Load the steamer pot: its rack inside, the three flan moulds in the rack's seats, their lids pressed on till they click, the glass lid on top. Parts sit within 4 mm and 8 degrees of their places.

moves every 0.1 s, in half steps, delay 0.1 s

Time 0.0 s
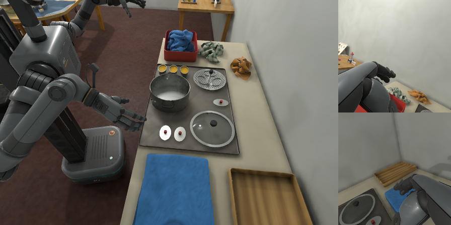C550 R472629358561566543556502417096t517487622i529606624m506607625r482607621e367643311 L458604526574553459439530427096t517513622i529394624m506393625r482393621e348647556

hold
B500500496
B500500485
B500500469
R500500497 B500500454
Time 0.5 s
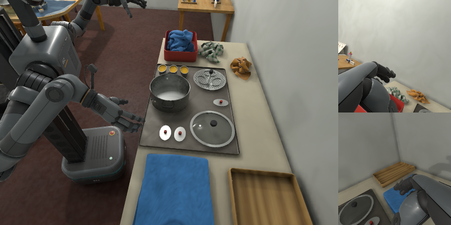C550 R470629355562567541554502416096t517487622i529606624m506607625r482607621e366643311 L460604523573553457437530428096t517513622i529394624m506393625r482393621e349647556

R499500496 L502500496 B500500443
L502500496 B500500435
B500500429
R499500499 B500500427
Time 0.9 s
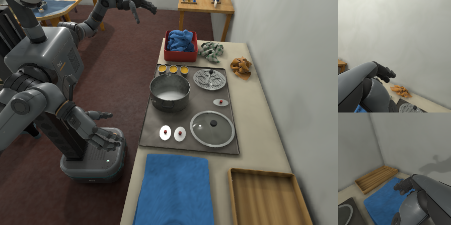C550 R454629336568567530539502408096t517487622i529606624m506607625r482607621e346643311 L475604502565553445425530441096t517513622i529394624m506393625r482393621e369647555

B500500428
B500500431
B500500439
B500500450
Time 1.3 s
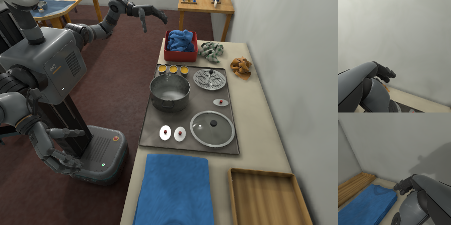C550 R432629316573566515518502402096t517487622i529606623m506607625r482607621e320643316 L487604475552553432414530458096t517513622i529394624m506393625r482393621e396647549

R500500503 B500500462
R503500503 B500500476
L500500503 B500500491
hold
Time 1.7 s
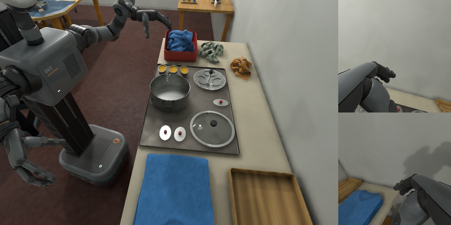C550 R420629309574566507508502400096t517487622i529606623m506607625r482607621e306643321 L491604461544553428411530467096t517513622i529394624m506393625r482393621e410647543

R501498501 L500500503
hold
R500500500
hold
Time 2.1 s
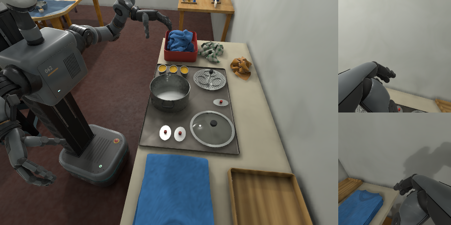C550 R420629310574566508508502400096t517487622i529606623m506607625r482607621e306643320 L490604462545553428411530466096t517513622i529394623m506393625r482393621e410647543

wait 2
Lr501508501
Lr503537497
Lr505562472
Lr504554453
Lr501527452
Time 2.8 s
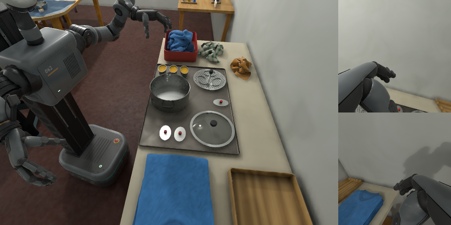C550 R420629310574566508508502400096t517487622i529606623m506607625r482607621e306643320 L490604462545553428411530466096t517513622i529394624m506393625r486433616e410647543

hold
Lr500500490
Lr500500497
hold
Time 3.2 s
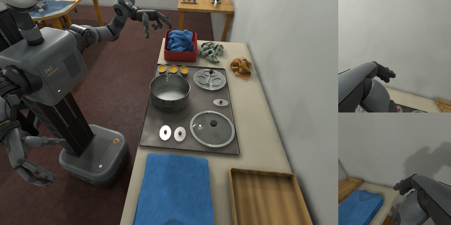C550 R420629310574566508508502400096t517487622i529606623m506607625r482607621e306643320 L490604462545553428411530466096t517513622i529394624m506393625r487460568e410647543

L500498497494502503500
L500496492487504507500
L500492489478508509500
L502486485468512513500e506506495
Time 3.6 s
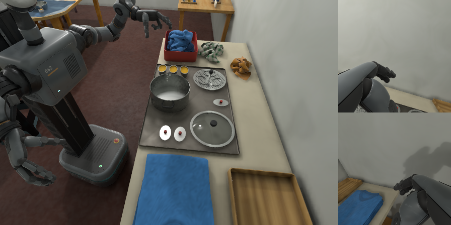C550 R420629310574566508508502400096t517487622i529606623m506607625r482607621e306643320 L490603461542550425409526466096t517513622i529394624m506393625r487460567e410648543

L503482483460514518500e509504495
L504474480451516524500e514508492
L505466482442518529500e519512488
L509460486434520534500e519514485
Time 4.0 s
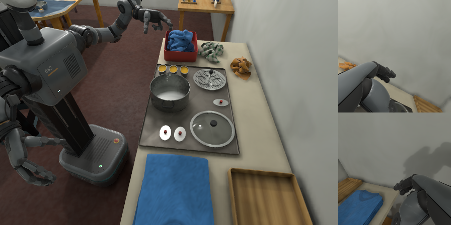C550 R420629310574566508508502400096t517487622i529606623m506607625r482607621e306643320 L490599457528531409404504472096t517513622i529394623m506393625r487460567e413649541

L516452494425522540500e522516482
L525444504419522545500e526514481
L536440515412524552500e526518478
L550442530406526560500e529518476
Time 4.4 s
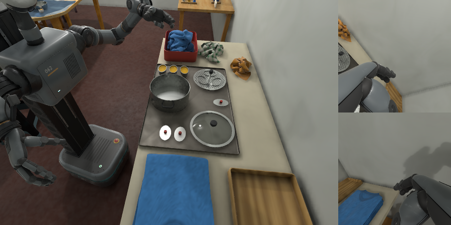C550 R420629310574566508508502400096t517487622i529606623m506607625r482607621e306643320 L493587455510484402406465496096t517513622i529394623m506393625r487460567e418652538

L568448544401526564500e531516474
L584460555398528570500e534516472
L602476566397528577500e534514469
L622498572394530582500e535512467
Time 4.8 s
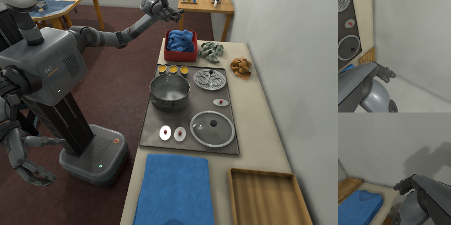C550 R420629310574566508508502400096t517487622i529606623m506607625r482607621e306643320 L507573464516427433436441550096t517513622i529394623m506393625r487460567e424655532

L635526571394530582500e537510466
L648558568391530588500e537510463
L651588557393528591500e537506463
L647610544393528591500e538502462
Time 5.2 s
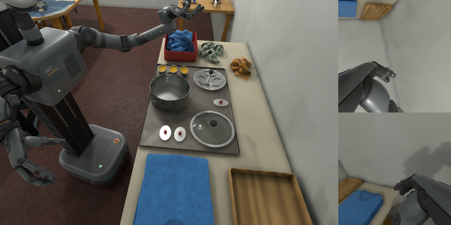C550 R420629310574566508508502400096t517487622i529606623m506607625r482607621e306643320 L538577481560421490485476596096t517513622i529394623m506393625r487460567e433657525

L632608536398522584500e537498463
L610586537400514577500e537490466
L589564534403508571500e535484470
L570554520408508566500e534480472
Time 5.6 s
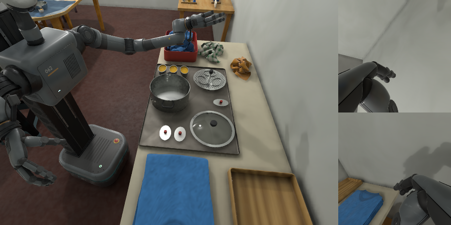C550 R420629310574567507508502400096t517487622i529606623m506607625r482607621e306643320 L568600491596478517496547588096t517513622i529394623m506393625r487460567e441656517

L557556496414510566500e532478473
L545564478420512569500e529476476
L531578474419512575500e525474483
L513582482422508578500e519472494
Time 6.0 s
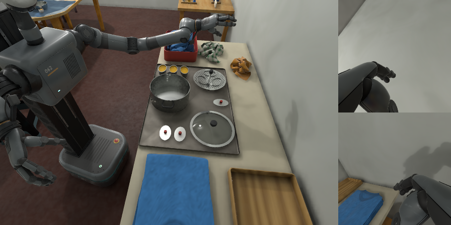C550 R420629310574566508508502400096t517487622i529606623m506607625r482607621e306643320 L582615490593537503465582545096t517513622i529394623m506393625r487460567e448651511

L496578490429502577500e513474502
L485572490438498571500e510476505
L478562488444496566500e510476505
L475548488450494560500e508476503
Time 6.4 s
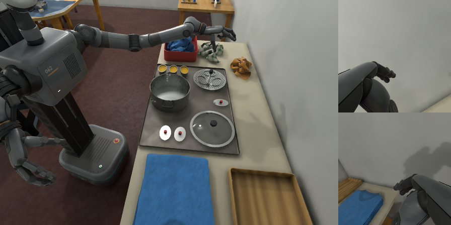C550 R420629310574566508508502400096t517487622i529606623m506607625r482607621e306643320 L582635486559575469423563506096t517513622i529394623m506393625r487460567e451646510

L472540488458494555500e507480502
L472528488466494548500e506480503
L474522489470494541500e506484503
L478516491476496533500e504488502
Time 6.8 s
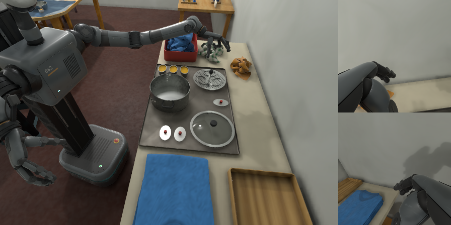C550 R420629310574567508508502400096t517487622i529606623m506607625r482607621e306643320 L575644482527579445404524487096t517513622i529394623m506393625r487460567e453642511

L482510492483498526500e501490499
L487506495489498518500e501490501
L492504497495498510500e501496501
L496502498498500504500
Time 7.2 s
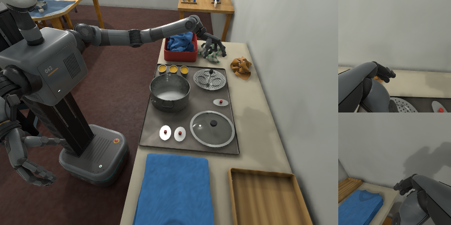C550 R420629310574566508508502400096t517487622i529606623m506607625r482607621e306643320 L570647480513575435402502483096t517513622i529394623m506393625r487460567e453639511

hold
hold
L503516497t500497501i500502501m500503500
L507532493500500497500t500492502i499508501m500508500
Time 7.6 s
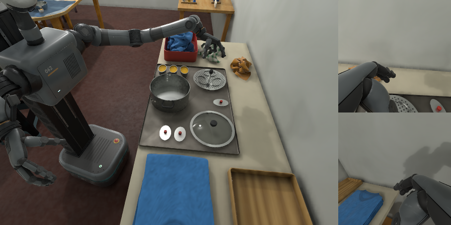C550 R420629310574567508508502400096t517487622i529606623m506607625r482607621e306643320 L570647480511574434402500483096t517513622i529394623m506393625r487460567e453639511

L509542492t500488502i499511501m500512500
L510542493499502499500t500490501i499511500m500512500
L507542493499502499500t500489500i499511500m500512500
L504542496t500491499i499512500m500512500
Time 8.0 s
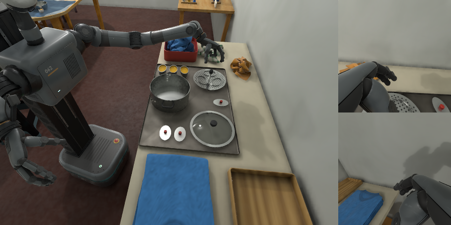C550 R420629310574567508508502400096t517487622i529606623m506607625r482607621e306643320 L572655478512574434401501483080t517502624i528406625m506405625r487460567e453642509

L501542499t500490500i499512500m500512500
L500542500t500489500i499511500m500512500
L500544500t500489500i500505500m500506500
L500542500t500491500i500505500m500505500
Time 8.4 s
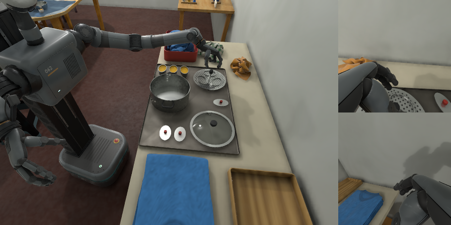C550 R420629310574566508508502400096t517487622i529606623m506607625r482607621e306643320 L572664478512574434401501484053t517490624i527420625m506420625r487460567e453645508

L500536500t500498500r500500499
L500530500t501485497i499511498m500511497r500500498
L500518500t500498500i500502500m500502500r500499500
Lt500489498i500505499m500505499r500500499
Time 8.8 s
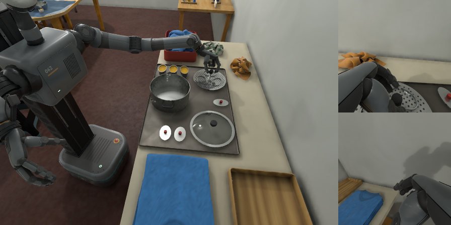C550 R420629310574567508508502400096t517487622i529606623m506607625r482607621e306643320 L572672478512574434401501484036t517480623i526427624m506427624r487460566e452648507

Lt499506501i500496501m500496502r500500501
Lt499505501m500497501
Lt499503501i500499501m500500501
Lt500495500i500505500m500505500
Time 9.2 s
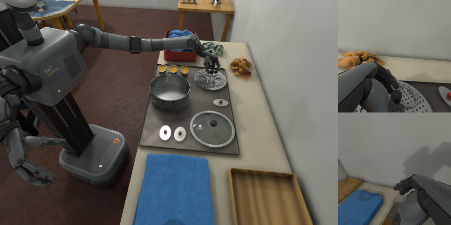C550 R420629310574566508508502400096t517487622i529606623m506607625r482607621e306643320 L572673478512574434401501484035t517479623i526427625m506427625r487460566e452648506

hold
Lt500494500i499506500m500506500
Lt500495500i499505500m500505500
Lt500501500i499505500m500505500
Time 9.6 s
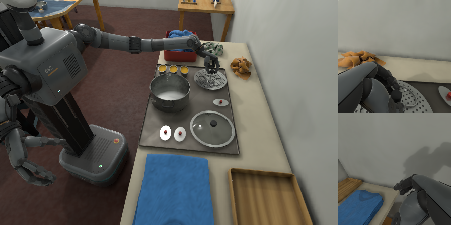C550 R420629310574566508508502400096t517487622i529606623m506607625r482607621e306643320 L572673478512574434401501483025t517474624i525432625m506432625r487460567e452648506

Li499506500m500506500
Li499506500m500506500
Li499506500m500500499
Lt500498500i500503500m500501500
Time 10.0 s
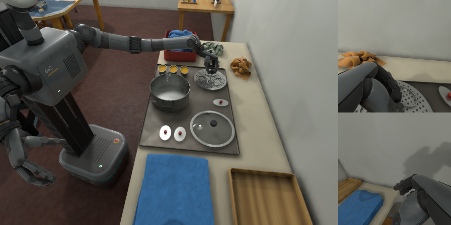C550 R420629310574567508508502400096t517487622i529606623m506607625r482607621e306643320 L572673478512574434401501483020t517475624i525439625m506439625r487460567e452648506

Lt501492499i500502499m500503499r500500499
Lt501487497i500504498m500506498r500500497
Lt501490498i500503498m500504498
L500486500t501490498i500505498m500504498r500500497
L497468500m500505498r500500497
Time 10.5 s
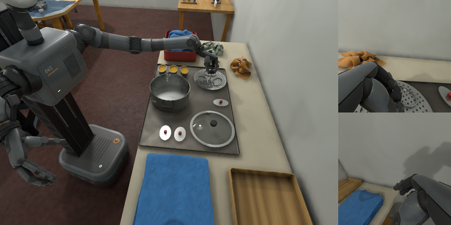C550 R420629310574567508508502400096t517487622i529606623m506607625r482607621e306643320 L572673478512574434401501484017t517473624i525440625m506440625r487460564e452648506

L492438494t501489497r500500497
L481414488501504499500i500506498m500506498r500500497
L464404479501508499500t501487497r500500497
L447408467500510500500m500507497e482488539
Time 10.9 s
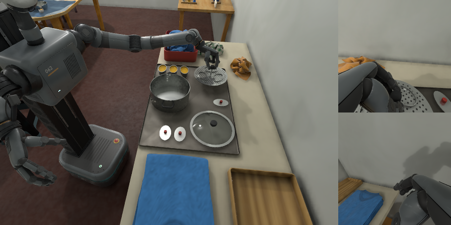C550 R420629310574567508508502400096t517487622i529606623m506607625r482607621e306643320 L570662476512574434401502484017t517473623i525440624m506440625r487460561e452646509

L431426455499514501500r500499498
L418444447499518501500
L410462441500520500500r500499499
L405474438500520500500
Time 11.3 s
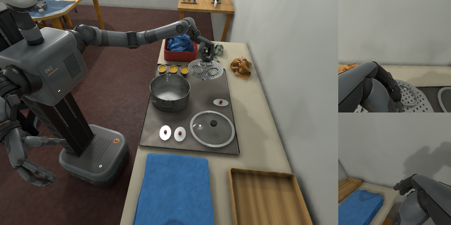C550 R420629310574567508508502400096t517487622i529606623m506607625r482607621e306643320 L556646467505574433400502494016t516473624i525441624m506440624r487459558e446646517

L403486437499520501500r500499499
L403492437499520501500
L405496436499520501500
L405500436499522501500
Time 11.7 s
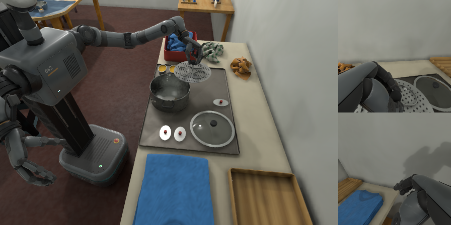C550 R420629310574567508508502400096t517487622i529606623m506607625r482607621e306643320 L535642454496574433400502508016t516473624i525441624m506440624r487458557e439651523

L407504439499520501500
L412506440500520500500
L428510452500516500500
L452514468499510501500
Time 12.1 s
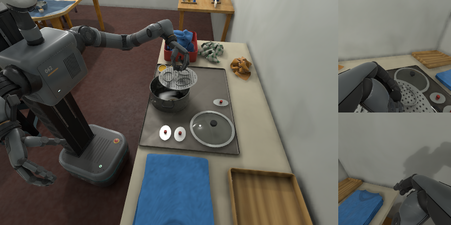C550 R420629310574567508508502400096t517487622i529606623m506607625r482607621e306643320 L514643441487574434402502522016t516473624i525441624m506440624r487458557e433655526

L475512485499506501500
L492506494
hold
hold
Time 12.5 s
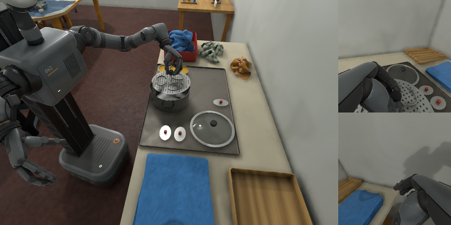C550 R420629310574567508508502400096t517487622i529606623m506607625r482607621e306643320 L507645437484574435404502526016t516473624i525441624m506440624r487458557e431657526

L499500499503502503500
L497504497506504503500
L496506496506504503500
L497508497504504502500
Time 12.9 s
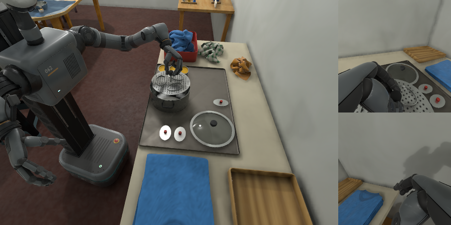C550 R420629310574567508508502400096t517487622i529606623m506607625r482607621e306643320 L507646436482575437404500528016t516473624i525441624m506440624r487458557e432656526

L499526499
L500548500
L500572500
L500582500
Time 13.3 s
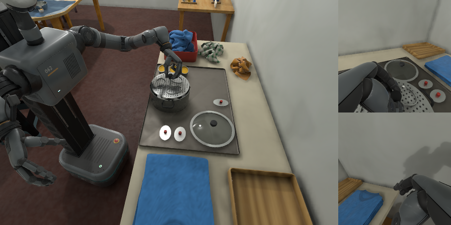C550 R420629310574567508508502400096t517487622i529606623m506607625r482607621e306643320 L506652436480576438405499530016t516473624i525441624m506440624r487458557e431658526

L499580501
L499564501
L499544501
L500526500
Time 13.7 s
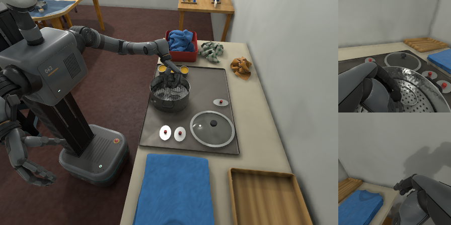C550 R420629310574567508508502400096t517487622i529606623m506607625r482607621e306643320 L507668436480576438405499530016t516473624i525441624m506440624r487458557e425664526

L500512500
hold
Lt502487496r500499499
hold
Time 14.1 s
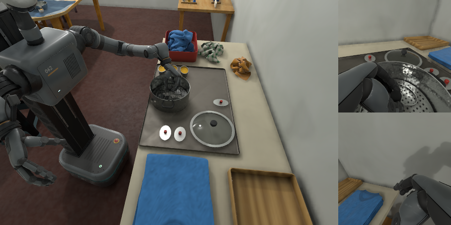C550 R420629310574567508508502400096t517487622i529606623m506607625r482607621e306643320 L507672436480576438404499530016t516473624i525441624m506440624r487458557e424665525

hold
hold
L500502500t501493499i500503499m500503499
Lt500500501i500501500m500501500
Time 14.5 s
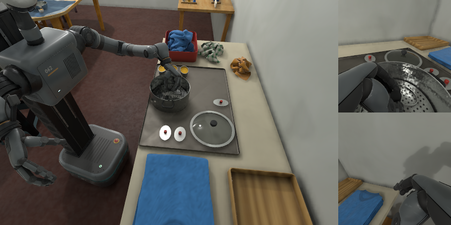C550 R420629310574567508508502400096t517487622i529606623m506607625r482607621e306643320 L507672436480576438404499530016t517473623i525441624m506440624r486457556e424665525

L497502500t500501500i500499500m500499500
Lt500501500i500498500m500498500
Lt500501500i500497500m500497500
Lt500502500i500497500m500497500
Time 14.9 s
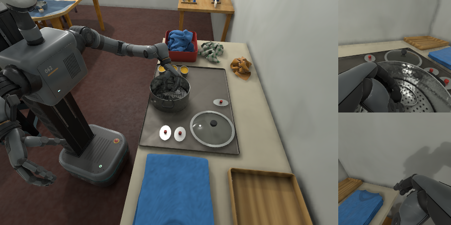C550 R420629310574566508508502400096t517487622i529606623m506607625r482607621e306643320 L506672436480576438404499530020t517475624i525439625m506438625r486457556e423665525

Lt500508500i501489500m500489500r500502504
L501498501t500512500i501484500m500485500r500501505
L503482503503502500500t500516500i502481500m500482500r500501505
L505466509504506499500t500517500i502482500m500482500r500501506
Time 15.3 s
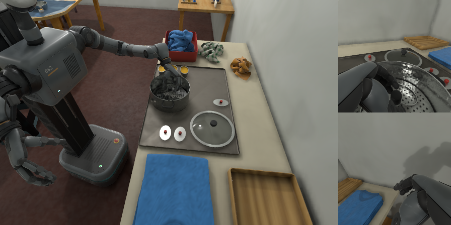C550 R420629310574566508508502400096t517487622i529606623m506607625r482607621e306643320 L506672436480576438405499530043t516484624i526425625m506425625r487458560e423665525

L513452529514520495500t500518500i502482500m500482500r500501505
L522446550522534491500t500518499i502483500m500482500r500501504
L532454566527544485500t501515498i502484499m500482500
L533472573530550480500i501489498
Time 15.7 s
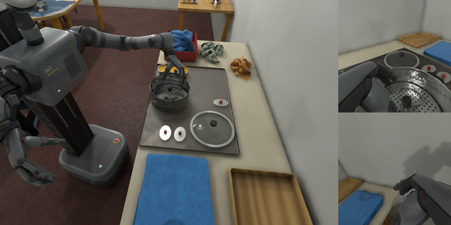C550 R420629310574566508508502400096t517487622i529606623m506607625r482607621e306643320 L510662444474584453411499546089t516507623i528402625m506402625r487460566e430657527

L533484576531552477500r500500501
L531494578528552474500
L530500576524552473500
L528506577522552471500
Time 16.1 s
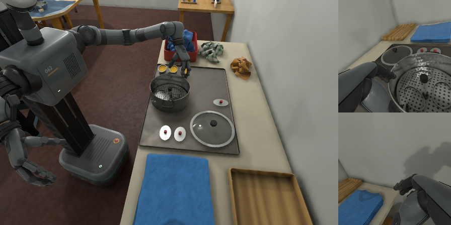C550 R420629310574566508508502400096t517487622i529606623m506607625r482607621e306643320 L517660462478596482435500576096t517513622i529398625m506393625r487460567e438647527

L528510580521554467500
L528516580517554465500
L528524580513552464500
L527534579510550464500
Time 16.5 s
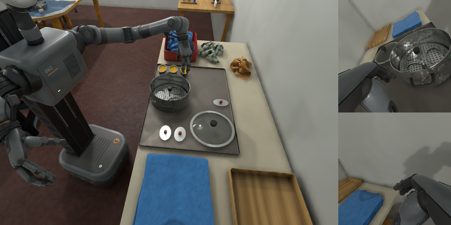C550 R420629310574566508508502400096t517487622i529606623m506607625r482607621e306643320 L525663479500600499470500595096t517513622i529398625m506393625r487460567e440643527

L523552574507546466500
L520566563504540472500
L513562540502524482500
L506548519502510490500
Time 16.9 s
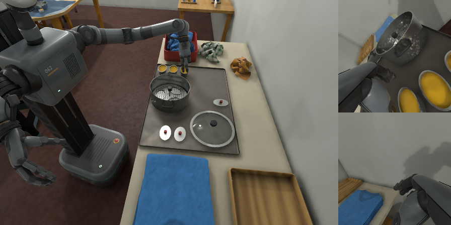C550 R420629310574566508508502400096t517487622i529606623m506607625r482607621e306643320 L530674494522597499501500600096t517513622i529398625m506393625r487460567e438645528

L501526504502504496500
hold
hold
hold
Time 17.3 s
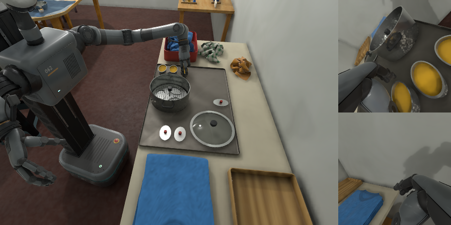C550 R420629310574566508508502400096t517487622i529606623m506607625r482607621e306643320 L531679495525597499503500600096t517513622i529398625m506393625r487460567e437647527

hold
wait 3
L501514501
L503528500
L501532499
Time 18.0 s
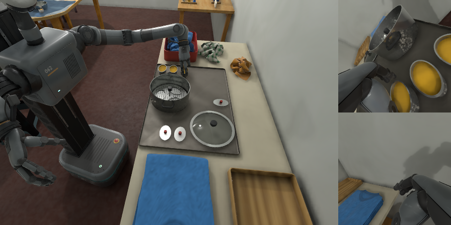C550 R420629310574566508508502400096t517487622i529606623m506607625r482607621e306643320 L531681495525597499503500600096t517513622i529398625m506393625r487460567e437647527

L500522500499500499500
L500512500
L500504500
hold
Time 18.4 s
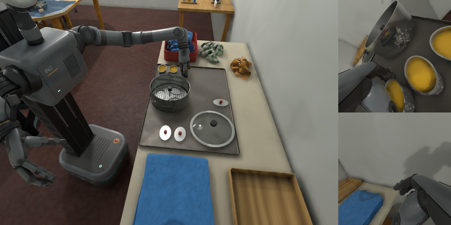C550 R420629310574566508508502400096t517487622i529606623m506607625r482607621e306643320 L531685495525597499503500600096t517513622i529398625m506393625r487460567e436649527

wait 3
Lt500492502i500499500m500502500
Lt500486502i500505500m500507500
Lt499484501i499510500m500512499
Li499511500m500511500
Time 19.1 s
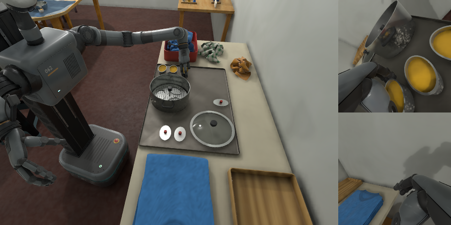C550 R420629310574567508508502400096t517487622i529606623m506607625r482607621e306643320 L531685495525597499503500600087t517503624i528401625m506398625r487460567e436649527

Lt500501500i500503500m500511500
Lt500498500i500498500m500499500r500500499
Lt501491501i500500501m500499500r500500497
Lt501483501i500504501m500501500
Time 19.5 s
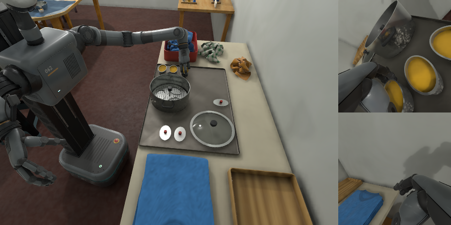C550 R420629310574567508508502400096t517487622i529606623m506607625r482607621e306643320 L531685495525597499503500600077t517499624i528406625m506405625r487460566e436649527

Lt500488501m500504500r500500497
L499486499t500490500i499508500m500508500r500500497
L499466499500498500500r500500497
L496438490500494500500r500500497
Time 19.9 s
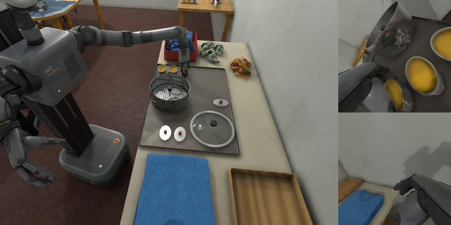C550 R420629310574567508508502400096t517487622i529606623m506607625r482607621e306643320 L531684495525597499503500600072t517494624i528407625m506405625r487460562e436649527

L492416477500488500500t500489500m500507500r500500497
L485408457500478500500e491476519
L478414436500466500500r500499498e485480522
L472432417500456500500
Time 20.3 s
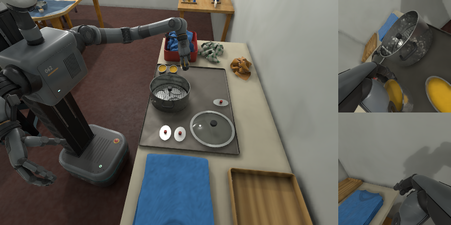C550 R420629310574567508508502400096t517487622i529606623m506607625r482607621e306643320 L529666488525597502490500600070t517493624i528408625m506406625r487460559e435645530

L467450403499450501500
L464468394499444501500r500499499
L464480391500442500500
L464488394499444499500
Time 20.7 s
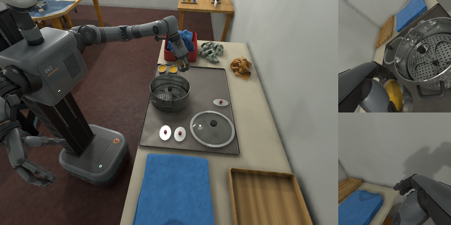C550 R420629310574567508508502400096t517487622i529606623m506607625r482607621e306643320 L521656467522597512453500588070t517493624i528408625m506406625r487458558e434643532

L466494398497446500500e537512463
L473502421497458500500
L484510447499472499500
L491510473497486500500
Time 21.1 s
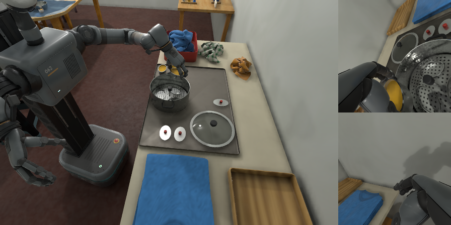C550 R420629309574567508508502400096t517487622i529606623m506607625r482607621e306643320 L514656448517597518426501567070t517493624i528408625m506406625r487458557e440644526

hold
L499500501500500500500
hold
L500500500
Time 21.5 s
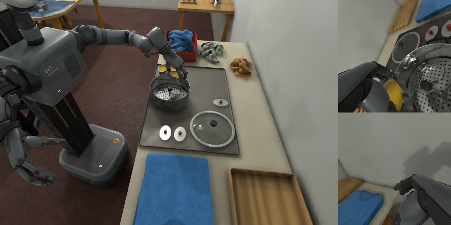C550 R420629310574567508508502400096t517487622i529606623m506607625r482607621e306643320 L513657446517597518423501564070t517493624i528408625m506406625r487458557e442645524

L499516501499506499500
L496540504496512498500
L495562507496514498500
L497576506499512499500
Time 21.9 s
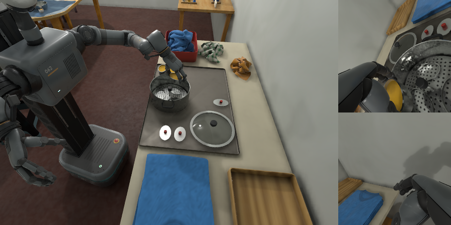C550 R420629310574566508508502400096t517487622i529606623m506607625r482607621e306643320 L513663447518597515427503568070t517493624i528408625m506406625r487458557e439647525

L497572503
L497558500500502500500
L500542500
L500528500
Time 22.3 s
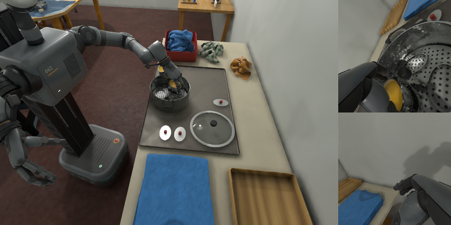C550 R420629310574567508508502400096t517487622i529606623m506607625r482607621e306643320 L512677447519597514430503571070t517493624i528408625m506406625r487458557e434652527

L500514500
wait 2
Lt501491500m500506500r500499499
L500502500t501496500i500502500m500502500
Lt500501500i500499500m500499500r500501500
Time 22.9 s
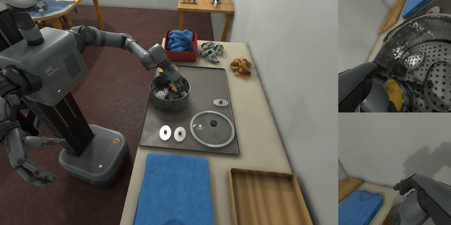C550 R420629310574566508508502400096t517487622i529606623m506607625r482607621e306643320 L513680447519597514430504571070t517494624i528408625m506406625r486457557e433654527

L499502499r500501501
Lt500502500i500498500m500498500
Lt500502500i500498500m500498500
Lt500505500i500495500m500495500
Lt500513499i501492500m500490500r500501504
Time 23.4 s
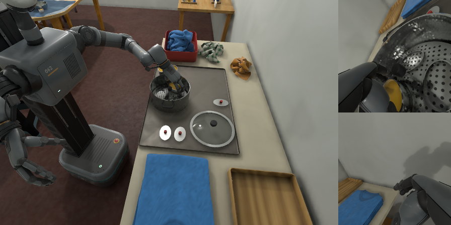C550 R420629310574567508508502400096t517487622i529606623m506607625r482607621e306643320 L512680447519597514430504571076t517497624i528405625m506403625r487458557e433654527

Lt500515498i501492499r500501505
L500496500i501493498r500501505
L500484500r500501505
L501466501r500501504
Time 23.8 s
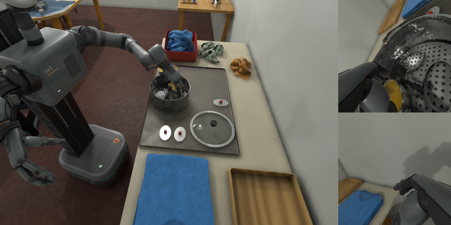C550 R420629310574567508508502400096t517487622i529606623m506607625r482607621e306643320 L512679447519597514430504571096t517511622i529398625m506394625r487459563e433654527

L500438503r500500503
L498416504500502500500
L492404515500510500500
L489404532500518500500
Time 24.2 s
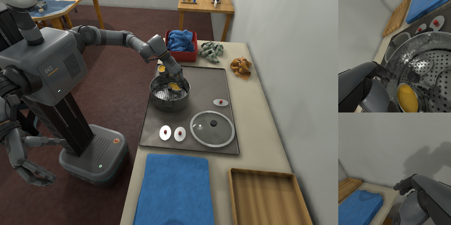C550 R420629310574566508508502400096t517487622i529606623m506607625r482607621e306643320 L512665448520597514431504572096t517512622i529398625m506393625r487460566e435649527

L478430561501534501500
L468462587501548501500
L465498598500554500500e430508543
L465526601501556501500e431530529
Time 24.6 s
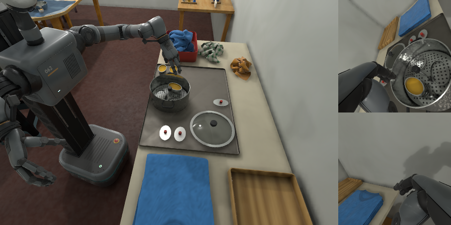C550 R420629310574566508508502400096t517487622i529606623m506607625r482607621e306643320 L507652462523597509454503589096t517512622i529398625m506393625r487460566e430642535

L465542601501556501500
L467546599501554501500
L465550598504554502500
L468554592504550502500
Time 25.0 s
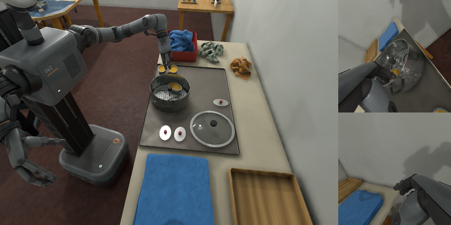C550 R420629310574566508509502400096t517487622i529606623m506607625r482607621e306643320 L500661483526597500493502600096t517512622i529398625m506393625r487460566e416649540

L473566580501544501500
L479572563501534501500
L487564536501520501500
L495548513
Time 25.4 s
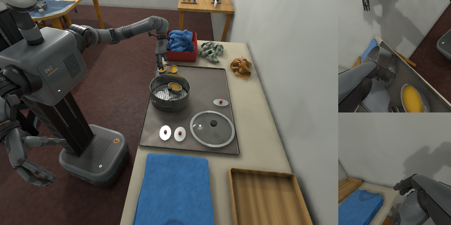C550 R420629310574566508508502400096t517487622i529606623m506607625r482607621e306643320 L495674498525596493523501597096t517512622i529398625m506393625r487460566e410652541

L500528503
hold
hold
hold
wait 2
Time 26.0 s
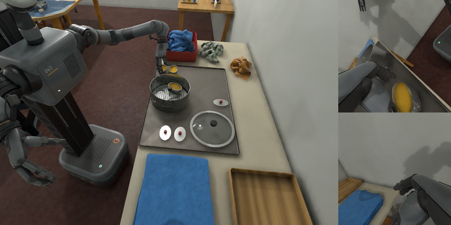C550 R420629310574566508508502400096t517487622i529606623m506607625r482607621e306643320 L495679499525597493524501597096t517512622i529398625m506393625r487460566e409654540

hold
L497514500501500501500
L496528498
L496530498
L499522499
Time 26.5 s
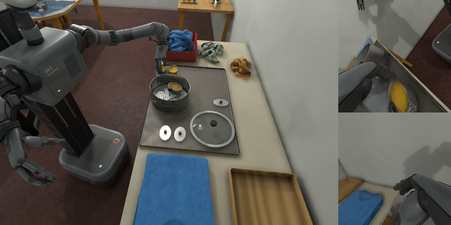C550 R420629310574567508508502400096t517487622i529606623m506607625r482607621e306643320 L494683499524597494524500597096t517512622i529398625m506393625r487460566e408655540

L499512499
hold
hold
hold
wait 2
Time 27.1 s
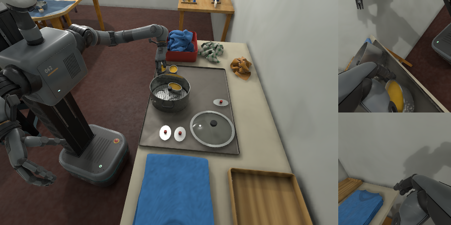C550 R420629310574567508508502400096t517487622i529606623m506607625r482607621e306643320 L494685499524597494524500597096t517512622i529397625m506393625r487460566e407656540

Lt500491502i500501500m500503500
Lt500485502i499507500m500509500
Lt500485501i499510500m500511500
Lt500495500i499508499m500511500
Lt500501500i500499500m500499500
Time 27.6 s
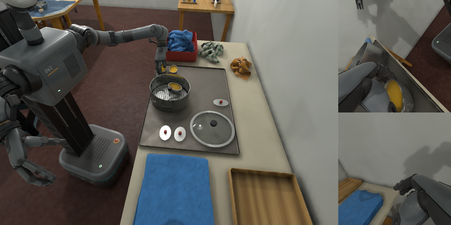C550 R420629310574566508508502400096t517487622i529606623m506607625r482607621e306643320 L494685499524597494524500597077t517498624i528407625m506403625r487460566e407656540

Lt500496501i500496500m500499500r500500499
Lt500488501i500499501m500501500r500500497
Lt501485501i500506501m500507500
L500496500t500489500m500508500r500500497
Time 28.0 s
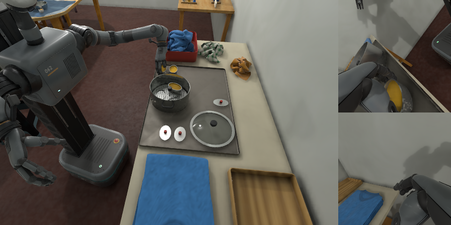C550 R420629310574566508508502400096t517487622i529606623m506607625r482607621e306643320 L494685499524597494524500597076t517495624i528404625m506402625r487460564e407656540

L501480499m500509500r500500497
L502458496
L499434487r500500497
L498414477i500504500
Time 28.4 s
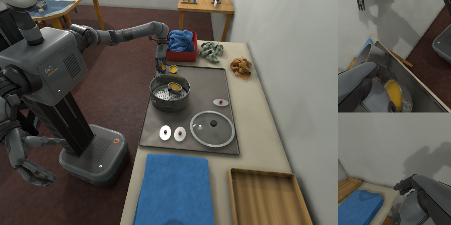C550 R420629310574567508508502400096t517487622i529606623m506607625r482607621e306643320 L494679498524597494524500597074t517495624i528406626m506403625r487460561e408655540

L499406457r500499497
L499412438500498500500
L499430416500496500500e538466500
L498450401500496500500r500499498e541470494
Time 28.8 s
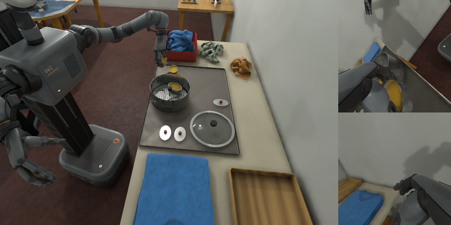C550 R420629310574567508508502400096t517487622i529606623m506607625r482607621e306643320 L494660488524597495523500597073t517495624i528407625m506403625r487459558e415649540

L497470391500496500500
L500484388499496499500
L500494385499496499500
L499500387497494500500
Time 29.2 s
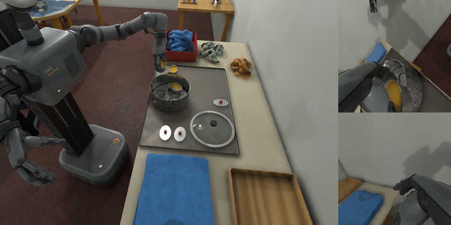C550 R420629310574567507508502400096t517487622i529606623m506607625r482607621e306643320 L493654464524597496520499598073t517495624i528407625m506403625r486458556e424644538

L497504391
L498508401499496499500
L499514425
L499516452
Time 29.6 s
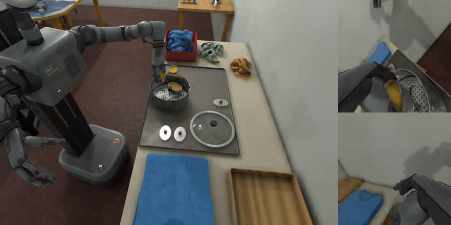C550 R420629309574567507508502400096t517487622i529606623m506607625r482607621e306643320 L492655442524597497517499599073t517495624i528407625m506403625r486458556e435642531

L499510479
hold
L500502500
hold
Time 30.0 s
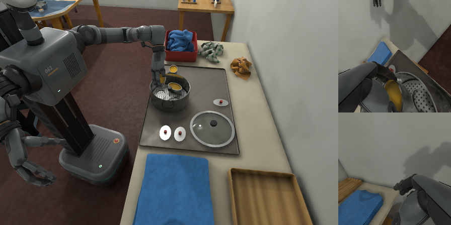C550 R420629310574567508508502400096t517487622i529606623m506607625r482607621e306643320 L492657438525597496517500599073t517495624i528407625m506403625r486458556e438643528

L500504500
L500522503497500500500
L498544504
L500566506497502500500
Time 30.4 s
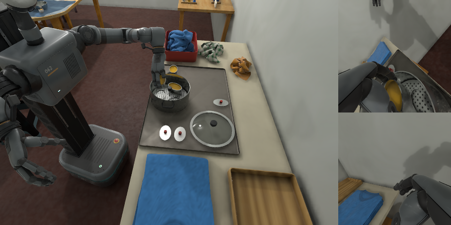C550 R420629309574566508508502400096t517487622i529606623m506607625r482607621e306643320 L492660438525597495517501599073t517495624i528407625m506403625r486458556e437645529

L500574503
L500566500499500499500
L500550500499500499500
L500534500
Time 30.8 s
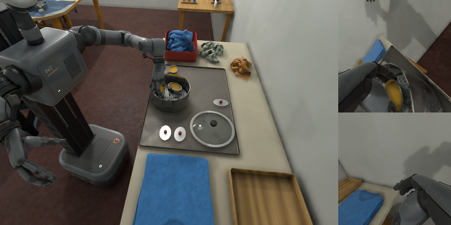C550 R420629310574567508508502400096t517487622i529606623m506607625r482607621e306643320 L492675438525597493517502598073t517495624i528407625m506403625r486458556e432650530

L500522500
L500510500
hold
hold
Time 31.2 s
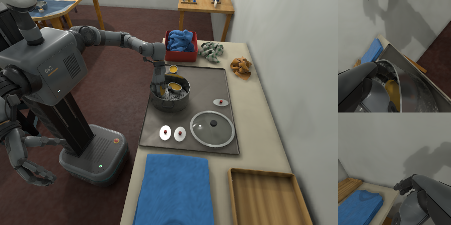C550 R420629310574567508508502400096t517487622i529606623m506607625r482607621e306643320 L492679438525597493518503598073t517495624i528407625m506403625r486458556e430652530

L499500501t500493500i500502500m500505500
L499502501t500498500i500501500m500502500
L499502501t500501500i500499500m500499500
Lt500501500i500499500m500499500
Lt500502500i500498500m500498500
Lt500502500i500497500m500498500
Lt500509500i500496501m500494500r500501502
Lt501514499i501494500m500492500r500501505
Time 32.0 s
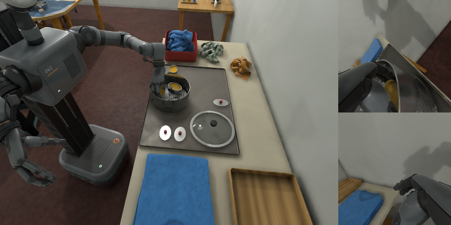C550 R420629310574567508508502400096t517487622i529606623m506607625r482607621e306643320 L492679438525597493518502598080t516498624i528403625m506400625r486458556e430652530

Li501493499m500494500r500502507
L500498500m500498500r500501506
L500488500t500502499r500501505
L500472500r500500503
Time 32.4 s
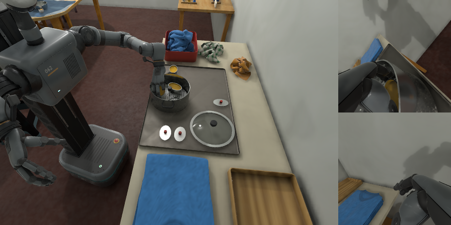C550 R420629310574566508508502400096t517487622i529606623m506607625r482607621e306643320 L492679438525597493518502598096t517511623i529396624m506394625r487460564e430652530

L500452500t500501500r500500502
L499434499
L501426499
L501428499
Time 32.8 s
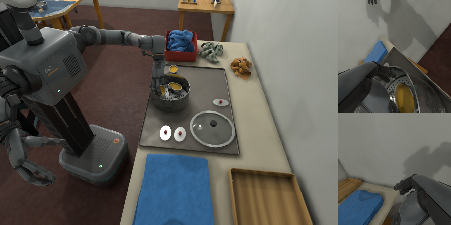C550 R420629310574566508508502400096t517487622i529606623m506607625r482607621e306643320 L492667438525597493518502598096t517512622i529395624m506394625r487460566e433649530

L501440499
L500460500
L500480500
L500494500
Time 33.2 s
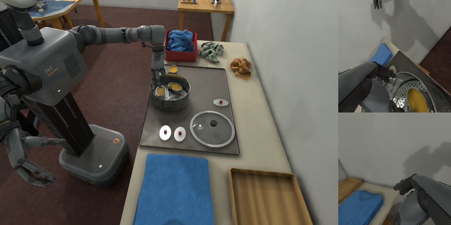C550 R420629310574566508508502400096t517487622i529606623m506607625r482607621e306643320 L492656438525597493518502598096t517512622i529395624m506394625r487460566e436644529

hold
hold
B501500499
B509500489
B523499472
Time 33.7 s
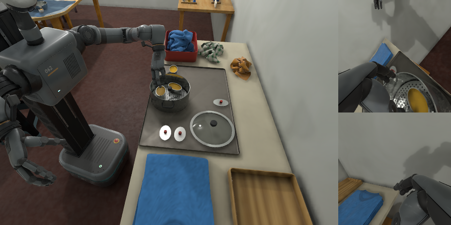C550 R420629310574566508508502400096t517487622i529606623m506607625r482607621e307643320 L492656438525597493518502598096t517512622i529395624m506394625r487460566e437644529

R504502496 B536498454
L509506492 B542498447
R505504493 B539498453
B527499468
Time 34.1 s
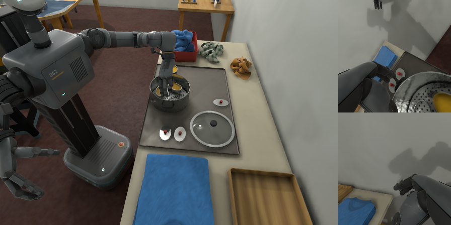C550 R418629297575567499497502400096t517487622i529606623m506607625r482607621e306643322 L505656417524597490529502596096t517512622i529395624m506394625r487460566e460644514

B511500488
R493494510 L493494510
hold
R501500501
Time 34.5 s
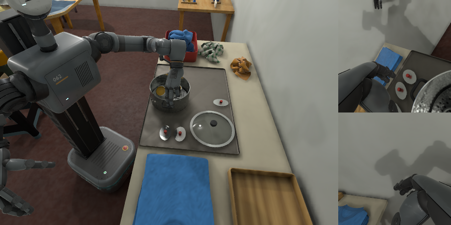C550 R416629291575566495491502400096t517487622i529606623m506607625r482607621e306643322 L510656405523597489535502594096t517512622i529395624m506394625r487460566e471644504

hold
hold
hold
hold
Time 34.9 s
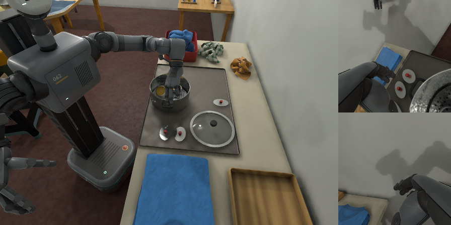C550 R417629291574567495491502400096t517487622i529606623m506607625r482607621e307643322 L510656406523597489534502594096t517512622i529395624m506394625r487460566e471644505

hold
hold
L499490517t500501500i500499500m500499500
L499482540500498500500
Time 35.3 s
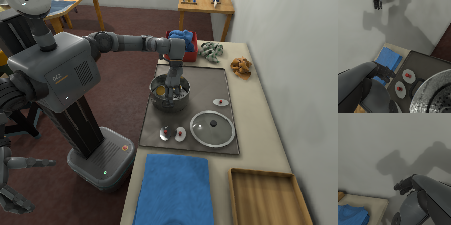C550 R417629292574567495491502400096t517487622i529606623m506607625r482607621e307643322 L510656406523597489534502594096t517512622i529395624m506394625r487460566e471644505

L500484568500494500500
L502492591501494501500
L502496602501494501500
L502500608501492501500
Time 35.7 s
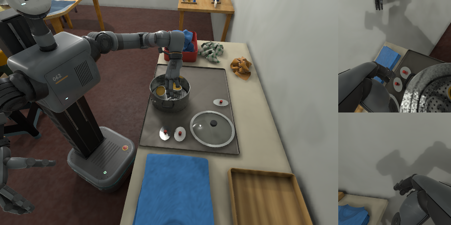C550 R417629292575566495491502400096t517487622i529606623m506607625r482607621e306643322 L510653419524597490531502595096t517513622i529394623m506393625r487460566e464643513

L500504612503492500500
L502506610503494500500
L503506609503492500500
L503508609501492501500
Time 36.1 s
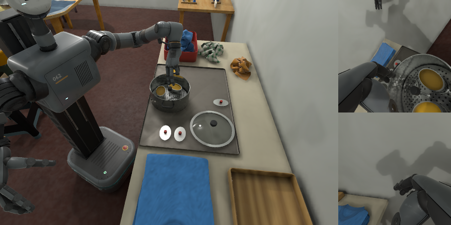C550 R417629292575566495491502400096t517487622i529606623m506607625r482607621e307643322 L511654443525597492526502597096t517513622i529394623m506393625r487460566e450648522

L502512610501492501500
L502516610501492501500
L502522608503494500500
L502530605503494500500
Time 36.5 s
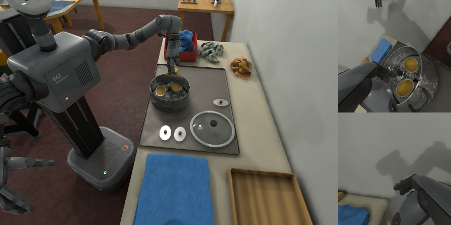C550 R417629292575566495491502400096t517487622i529606623m506607625r482607621e307643322 L512656467525597493520502598096t517513622i529394623m506393625r487460566e438653525

L503540601501492501500
L502552593501494501500e458496514
L501566578501494501500e457486518
L501570557e464498509
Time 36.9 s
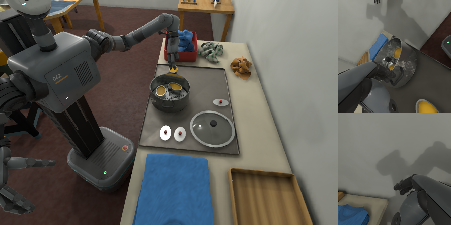C550 R417629292574567495491502400096t517487622i529606623m506607625r482607621e307643322 L512665489525597495516501599096t517513622i529394623m506393625r487460566e429655526

L500562533
L501546513
L500524503
L500508500
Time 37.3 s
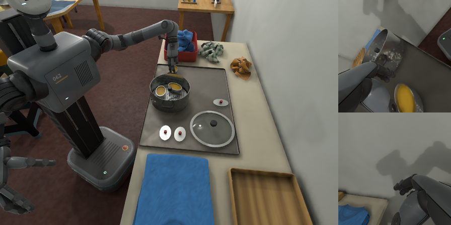C550 R417629292574567495491502400096t517487622i529606623m506607625r482607621e307643322 L513678497524597495514501599096t517513622i529394623m506393625r487460566e424656527

hold
hold
L500514500501498499500
L500528500
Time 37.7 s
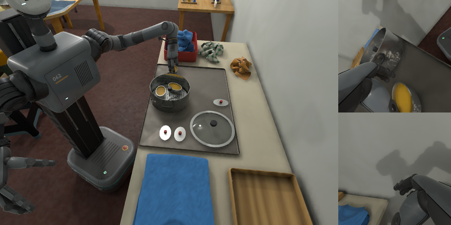C550 R417629292574566495491502400096t517487622i529606623m506607625r482607621e307643322 L513679497525597496514501599096t517513622i529394623m506393625r487460566e424656527

L500530500
L500522500
L500512500
hold
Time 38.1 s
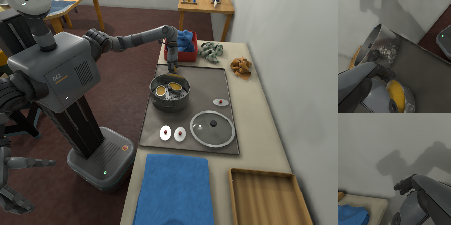C550 R417629292574567495491502400096t517487622i529606623m506607625r482607621e307643322 L513685497525597496513500599096t517513622i529394623m506393625r487460566e422658526

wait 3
Lt500492502i499505502m500506500
Lt500487502i499511502m500511500
Lt500486501i499511501m500511500
Lt500498501i499510500m500511500
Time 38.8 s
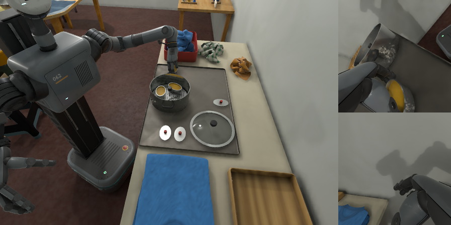C550 R417629292574566495491502400096t517487622i529606623m506607625r482607621e307643322 L513685497525597496513500599091t517507623i528400625m506399625r487460566e422658526

Lt500502501i500496500m500499500
Lt500496502i500497500m500501500r500500498
Lt500489502i500501501m500502500r500500497
Lt500489502i500505501m500505500
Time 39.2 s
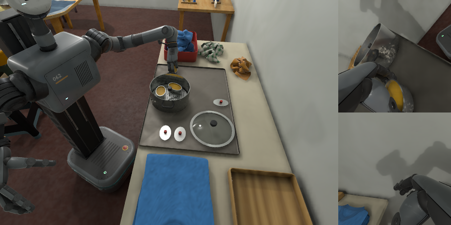C550 R417629292574567495491502400096t517487622i529606623m506607625r482607621e307643322 L513685497525597497513500599085t517504624i528402626m506403625r487460566e422658526

L499490499t500492501i500506500m500506500r500500497
L499476499i500505500m500507500r500500497
L500452494500504500500t500493501
L501424483500508500500t500492501m500507500r500500497
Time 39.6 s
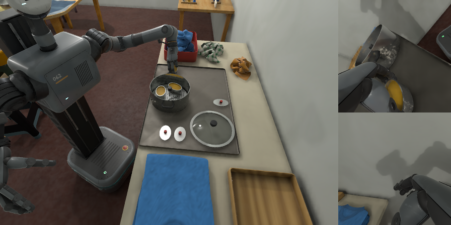C550 R417629292574567495491502400096t517487622i529606623m506607625r482607621e307643322 L513683497525597496513500599078t517499625i528406626m506404625r487460562e422658526

L500410467500514500500
L501412448500522500500r500499497e545460510
L501422428500530500500e550436516
L500438412500538500500e553436510
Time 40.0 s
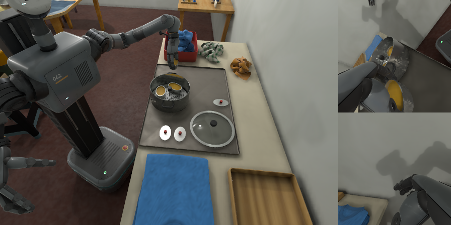C550 R417629292575566495491502400096t517487622i529606623m506607625r482607621e307643322 L512665490525597494524500597078t517499625i528406626m506405625r487460559e430651528

L501456401500542500500r500499499
L501472392500544500500
L501484390499546501500
L501492390499548501500
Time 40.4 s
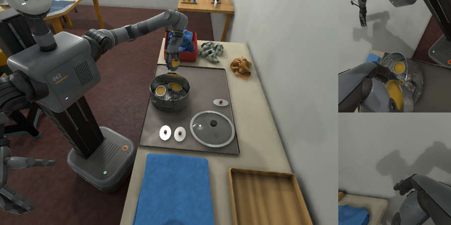C550 R417629292574566495491502400096t517487622i529606623m506607625r482607621e307643322 L512655469522597488552499585077t517499625i528406626m506405625r487458557e444640528

L501496390499548499500
L501500390499546499500
R500500500 L501502392497546500500
L502506397497544500500
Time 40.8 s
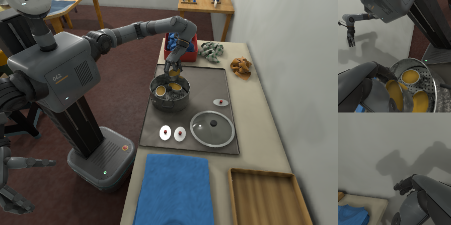C550 R417629292574567495491502400096t517487622i529606623m506607625r482607621e307643322 L512654445516597482578499562077t517499625i528406626m506405625r487458557e461631519

L502510411497536500500
L501514436499526499500e542514448
L500512465499516499500e521502472
hold
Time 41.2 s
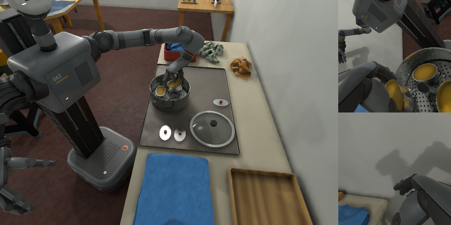C550 R417629291574567495491502400096t517487622i529606623m506607625r482607621e307643322 L512656426510597478592499538077t517499625i528406626m506405625r487458557e474635505

L499500501
hold
hold
L500520500497502500500
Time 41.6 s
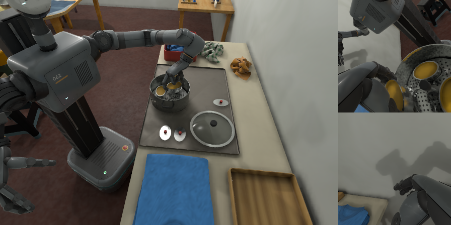C550 R417629292574566495491502400096t517487622i529606623m506607625r482607621e307643322 L512657425510597477593499536077t517499625i528406626m506405625r487458557e475634504

L501544501496504498500
L503566503494504497500
L503574503496502498500
L499568501
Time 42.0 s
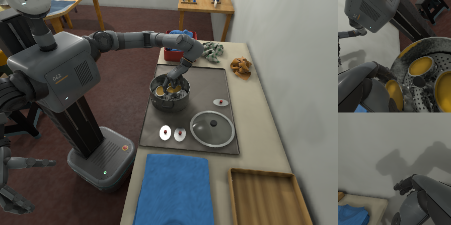C550 R417629292574567495491502400096t517487622i529606623m506607625r482607621e307643322 L512665425510596474594499534077t517499625i528406626m506405625r487458557e473638505

L499552501
L500534500499500499500
L500524500
L500512500
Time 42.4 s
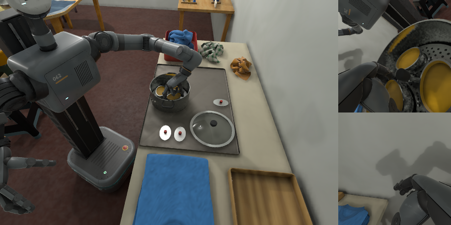C550 R417629292574567495491502400096t517487622i529606623m506607625r482607621e307643322 L512677425510596473594499534077t517499625i528406626m506405625r487458557e471643505

hold
hold
L499500501t499494500i500502500m500505500r500499500
L499502501t500498500i500501500m500502500
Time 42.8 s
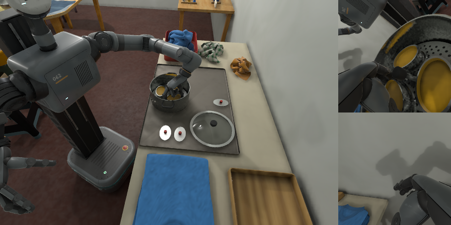C550 R417629292574567495491502400096t517487622i529606623m506607625r482607621e307643322 L512679425511596473594499534077t517499625i528406625m506405625r487458557e471643505

Lt500501500i500499500m500499500r500501500
Lt500502500i500498500m500498500r500501500
Lt500502500i500498500m500498500
Lt500502500i500497500m500498500
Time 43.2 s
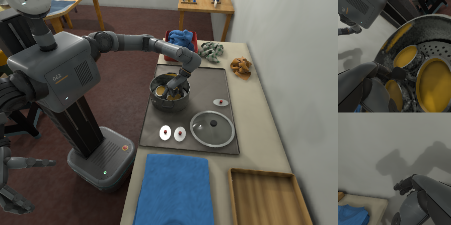C550 R417629292574566495491502400096t517487622i529606623m506607625r482607621e307643322 L512679425511596473594499534083t516502625i528404625m506402625r487458557e471643505

Lt501505499i500495500m500493500r500500502
Lt501507498i501494499m500492500r500501505
Lt500507498i501494499r500501505
L500496500r500501506
L499482499t500503499r500500505
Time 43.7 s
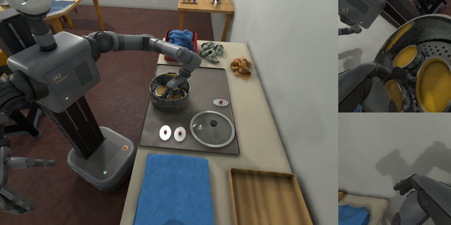C550 R417629292574566495491502400096t517487622i529606623m506607625r482607621e307643322 L512679425511596473594499534096t517509623i529397625m506395625r487459562e471643505

L500462497r500500504e508480500
L502434493501496501500i500499500
L502410485501488501500t500501500
L503400465504476502500
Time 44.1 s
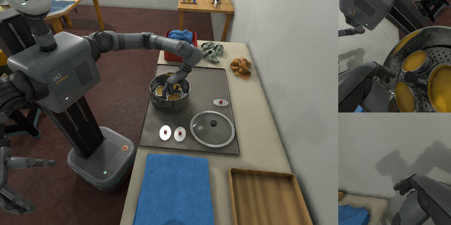C550 R417629292574567495491502400096t517487622i529606623m506607625r482607621e307643322 L512669424511596473593499536096t517511622i529395624m506394625r487460566e472640505

L505404444507464505500
L507432422508452506500
L510464408510442507500
L512492401508436509500
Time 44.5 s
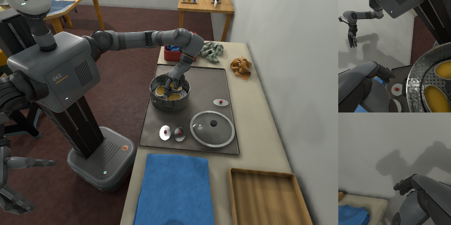C550 R417629292575566495491502400096t517487622i529606623m506607625r482607621e307643322 L513651411514598483578499562096t517512622i529395624m506394625r487460566e478634499

L512512401505436509500
L511524403505436509500
L511532403504436510500
L512540407501440510500
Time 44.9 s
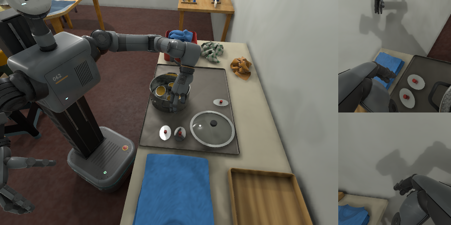C550 R417629292574567495491502400096t517487622i529606623m506607625r482607621e307643322 L515654390512599495541499591096t517512622i529395624m506394625r487460566e484635489

L513544414501444510500
L508544438500458506500
L503540465500476503500
L502526487499490501500
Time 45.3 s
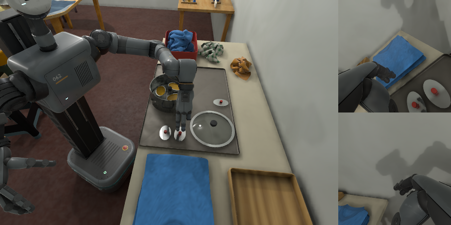C550 R417629291574567495491502400096t517487622i529606623m506607625r482607621e307643322 L517662374506600500507500600096t517512622i529395624m506394625r487460566e486638479

hold
hold
hold
L499500499
hold
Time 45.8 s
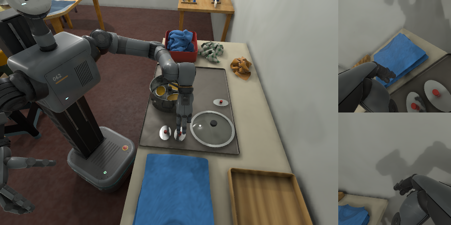C550 R417629292574566495491502400096t517487622i529606623m506607625r482607621e307643322 L517664373505600499504501600096t517512622i529395624m506394625r487460566e486640478

L500508500t500493502i499505501m500505500
L501524501t500488502i499511501m500510500
L501534501t500487501i499511500m500511500
L500536500499500499500i499507499m500511500
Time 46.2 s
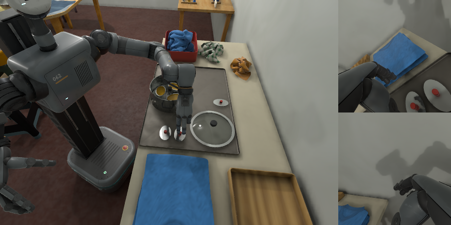C550 R417629292575566495491502400096t517487622i529606623m506607625r482607621e307643322 L517667373505600499504500600090t517507624i528402626m506399625r487460566e486641478

L500536500i499507499m500511500e495508507
L500536500i499510500m500512500
L501534501t500497498i499511500m500512500
L500536500t500492500i499511500m500512500
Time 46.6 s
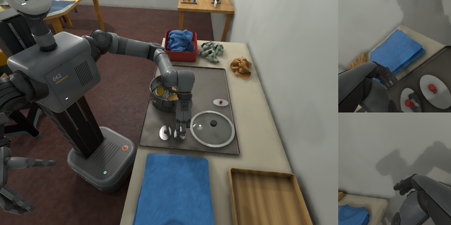C550 R417629292575566495491502400096t517487622i529606623m506607625r482607621e307643322 L517674373506600499504501600067t517497624i527414625m506414625r487460566e484643479

L500538500t500489500i499512500m500512500
L500536500t500489500i499511500m500508500
L500532500t500490500i499506500m500506500
L500532500t500490500i500504500m500504500
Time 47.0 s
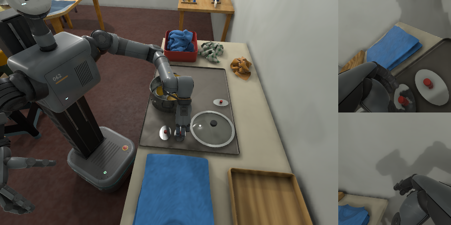C550 R417629292574567495491502400096t517487622i529606623m506607625r482607621e307643322 L518682373506600499504501600042t517486624i526428625m506428625r487460566e483646479

L500522500t500500499m500502499
L500510500t500496499i500504499m500504499r500500499
Lt500491498i500505498m500505498r500500497
Lt501487498i500506498m500506498
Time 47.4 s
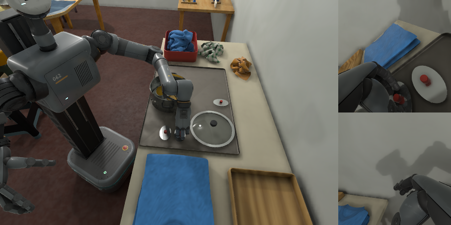C550 R417629292575566495491502400096t517487622i529606623m506607625r482607621e307643322 L518686373506600498504502600032t517480623i525432625m506432624r487460566e482648479

Lr500500497
Li499507499m500505499r500500497
Lm500504500r500500497
L499492501t500497500i500506500m500504500r500500497
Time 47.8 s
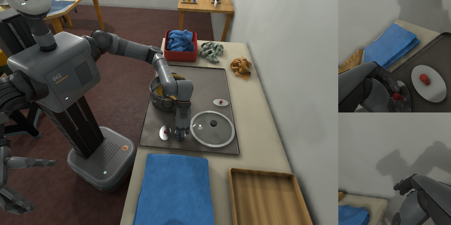C550 R417629292575566495491502400096t517487622i529606623m506607625r482607621e307643322 L518687373506600498504501600014t518469622i525439623m506439622r487459562e482648479

L500476503t500497500i500505500m500503500r500500497
L500448508500504500500m500503500
L498420518500510500500t499500500i500503500m500501501r500499498
L494408538500520500500
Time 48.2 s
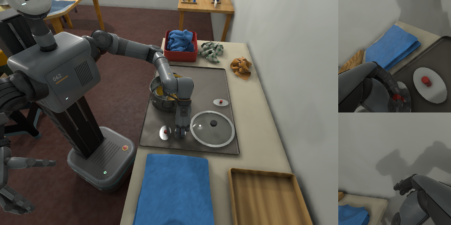C550 R417629292574567495491502400096t517487622i529606623m506607625r482607621e307643322 L518681374506600499506501600009t518468622i524443624m506443623r487459559e483646480

L491410561500532500500t500498500m500501500r500498499
L488424582501544501500t501496500m500502500
L486446600501552501500t502495499i500503499r500499499
L485464610501558501500t501494498m500502499
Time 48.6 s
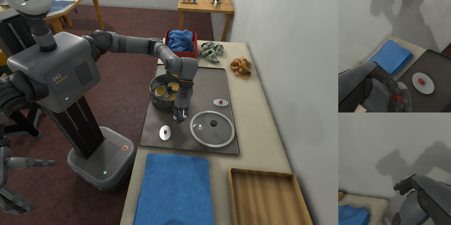C550 R417629292575566495491502400096t517487622i529606623m506607625r482607621e307643322 L516663386506600498527501596009t517469623i524443624m506443623r486457557e484638487

L484476615501562501500t501493498i500504499m500503499
L486486614501560501500
L486492611501558501500t501492498i499506498m500504498
L488500593503550503500i499507498e483482532
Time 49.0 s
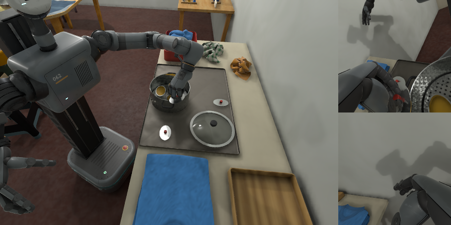C550 R417629292575566495491502400096t517487622i529606623m506607625r482607621e307643322 L513657410506600495565500576008t518468622i524444624m506444624r486457557e480634497

L490510566503536503500e488486522
L496512537501520501500m500504499e494500508
L498508515501510501500t501493499i500505499m500503500e497504503
Lt501495499i500504499m500502500
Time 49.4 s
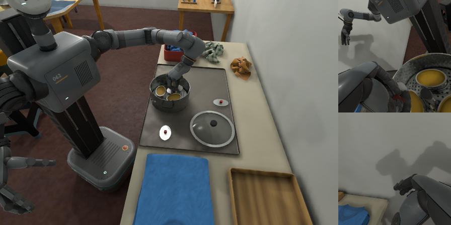C550 R417629292575566495491502400096t517487622i529606623m506607625r482607621e307643322 L511659425504600495583500556007t518468622i524445624m506445623r486457557e477632503

hold
hold
L500516500500492506500
L500532497498486510500
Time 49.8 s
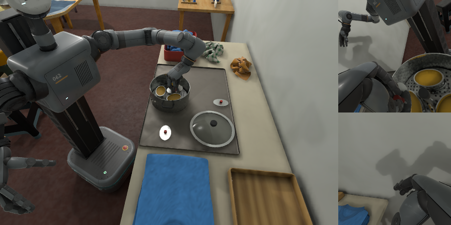C550 R417629292574566495491502400096t517487622i529606623m506607625r482607621e306643322 L511659425503600495584500554008t518469623i524445625m506445624r486457557e477632502

L500542497497488508500
L500544500498494504500
L500538500
L500526500
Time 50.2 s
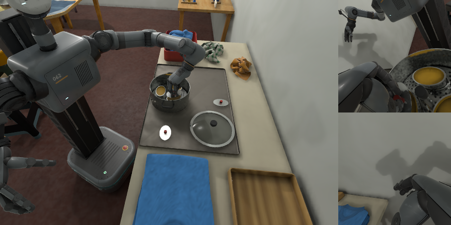C550 R417629292574567495491502400096t517487622i529606623m506607625r482607621e306643322 L511667425498600494579505560008t518469623i524445625m506445624r486457557e475635503

L500514500
hold
hold
hold
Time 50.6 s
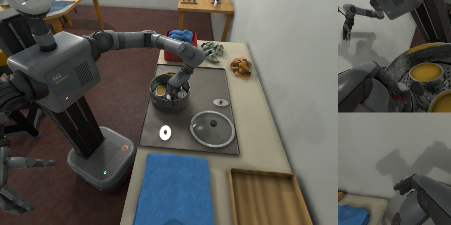C550 R417629292574566495491502400096t517487622i529606623m506607625r482607621e306643322 L511671425498600494579505560008t518469623i524445625m506445624r486457557e475636503

L500500500
L497504500
L497506500
L500508500
L500512500
L499512501
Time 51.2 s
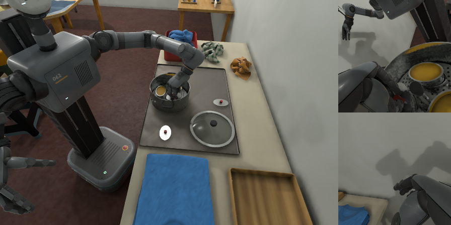C550 R417629292574566495491502400096t517487622i529606623m506607625r482607621e307643322 L511672425498600494579505560008t518469623i524445625m506445624r486457557e474637504

L497512503
L497516503t501493498i500504498m500502499
L497520503499500501500t502492498i500505498m500503499
L497524503t502491498
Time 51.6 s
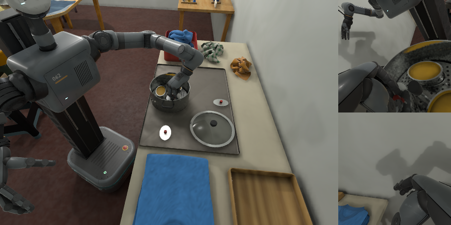C550 R416629292575566495491502400096t517487622i529606623m506607625r482607621e306643322 L510673425499600494579505561007t517469623i524445624m506445624r486457557e474637504

L496526504t501491498i500506498m500504498
L503502500500500500500m500504498
L503502500500500503500
hold
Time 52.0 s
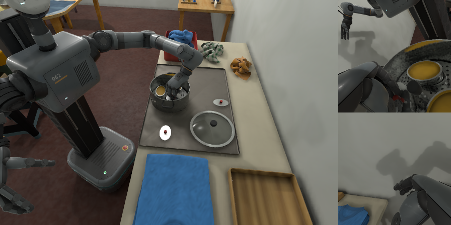C550 R416629291575566495491502400096t517487622i529606623m506607625r482607621e306643322 L510673425500600494579504561007t517469622i524445624m506445624r486457557e474637504

hold
hold
hold
L500502500t501492498i500505498
L499498499t500496499i500502499m500502499
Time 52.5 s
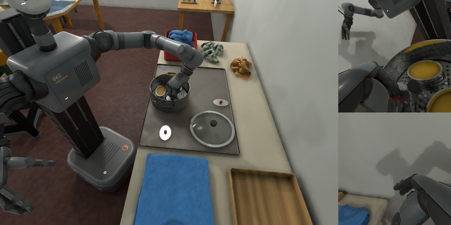C550 R417629292575566495491502400096t517487622i529606623m506607625r482607621e307643322 L511673425499600493579505561007t517469623i524445624m506445624r486457557e474637504

L499496499t500501500i500499500m500499500
hold
Lt500502500i500499500m500499500
Lt500502500i500498500m500498500
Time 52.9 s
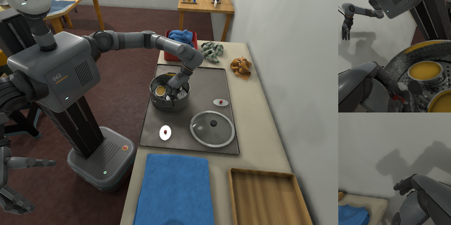C550 R417629292574567495491502400096t517487622i529606623m506607625r482607621e307643322 L510673425498600493579506561010t517470623i524444624m506443624r486457557e474637504

Lt500503500i500497500m500497500
Lt500506500i501489500m500489500r500501504
L500496500r500502506
L500482497t500502500i501492500r500502507
L499466493t500499501r500501505
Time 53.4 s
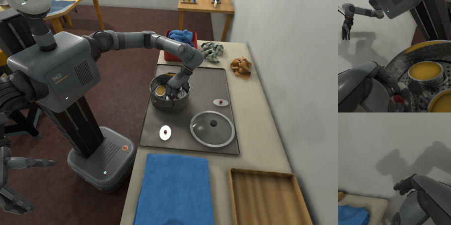C550 R417629292574567495491502400096t517487622i529606623m506607625r482607621e307643322 L510672424498600493579506561025t517476623i525435624m506434624r487458560e474637504

L495446477501496501500r500500504
L489434453501492499500
L483454423501486499500
L478484400501482499500
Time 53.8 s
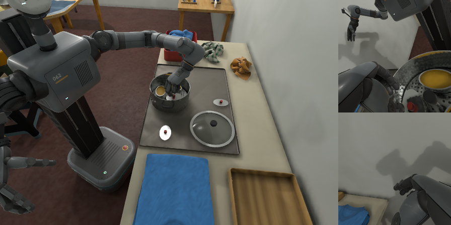C550 R417629292574567495491502400096t517487622i529606623m506607625r482607621e307643322 L509662419499600493577505563027t517475624i525432624m506432624r487459566e477635501

L476512392500482497500
L476530394502482496500
L475542397502480496500e517520448
L477550401500482497500
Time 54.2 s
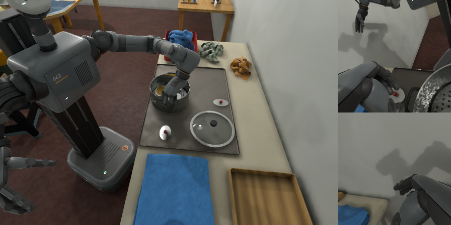C550 R417629292574567495491502400096t517487622i529606623m506607625r482607621e306643322 L504662397501600495569502573027t517475624i525432624m506432624r487459566e482638490

L481560412500484497500
L484568427500486497500
L488562454
L494548481499496499500
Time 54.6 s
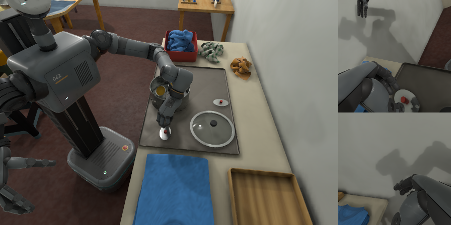C550 R417629291574567495491502400096t517487622i529606623m506607625r482607621e307643322 L500674378503600497559500580027t517475624i525432624m506432624r487459566e484644479

L499528496
hold
hold
hold
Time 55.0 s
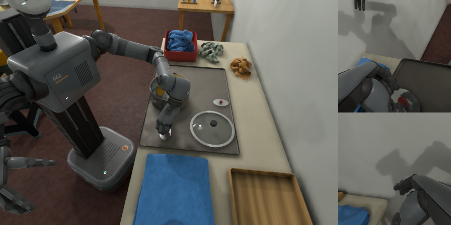C550 R417629292574567495491502400096t517487622i529606623m506607625r482607621e307643322 L499681375504600496558501581027t517475624i525432624m506432624r487459566e483647477

L503514500
L503528500499498499500
L503530500
L501522499
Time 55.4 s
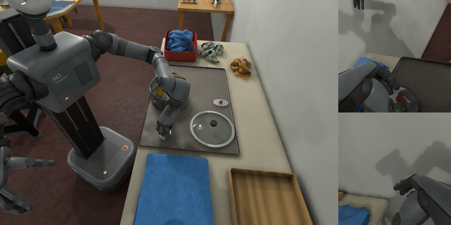C550 R417629292575566495491502400096t517487622i529606623m506607625r482607621e307643322 L499684375504600496557501582027t517475624i525432624m506432624r487459566e483648478

L500512500
hold
hold
hold
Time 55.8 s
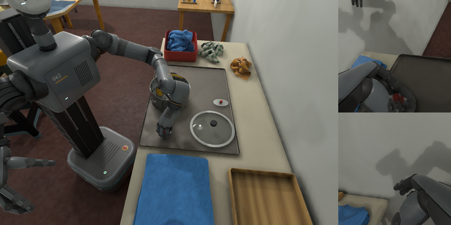C550 R417629292575566495491502400096t517487622i529606623m506607625r482607621e307643322 L499686375505600496557501582027t516475624i525432624m506432624r487459566e482649478

Lt501494500i500504501m500504501
hold
Li500505500m500505500
Lt500495500i499508500m500506500
Lt500495500i499508499m500506500
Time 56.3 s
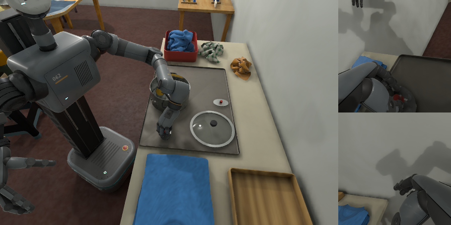C550 R417629292575566495491502400096t517487622i529606623m506607625r482607621e306643322 L499686375505600495557501582018t517470624i525434625m506436625r487459566e482649478

Lt500500499i499509499m500505500
Li499509499m500506500
Lt500502500m500506500
L501506501501500499500i499507499m500501499
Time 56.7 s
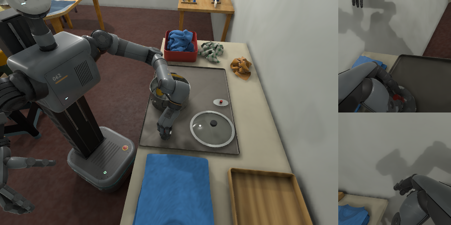C550 R417629292575566495491502400096t517487622i529606623m506607625r482607621e306643322 L499686375505600495557501582010t517470623i524443625m506443625r487459566e482649478

Lt501494499i500502499m500501499
Lt501488497i500503498m500502498r500500498
Lt501486496i500504498m500504498r500500497
L503496503
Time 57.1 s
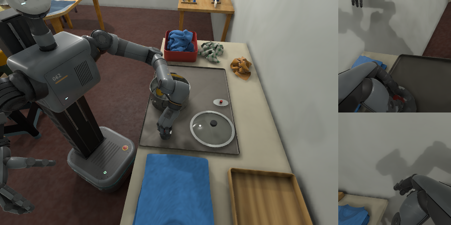C550 R417629292575566495491502400096t517487622i529606623m506607625r482607621e306643322 L499686375505600496557501582008t517469623i524444625m506444625r487459565e482649478

L500478503i499506498m500506498r500500497
L500448506i499507498r500500497
L498420515
L495406532r500500497
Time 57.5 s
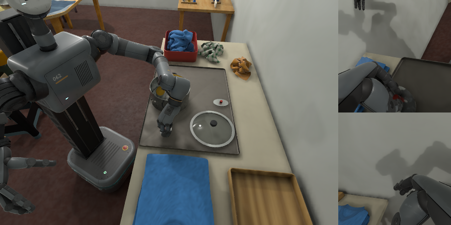C550 R417629291574567495491502400096t517487622i529606623m506607625r482607621e307643322 L499679376505600496557500582007t517468623i524444625m506444625r487459561e483647478

L494406555
L492420576e492456562
L489440594r500499498
L488458607
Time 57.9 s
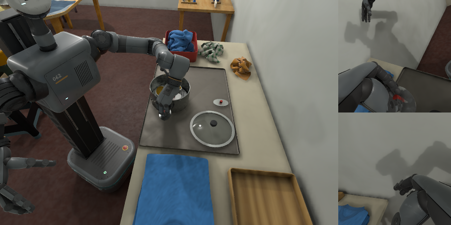C550 R417629291575566495491502400096t517487622i529606623m506607625r482607621e307643322 L498661389506600496557500582007t517468623i524445625m506444625r487459559e483639487

L487476613501502501500
L486490617r500499499
L486498617
L486502614
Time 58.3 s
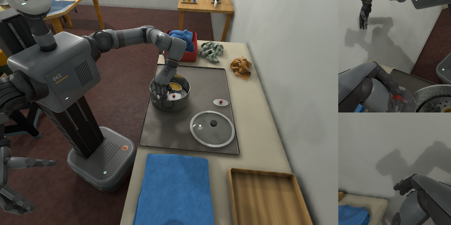C550 R417629292575566495491502400096t517487622i529606623m506607625r482607621e307643322 L495656414506600496558500582007t517468623i524445625m506444625r487458557e473631508

L486506611
L490512592
L493516563501502501500
L496516537
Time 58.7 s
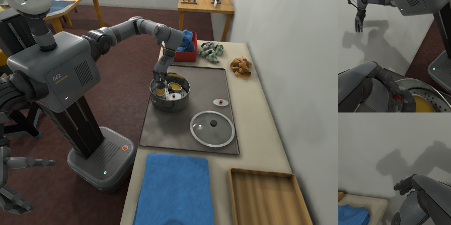C550 R417629292575566495491502400096t517487622i529606623m506607625r482607621e307643322 L493658435505600496557501582007t517468623i524445625m506444625r486457557e456626523

hold
L500502503
hold
hold
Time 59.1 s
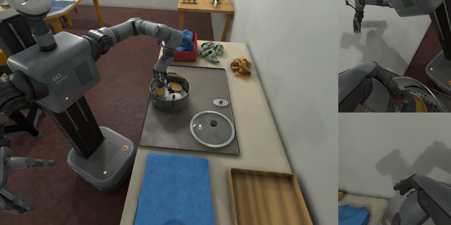C550 R417629292575566495491502400096t517487622i529606623m506607625r482607621e307643322 L493659438505600496558500581007t517468623i524445625m506444625r486457557e453628525

L497516500
L494532497
L496542498
L497542500500500497500
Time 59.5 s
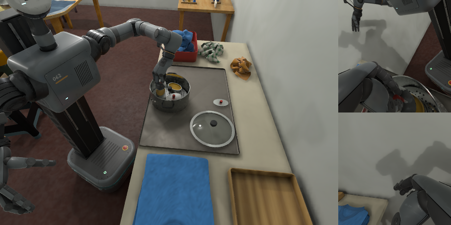C550 R417629292574567495491502400096t517487622i529606623m506607625r482607621e307643322 L492664438505600496558500581007t517468623i524445625m506444625r486457557e453629525

L497536500
L499526499e497502500
L500514500e499496501
hold
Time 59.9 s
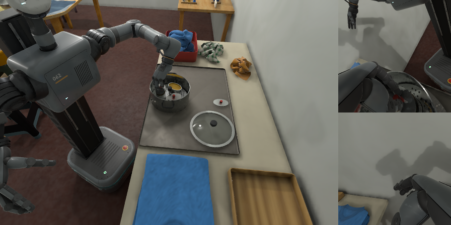C550 R417629292574566495491502400096t517487622i529606623m506607625r482607621e306643322 L492671438506600496558500581007t517468623i524445625m506444625r486457557e451631525

hold
hold
hold
L501502499
L501504499
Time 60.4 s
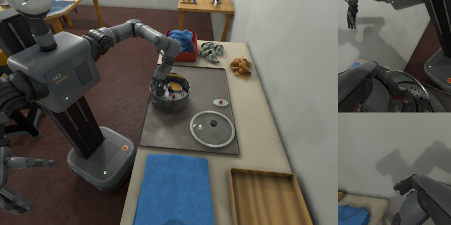C550 R417629292574566495491502400096t517487622i529606623m506607625r482607621e307643322 L492671438506600496558500581007t517468623i524445625m506444625r486457557e451631526

L500508500
L500510500499500501500
L497510500
L499510501
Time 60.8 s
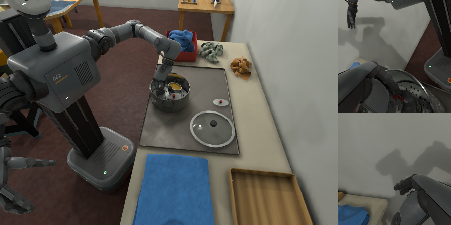C550 R417629292574566495491502400096t517487622i529606623m506607625r482607621e307643322 L492673437505600495558501581007t517468623i524445625m506444625r486457557e451632526

L497512503
L497516503
L498520504
L498524504
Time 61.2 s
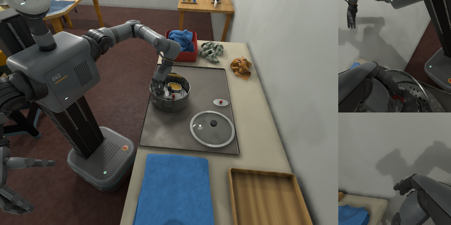C550 R416629291575566495491502400096t517487622i529606623m506607625r482607621e307643322 L491673437506600495558501581007t516468623i524445625m506445625r486457557e451632526

L498526504
L503502500500500500500
L506502500
hold
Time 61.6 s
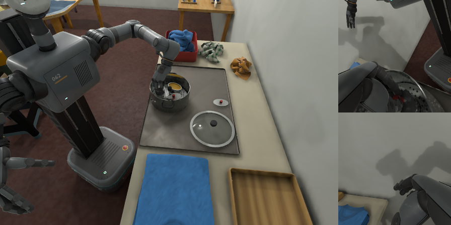C550 R416629292575566495491502400096t517487622i529606623m506607625r482607621e306643322 L491673437507600495558500581007t516468623i524445625m506445625r486457557e450632526

hold
hold
hold
L501500499501500501500t501490498i500504499m500504498
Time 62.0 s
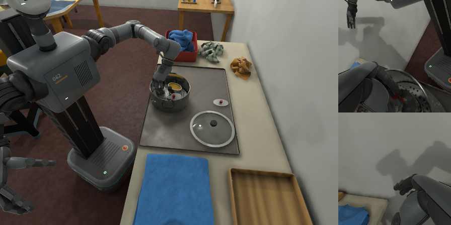C550 R417629292575566495491502400096t517487622i529606623m506607625r482607621e307643322 L492673437506600495558500581007t516469623i524446625m506445625r486457557e450633526

L503498497t500496499i500502499m500502499
Lt500501500i500499500m500499500
Lt500501500i500499500m500499500
Lt500502500i500498500m500498500
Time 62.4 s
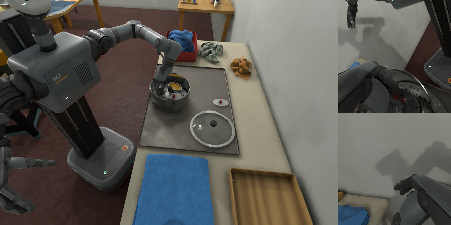C550 R417629292574567495491502400096t517487622i529606623m506607625r482607621e307643322 L492673437505600496558500581010t516470624i524444625m506444625r486457557e451632525

L500498500t500502500i500498500m500498500
Lt500505500i501494500m500494500r500500501
L500496500t500507500i501488500m500489500r500501505
L501484501500498500500t500504500r500502506
L508468500500496500500t501500500r500502507
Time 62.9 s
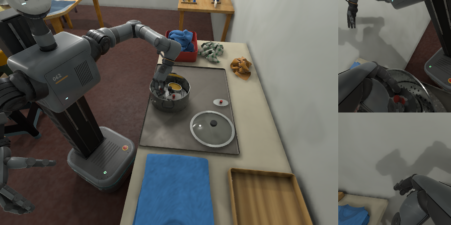C550 R417629292574567495491502400096t517487622i529606623m506607625r482607621e307643322 L492672437506600496558500582025t516476624i525435625m506435625r487458560e451632525

L530452497500486500500r500501505
L554442494500472500500
L578454490500458500500r500500502e526464487
L598470488500446500500
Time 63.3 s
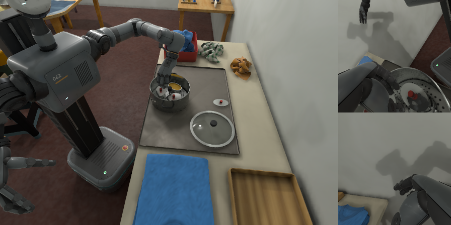C550 R417629292575566495491502400096t517487622i529606623m506607625r482607621e307643322 L501662436506600497545500589027t517475624i526431625m506432625r487460566e454629524

L608490490500442500500
L612502489500442500500
L612512489500440500500
L609518488500440497500
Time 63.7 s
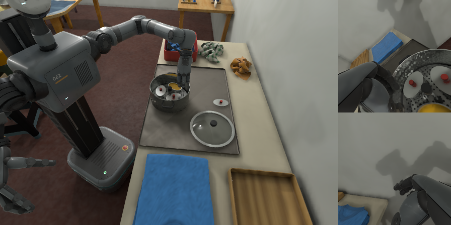C550 R417629292574566495491502400096t517487622i529606623m506607625r482607621e306643322 L524660434505600500504500600027t517475624i526431625m506432625r487460567e461623520

L609522488500442497500
L609524486500442497500
L609530486501442499500
L608532487500442497500
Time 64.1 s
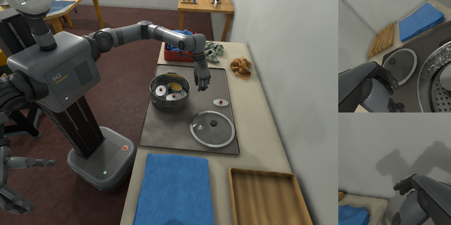C550 R417629292574566495491502400096t517487622i529606623m506607625r482607621e306643322 L547664431505600502461500592027t517475624i526431625m506432625r487460567e469627512

L604536488500444497500
L601542488500446497500
L592550488500450497500
L580556489500456497500
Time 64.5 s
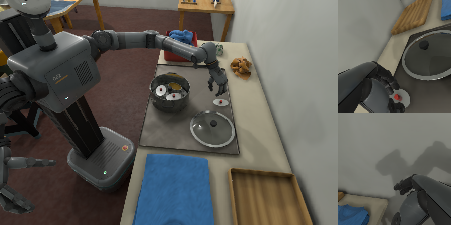C550 R417629292574566495491502400096t517487622i529606623m506607625r482607621e306643322 L570671428503600504428500569027t517475624i526431625m506432625r487460567e479634499

L551552493501472499500
L527542497501486499500
L510526499500494497500
hold
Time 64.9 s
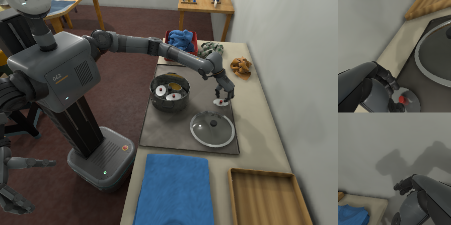C550 R417629292574567495491502400096t517487622i529606623m506607625r482607621e306643322 L580681427502600505416499555027t517475624i526431625m506432625r487460567e483639488

hold
hold
L499512499t500499500i500501500
L497524500499500499500
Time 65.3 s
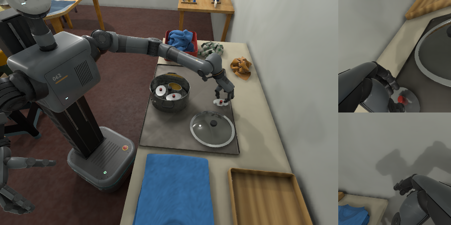C550 R417629292574567495491502400096t517487622i529606623m506607625r482607621e306643322 L580682427503600504416501555027t517475624i526431625m506432625r487460567e483640488

L497526500
L500520500
L500512500
hold
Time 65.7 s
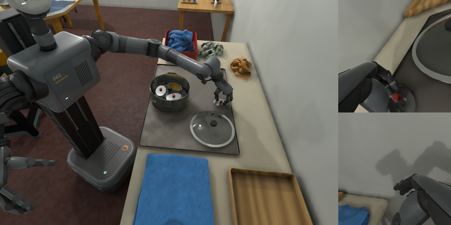C550 R417629292575566495491502400096t517487622i529606623m506607625r482607621e306643322 L580686427504600503416501555026t517474624i525432625m506432625r487460567e482642488

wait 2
Lt500495500i499506500m500506500
hold
Lt500495500i499507500m500506500
Lt500495500i499507500m500506500
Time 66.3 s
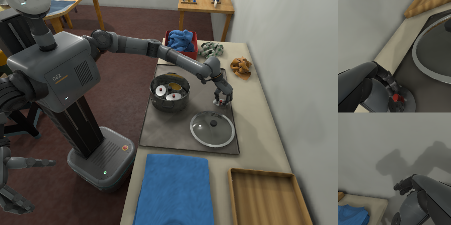C550 R417629292575566495491502400096t517487622i529606623m506607625r482607621e306643322 L579686427504600503416502555019t517471624i525435625m506436625r487460567e482642488

Lt500500499i499508500m500506500
Lt500501500i499509499m500506500
Li499510499m500506500
Lt500499500i500505499m500504499
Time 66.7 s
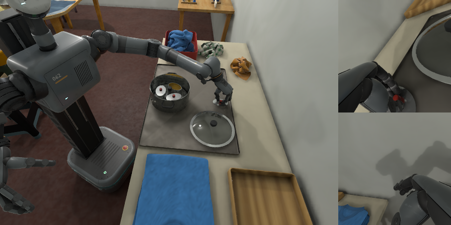C550 R417629292575566495491502400096t517487622i529606623m506607625r482607621e306643322 L579686427504600503416502555011t517470624i524443626m506443625r487460567e482642488

Lt501494498m500502498r500500499
Lt501488497i500503498m500502498r500500497
Lt501486496i500505497m500503497
Lm500504498r500500497
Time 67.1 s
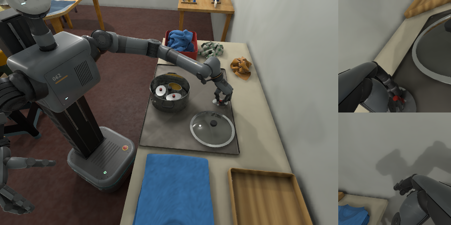C550 R417629292575566495491502400096t517487622i529606623m506607625r482607621e306643322 L579686427504600503416502555008t517470623i524446625m506445624r487460566e482642488

L500494500i499507498m500506498r500500497
L499476501r500500497
L490446504500502500500r500500497
L474420508500506500500
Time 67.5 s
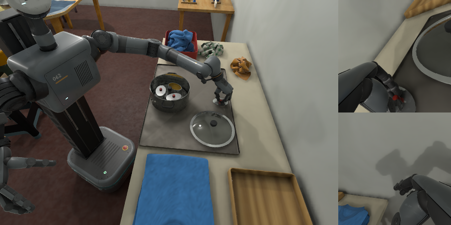C550 R417629292574567495491502400096t517487622i529606623m506607625r482607621e306643322 L579684427504600504416501555007t516469623i524446625m506445625r487460562e482641488

L453410514500512500500t502488497r500499497e487460550
L430416521500518500500e472456570
L410432526501522501500e459456579
L397448530501524501500r500499498e447448584
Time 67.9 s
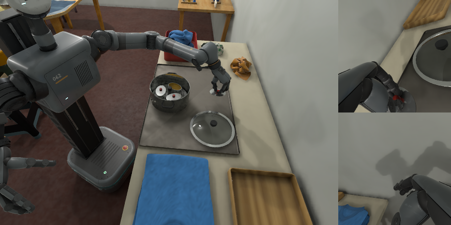C550 R417629291575566495491502400096t517487622i529606623m506607625r482607621e306643322 L570667430505600503421502561007t517469623i524446625m506445625r487459558e479634499

L393466531500524503500e438440583
Re499498501 L393478531500524503500e429432574
L401484529499524501500e426412561
L421492521499520501500e441418539
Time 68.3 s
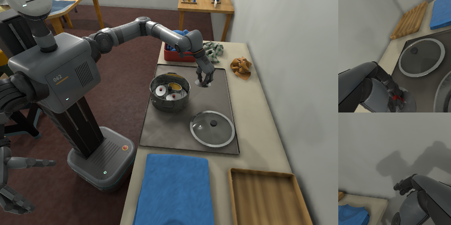C550 R417629291574567495491502400096t517487622i529606623m506607625r482607621e307643321 L547659437505600503433501574007t517469623i524446625m506445625r487458556e465621517

L436498513500516503500e458472525
L441498513500516503500e467534526
Re501502499 L438500519500516503500e462566530
L420498528501518501500
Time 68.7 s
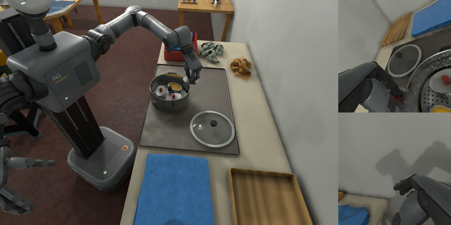C550 R417629291575566495491502400096t517487622i529606623m506607625r482607621e306642322 L532658441505600502443501582007t517469623i524446625m506445625r487458556e454615524

L410502529501520501500
L428506523500516500500
L454512515501512501500
L480510508
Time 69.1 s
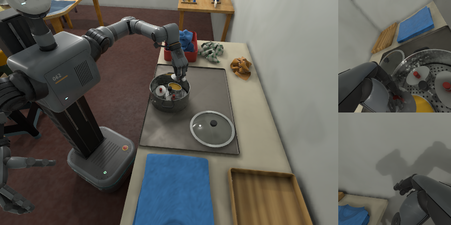C550 R417629292575566495491502400096t517487622i529606623m506607625r482607621e307643322 L515658446506600501454502589007t517469623i524446625m506445625r486458556e442630530

hold
hold
hold
L499514496500502500500
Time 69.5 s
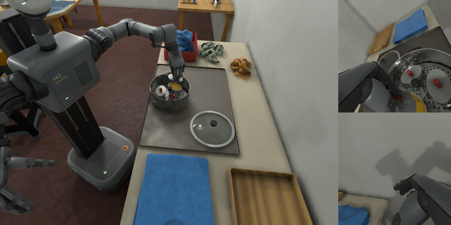C550 R417629292574567495491502400096t517487622i529606623m506607625r482607621e307643322 L513659447506600502457501590007t517469623i524446625m506445625r487458556e441632531

L499530493500504500500
L500542494500504500500
L500544497e496498501
L499538499
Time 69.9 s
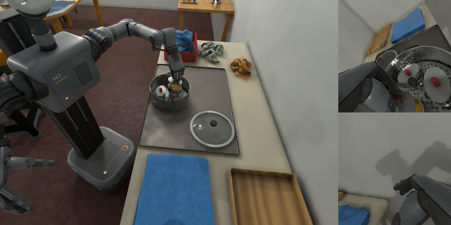C550 R417629292574567495491502400096t517487622i529606623m506607625r482607621e307643322 L513664446506600502459501591007t517469623i524446625m506445625r487458556e440633531

L500526500
L500514500
hold
hold
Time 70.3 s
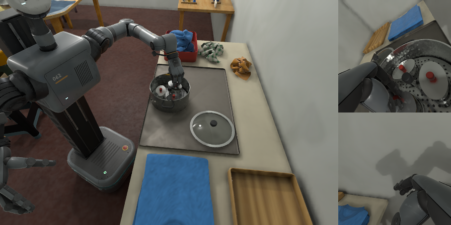C550 R417629292574566495491502400096t517487622i529606623m506607625r482607621e307643322 L513671446506600502459501591007t517469623i524446625m506445625r487458556e440633531

hold
L500500500
L500502500500500497500
L500506500
L500510500
L500510500
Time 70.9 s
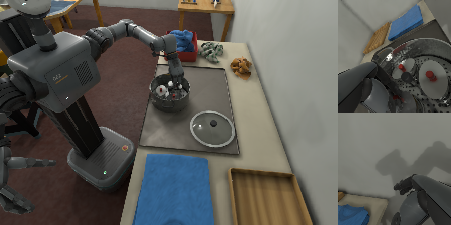C550 R417629292574566495491502400096t517487622i529606623m506607625r482607621e307643322 L513671446507600502459501591007t517469623i524446625m506445625r486458556e439633531

L499510501
L499512501
L496514501
L496518501
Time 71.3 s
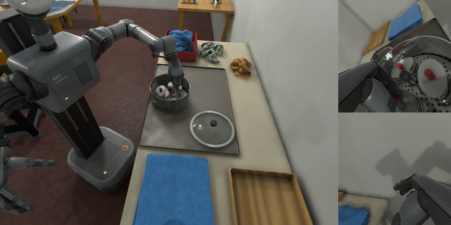C550 R417629292575566495491502400096t517487622i529606623m506607625r482607621e307643322 L513673446507600501459502591007t517469623i524446625m506445625r487458556e439634531

L496522504
L496528504
L496532504
L503502500500500500500
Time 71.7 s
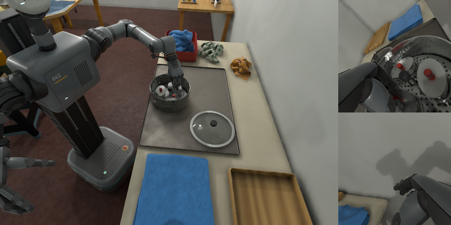C550 R416629291575566495491502400096t517487622i529606623m506607625r482607621e307643322 L513673446508600501459503591007t517469623i524447625m506445625r487458556e438634531

L501502501501500501500
L503502500501500501500
L499502501
hold
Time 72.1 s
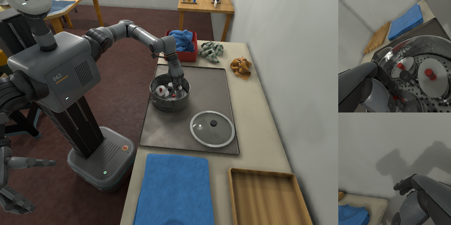C550 R417629292574567495491502400096t517487622i529606623m506607625r482607621e307643322 L513673446508600501459502591007t517469623i524447625m506445625r487458556e438634531

hold
L500500500501502501500t501490498i500505498m500504498r500499500
L500498497t500496499i500502499m500502499r500499500
Lt500501500i500499500m500499500r500501500
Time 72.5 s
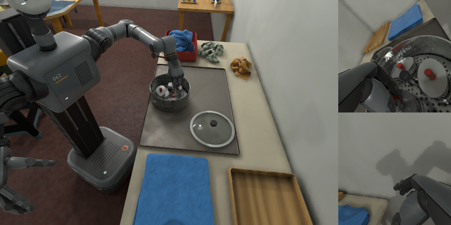C550 R417629292575566495491502400096t517487622i529606623m506607625r482607621e307643322 L513673446507600501459502591007t517469624i524446625m506445625r486458556e439634531

Lt500501500m500499500r500501500
Lt500502500i500498500m500498500
Lt500502500i500498500m500498500
Lt500505500i501494500m500494500r500500501
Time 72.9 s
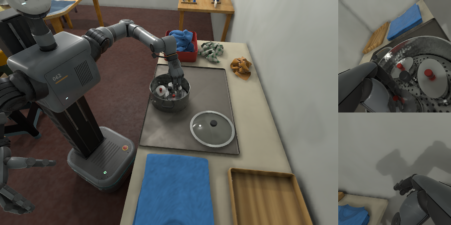C550 R417629292574566495491502400096t517487622i529606623m506607625r482607621e307643322 L513673445507600502459501591011t517472624i524444625m506443625r487458556e439634531

L500496500t500509500i501485500m500487500r500501505
L503484497499498501500t500513500i502482500m500483500r500502506
L509470492498496504500t500512500i502483500m500485500r500502506
L522456474497494511500t500507500i501491500r500500505
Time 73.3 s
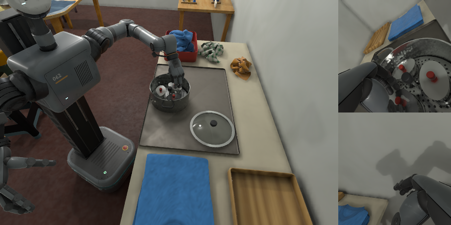C550 R417629292575566495491502400096t517487622i529606623m506607625r482607621e307643322 L513670445506600501459502591037t517482624i526428625m506428625r487460561e440633531

L537450455492490518500t500501500r500500504
L546462444489488521500t500498500e569432471
L546478444486486521500e564430466
L546484449486484521500r500500501
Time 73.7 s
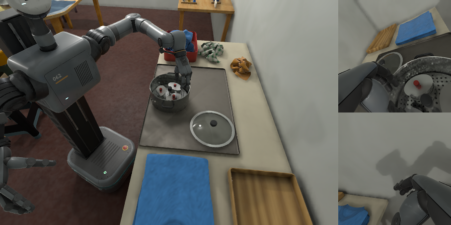C550 R417629291574567495491502400096t517487622i529606623m506607625r482607621e307643322 L521662435493600496452500588046t517485624i526422625m506422625r487460566e452623526

L553490445484482523500e561522457
L559498434482482525500e569570442
L564504422479482528500e569574430
L567506416476480527500
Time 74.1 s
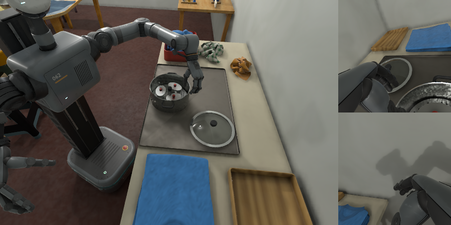C550 R417628292575566495491502400096t517487622i529606623m506607625r482607621e306643322 L532660421476595482441500581046t517485624i526422625m506422625r487460567e466625516

L565512415475478526500
L565514415475478526500
L567520416472478526500
L567526419471478524500
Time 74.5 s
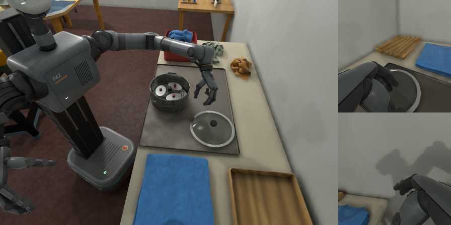C550 R417629292575566495491502400096t517487622i529606623m506607625r482607621e307643322 L546661402461583461430500571046t517484624i526422625m506422625r487460567e478637498

L562536426474480522500
L555546433475482517500
L540550449481484512500
L522546474490490507500
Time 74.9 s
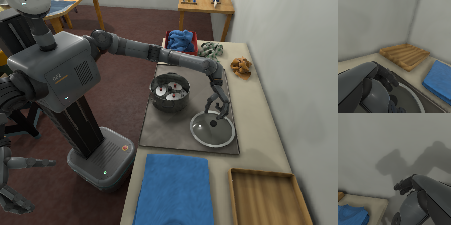C550 R417629291574567495491502400096t517487622i529606623m506607625r482607621e307643322 L558668385455567442421500561046t517484624i526422625m506422625r487460567e484644478

L510532490
L501514499497498500500
hold
hold
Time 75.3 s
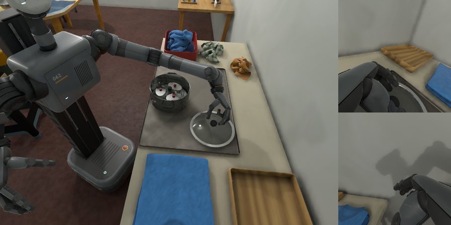C550 R417629292574567495491502400096t517487622i529606623m506607625r482607621e306643322 L560673383455564438419500559046t517484624i526422625m506422625r487460567e484647473

L501502501
L504516502501498499500
L506528500500498497500
L503530500
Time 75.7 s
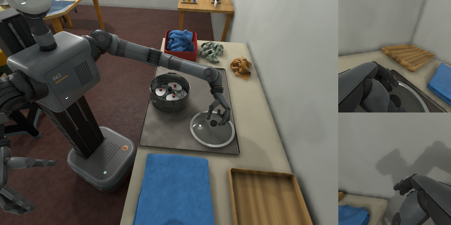C550 R417629292575566495491502400096t517487622i529606623m506607625r482607621e307643322 L560676383456565438419501558046t517484624i526422625m506422625r487460567e484647473

L501524501
L500514500
hold
hold
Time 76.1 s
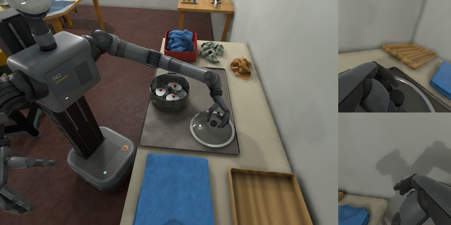C550 R417629292575566495491502400096t517487622i529606623m506607625r482607621e307643322 L561680383457565437418502558046t517484624i526422625m506422625r487460567e484649472

Lm500499500
Lt500497500i500504500m500503500
Lt500495500i499506500m500506500
Lt500495500i499506500
Lt500495500i499507500m500506500
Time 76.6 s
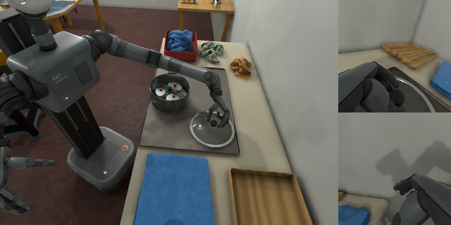C550 R417629292575566495491502400096t517487622i529606623m506607625r482607621e307643322 L561680383457565437418502558039t517481624i526427625m506425625r487460567e484649472

Lt500495500i499507500m500506500
Lt500495500i499507500m500506500
Lt500500499i499507500m500506500
Li500502499m500506499
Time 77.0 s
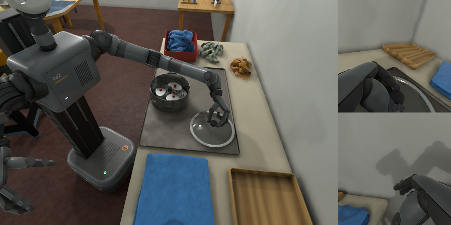C550 R417629292575566495491502400096t517487622i529606623m506607625r482607621e306643322 L561679383457565437418502558029t517478624i525433626m506432625r487460567e484649472

Lm500506500
Lm500506500
Lt501496500i500503500m500501500
Lt501488499i499506499m500503498r500500498
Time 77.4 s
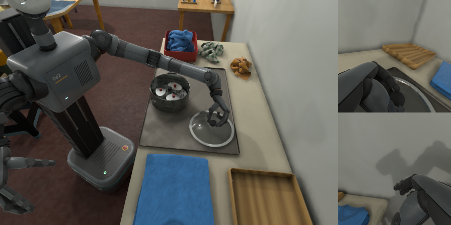C550 R417629292575566495491502400096t517487622i529606623m506607625r482607621e306643322 L561679383457565437418502558029t516481623i525435625m506436625r487460567e484649472

Lt502481497i499509498m500506497r500500497
Lt502479495i499509497m500508496r500500497
L500500500t502479495i499511497m500509497r500500497
L500484500r500500497
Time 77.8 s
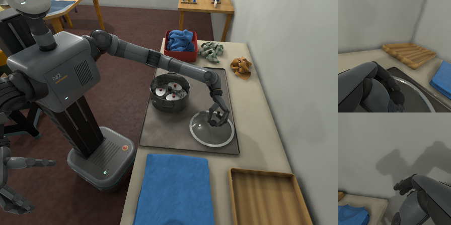C550 R417629292575566495491502400096t517487622i529606623m506607625r482607621e307643322 L561680383457565437418501558025t517478624i525436625m506436624r487460564e484649472

L498460504t501483496i499510497m500508497r500500497
L493426510t502485497i499509497m500507497r500500497e502476534
L479402519t503483496i499510497m500508497r500500497e501468551
L462398535t504481496i499510497m500509497
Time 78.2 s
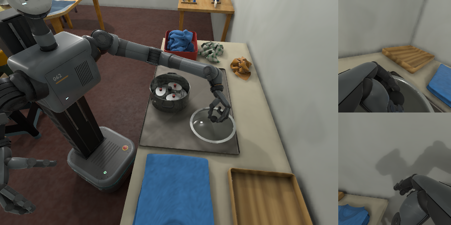C550 R417629291574567495491502400096t517487622i529606623m506607625r482607621e307643322 L559670385457565437418501558026t515479624i525437625m506436625r487460560e484647475

L449406550t504480495r500499498
L437426564i499511496m500509496
L428438572r500499499
L419456578
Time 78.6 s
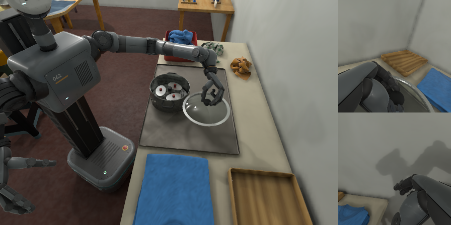C550 R417629291574567495491502400096t517487622i529606623m506607625r482607621e307643322 L548652396457565437418501558025t515479624i525437625m506437625r487459558e480641493

L416470580i499510497r500499499e433470598
L415480585e423460596
L415486582e418464585
L415492582e411486572
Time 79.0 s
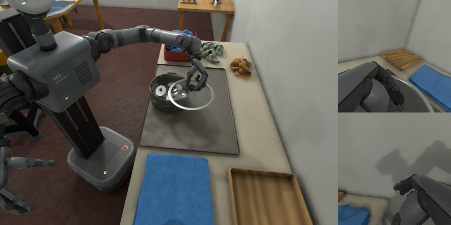C550 R417629292574567495491502400096t517487622i529606623m506607625r482607621e307643322 L530647414457565437418501557025t515479623i525437625m506437624r487458557e465634515

L415498582e404514559
L418506582e403534546
L426514577
L448524556
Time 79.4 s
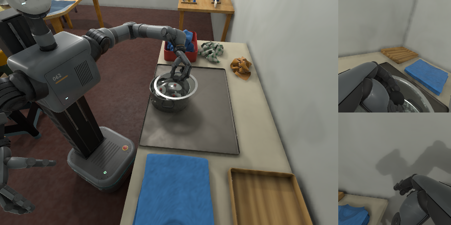C550 R417629292574567495491502400096t517487622i529606623m506607625r482607621e307643322 L512647431457565437418501557025t515479623i525437625m506437624r487458557e445636528

L473528533t505479495i499511497m500508497r500499500
L491520514
hold
hold
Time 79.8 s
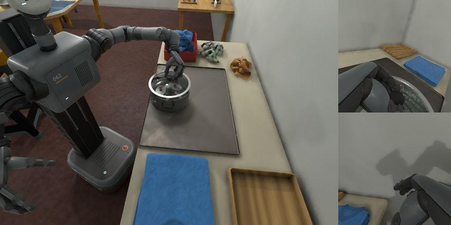C550 R417629292574567495491502400096t517487622i529606623m506607625r482607621e307643322 L506652437457564437418501557025t516479624i525437625m506437624r486457557e434642530

hold
L501500501500500503500
L504504502498500504500
L506506500498500504500
L504506499498500504500
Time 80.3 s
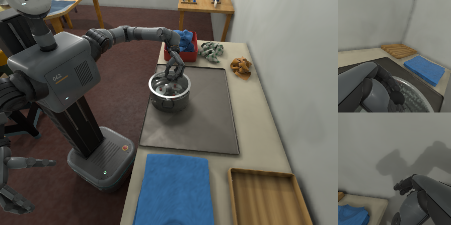C550 R417629292574567495491502400096t517487622i529606623m506607625r482607621e307643322 L507653437455563437418500558025t516479624i525437625m506437624r486457557e435642530

L501510499
L500512500
L499514501
L499512501
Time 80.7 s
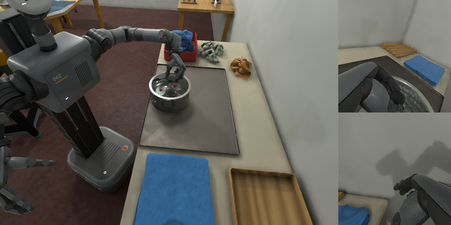C550 R417629292574567495491502400096t517487622i529606623m506607625r482607621e307643322 L507655437454562436418499558025t516479624i525437625m506437624r486457557e435643530

hold
hold
hold
L500500497t502489498i500506498m500504498
L500502497t499500500i500501500m500501500
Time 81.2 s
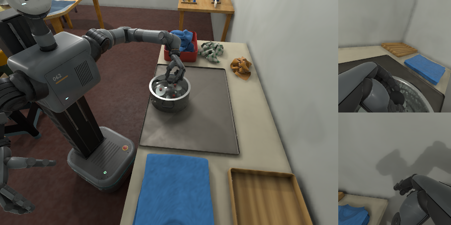C550 R417629292574567495491502400096t517487622i529606623m506607625r482607621e307643322 L507657437454562436418499558025t516479624i525437625m506437624r486457557e435644530

Lt500501500i500499500m500499500
L500502500t500501500i500498500m500498500
Lt500501500i500498500m500497500
Lt500502500i500497500m500497500
Lt501507500i501488500m500487501r500501504
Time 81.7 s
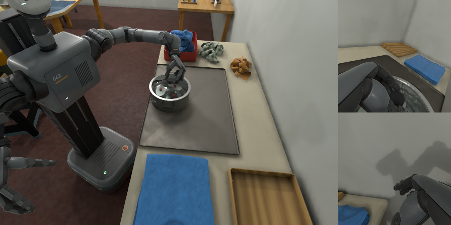C550 R417629292575566495491502400096t517487622i529606623m506607625r482607621e307643322 L507657436454562436418499558030t516481624i525434625m506435624r486457557e435644530

L500498500t501511500i502484500m500479500r500501505
L500484500t501512499i502484499m500475499r500501505
L499464501t500506500m500484499r500501505e506482503
L495434507t500501500m500498500r500501504
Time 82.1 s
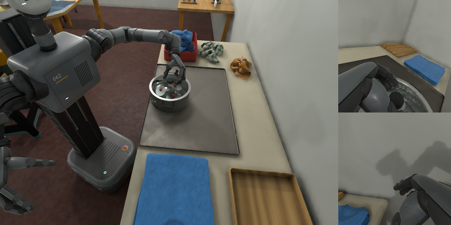C550 R417629292574567495491502400096t517487622i529606623m506607625r482607621e307643322 L507655436454562436418499558061t517493623i527417625m506412624r487458562e435643530

L488414519t500498500i500499500m500505501r500501504
L474416543
L462428568
L454446583
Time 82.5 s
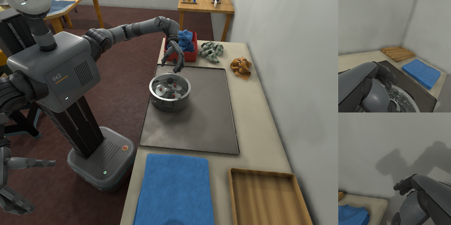C550 R417629291574567495491502400096t517487622i529606623m506607625r482607621e306643322 L503638443455563436418499557060t517492623i527415624m506414624r487460566e434641531

L453460585
L461474566e462514503
L473486544
L488494522
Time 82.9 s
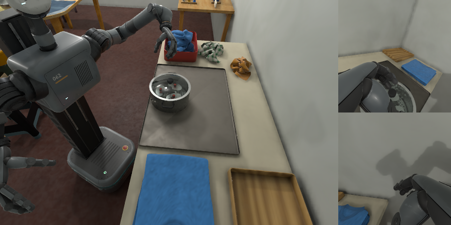C550 R417629292575566495491502400096t517487622i529606623m506607625r482607621e307643322 L495630459455562436418499557060t517492623i527415625m506415625r487460567e424646532

L498498507
L501500501
hold
hold
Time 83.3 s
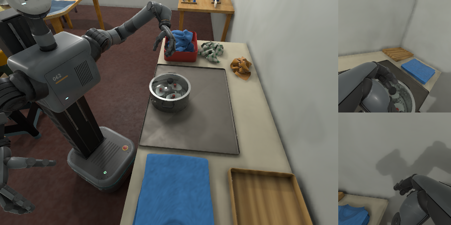C550 R417629292574566495491502400096t517487622i529606623m506607625r482607621e307643322 L494630461455562436418499557060t517492623i527415625m506415625r487460567e423646532

hold
hold
hold
hold
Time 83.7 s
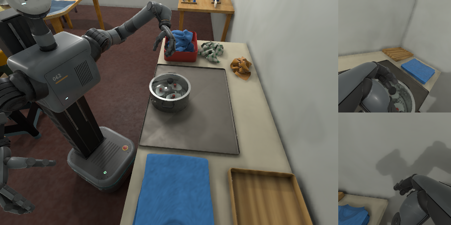C550 R417629292574566495491502400096t517487622i529606623m506607625r482607621e307643322 L494630461454562436418499558060t517492623i527415625m506415625r487460567e423646532

hold
hold
hold
hold
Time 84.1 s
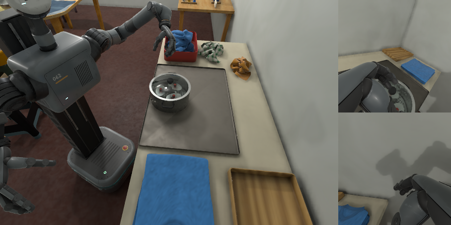C550 R417629292574566495491502400096t517487622i529606623m506607625r482607621e307643322 L494630461454562436418499558060t517492623i527415625m506415625r487460567e423646532

done
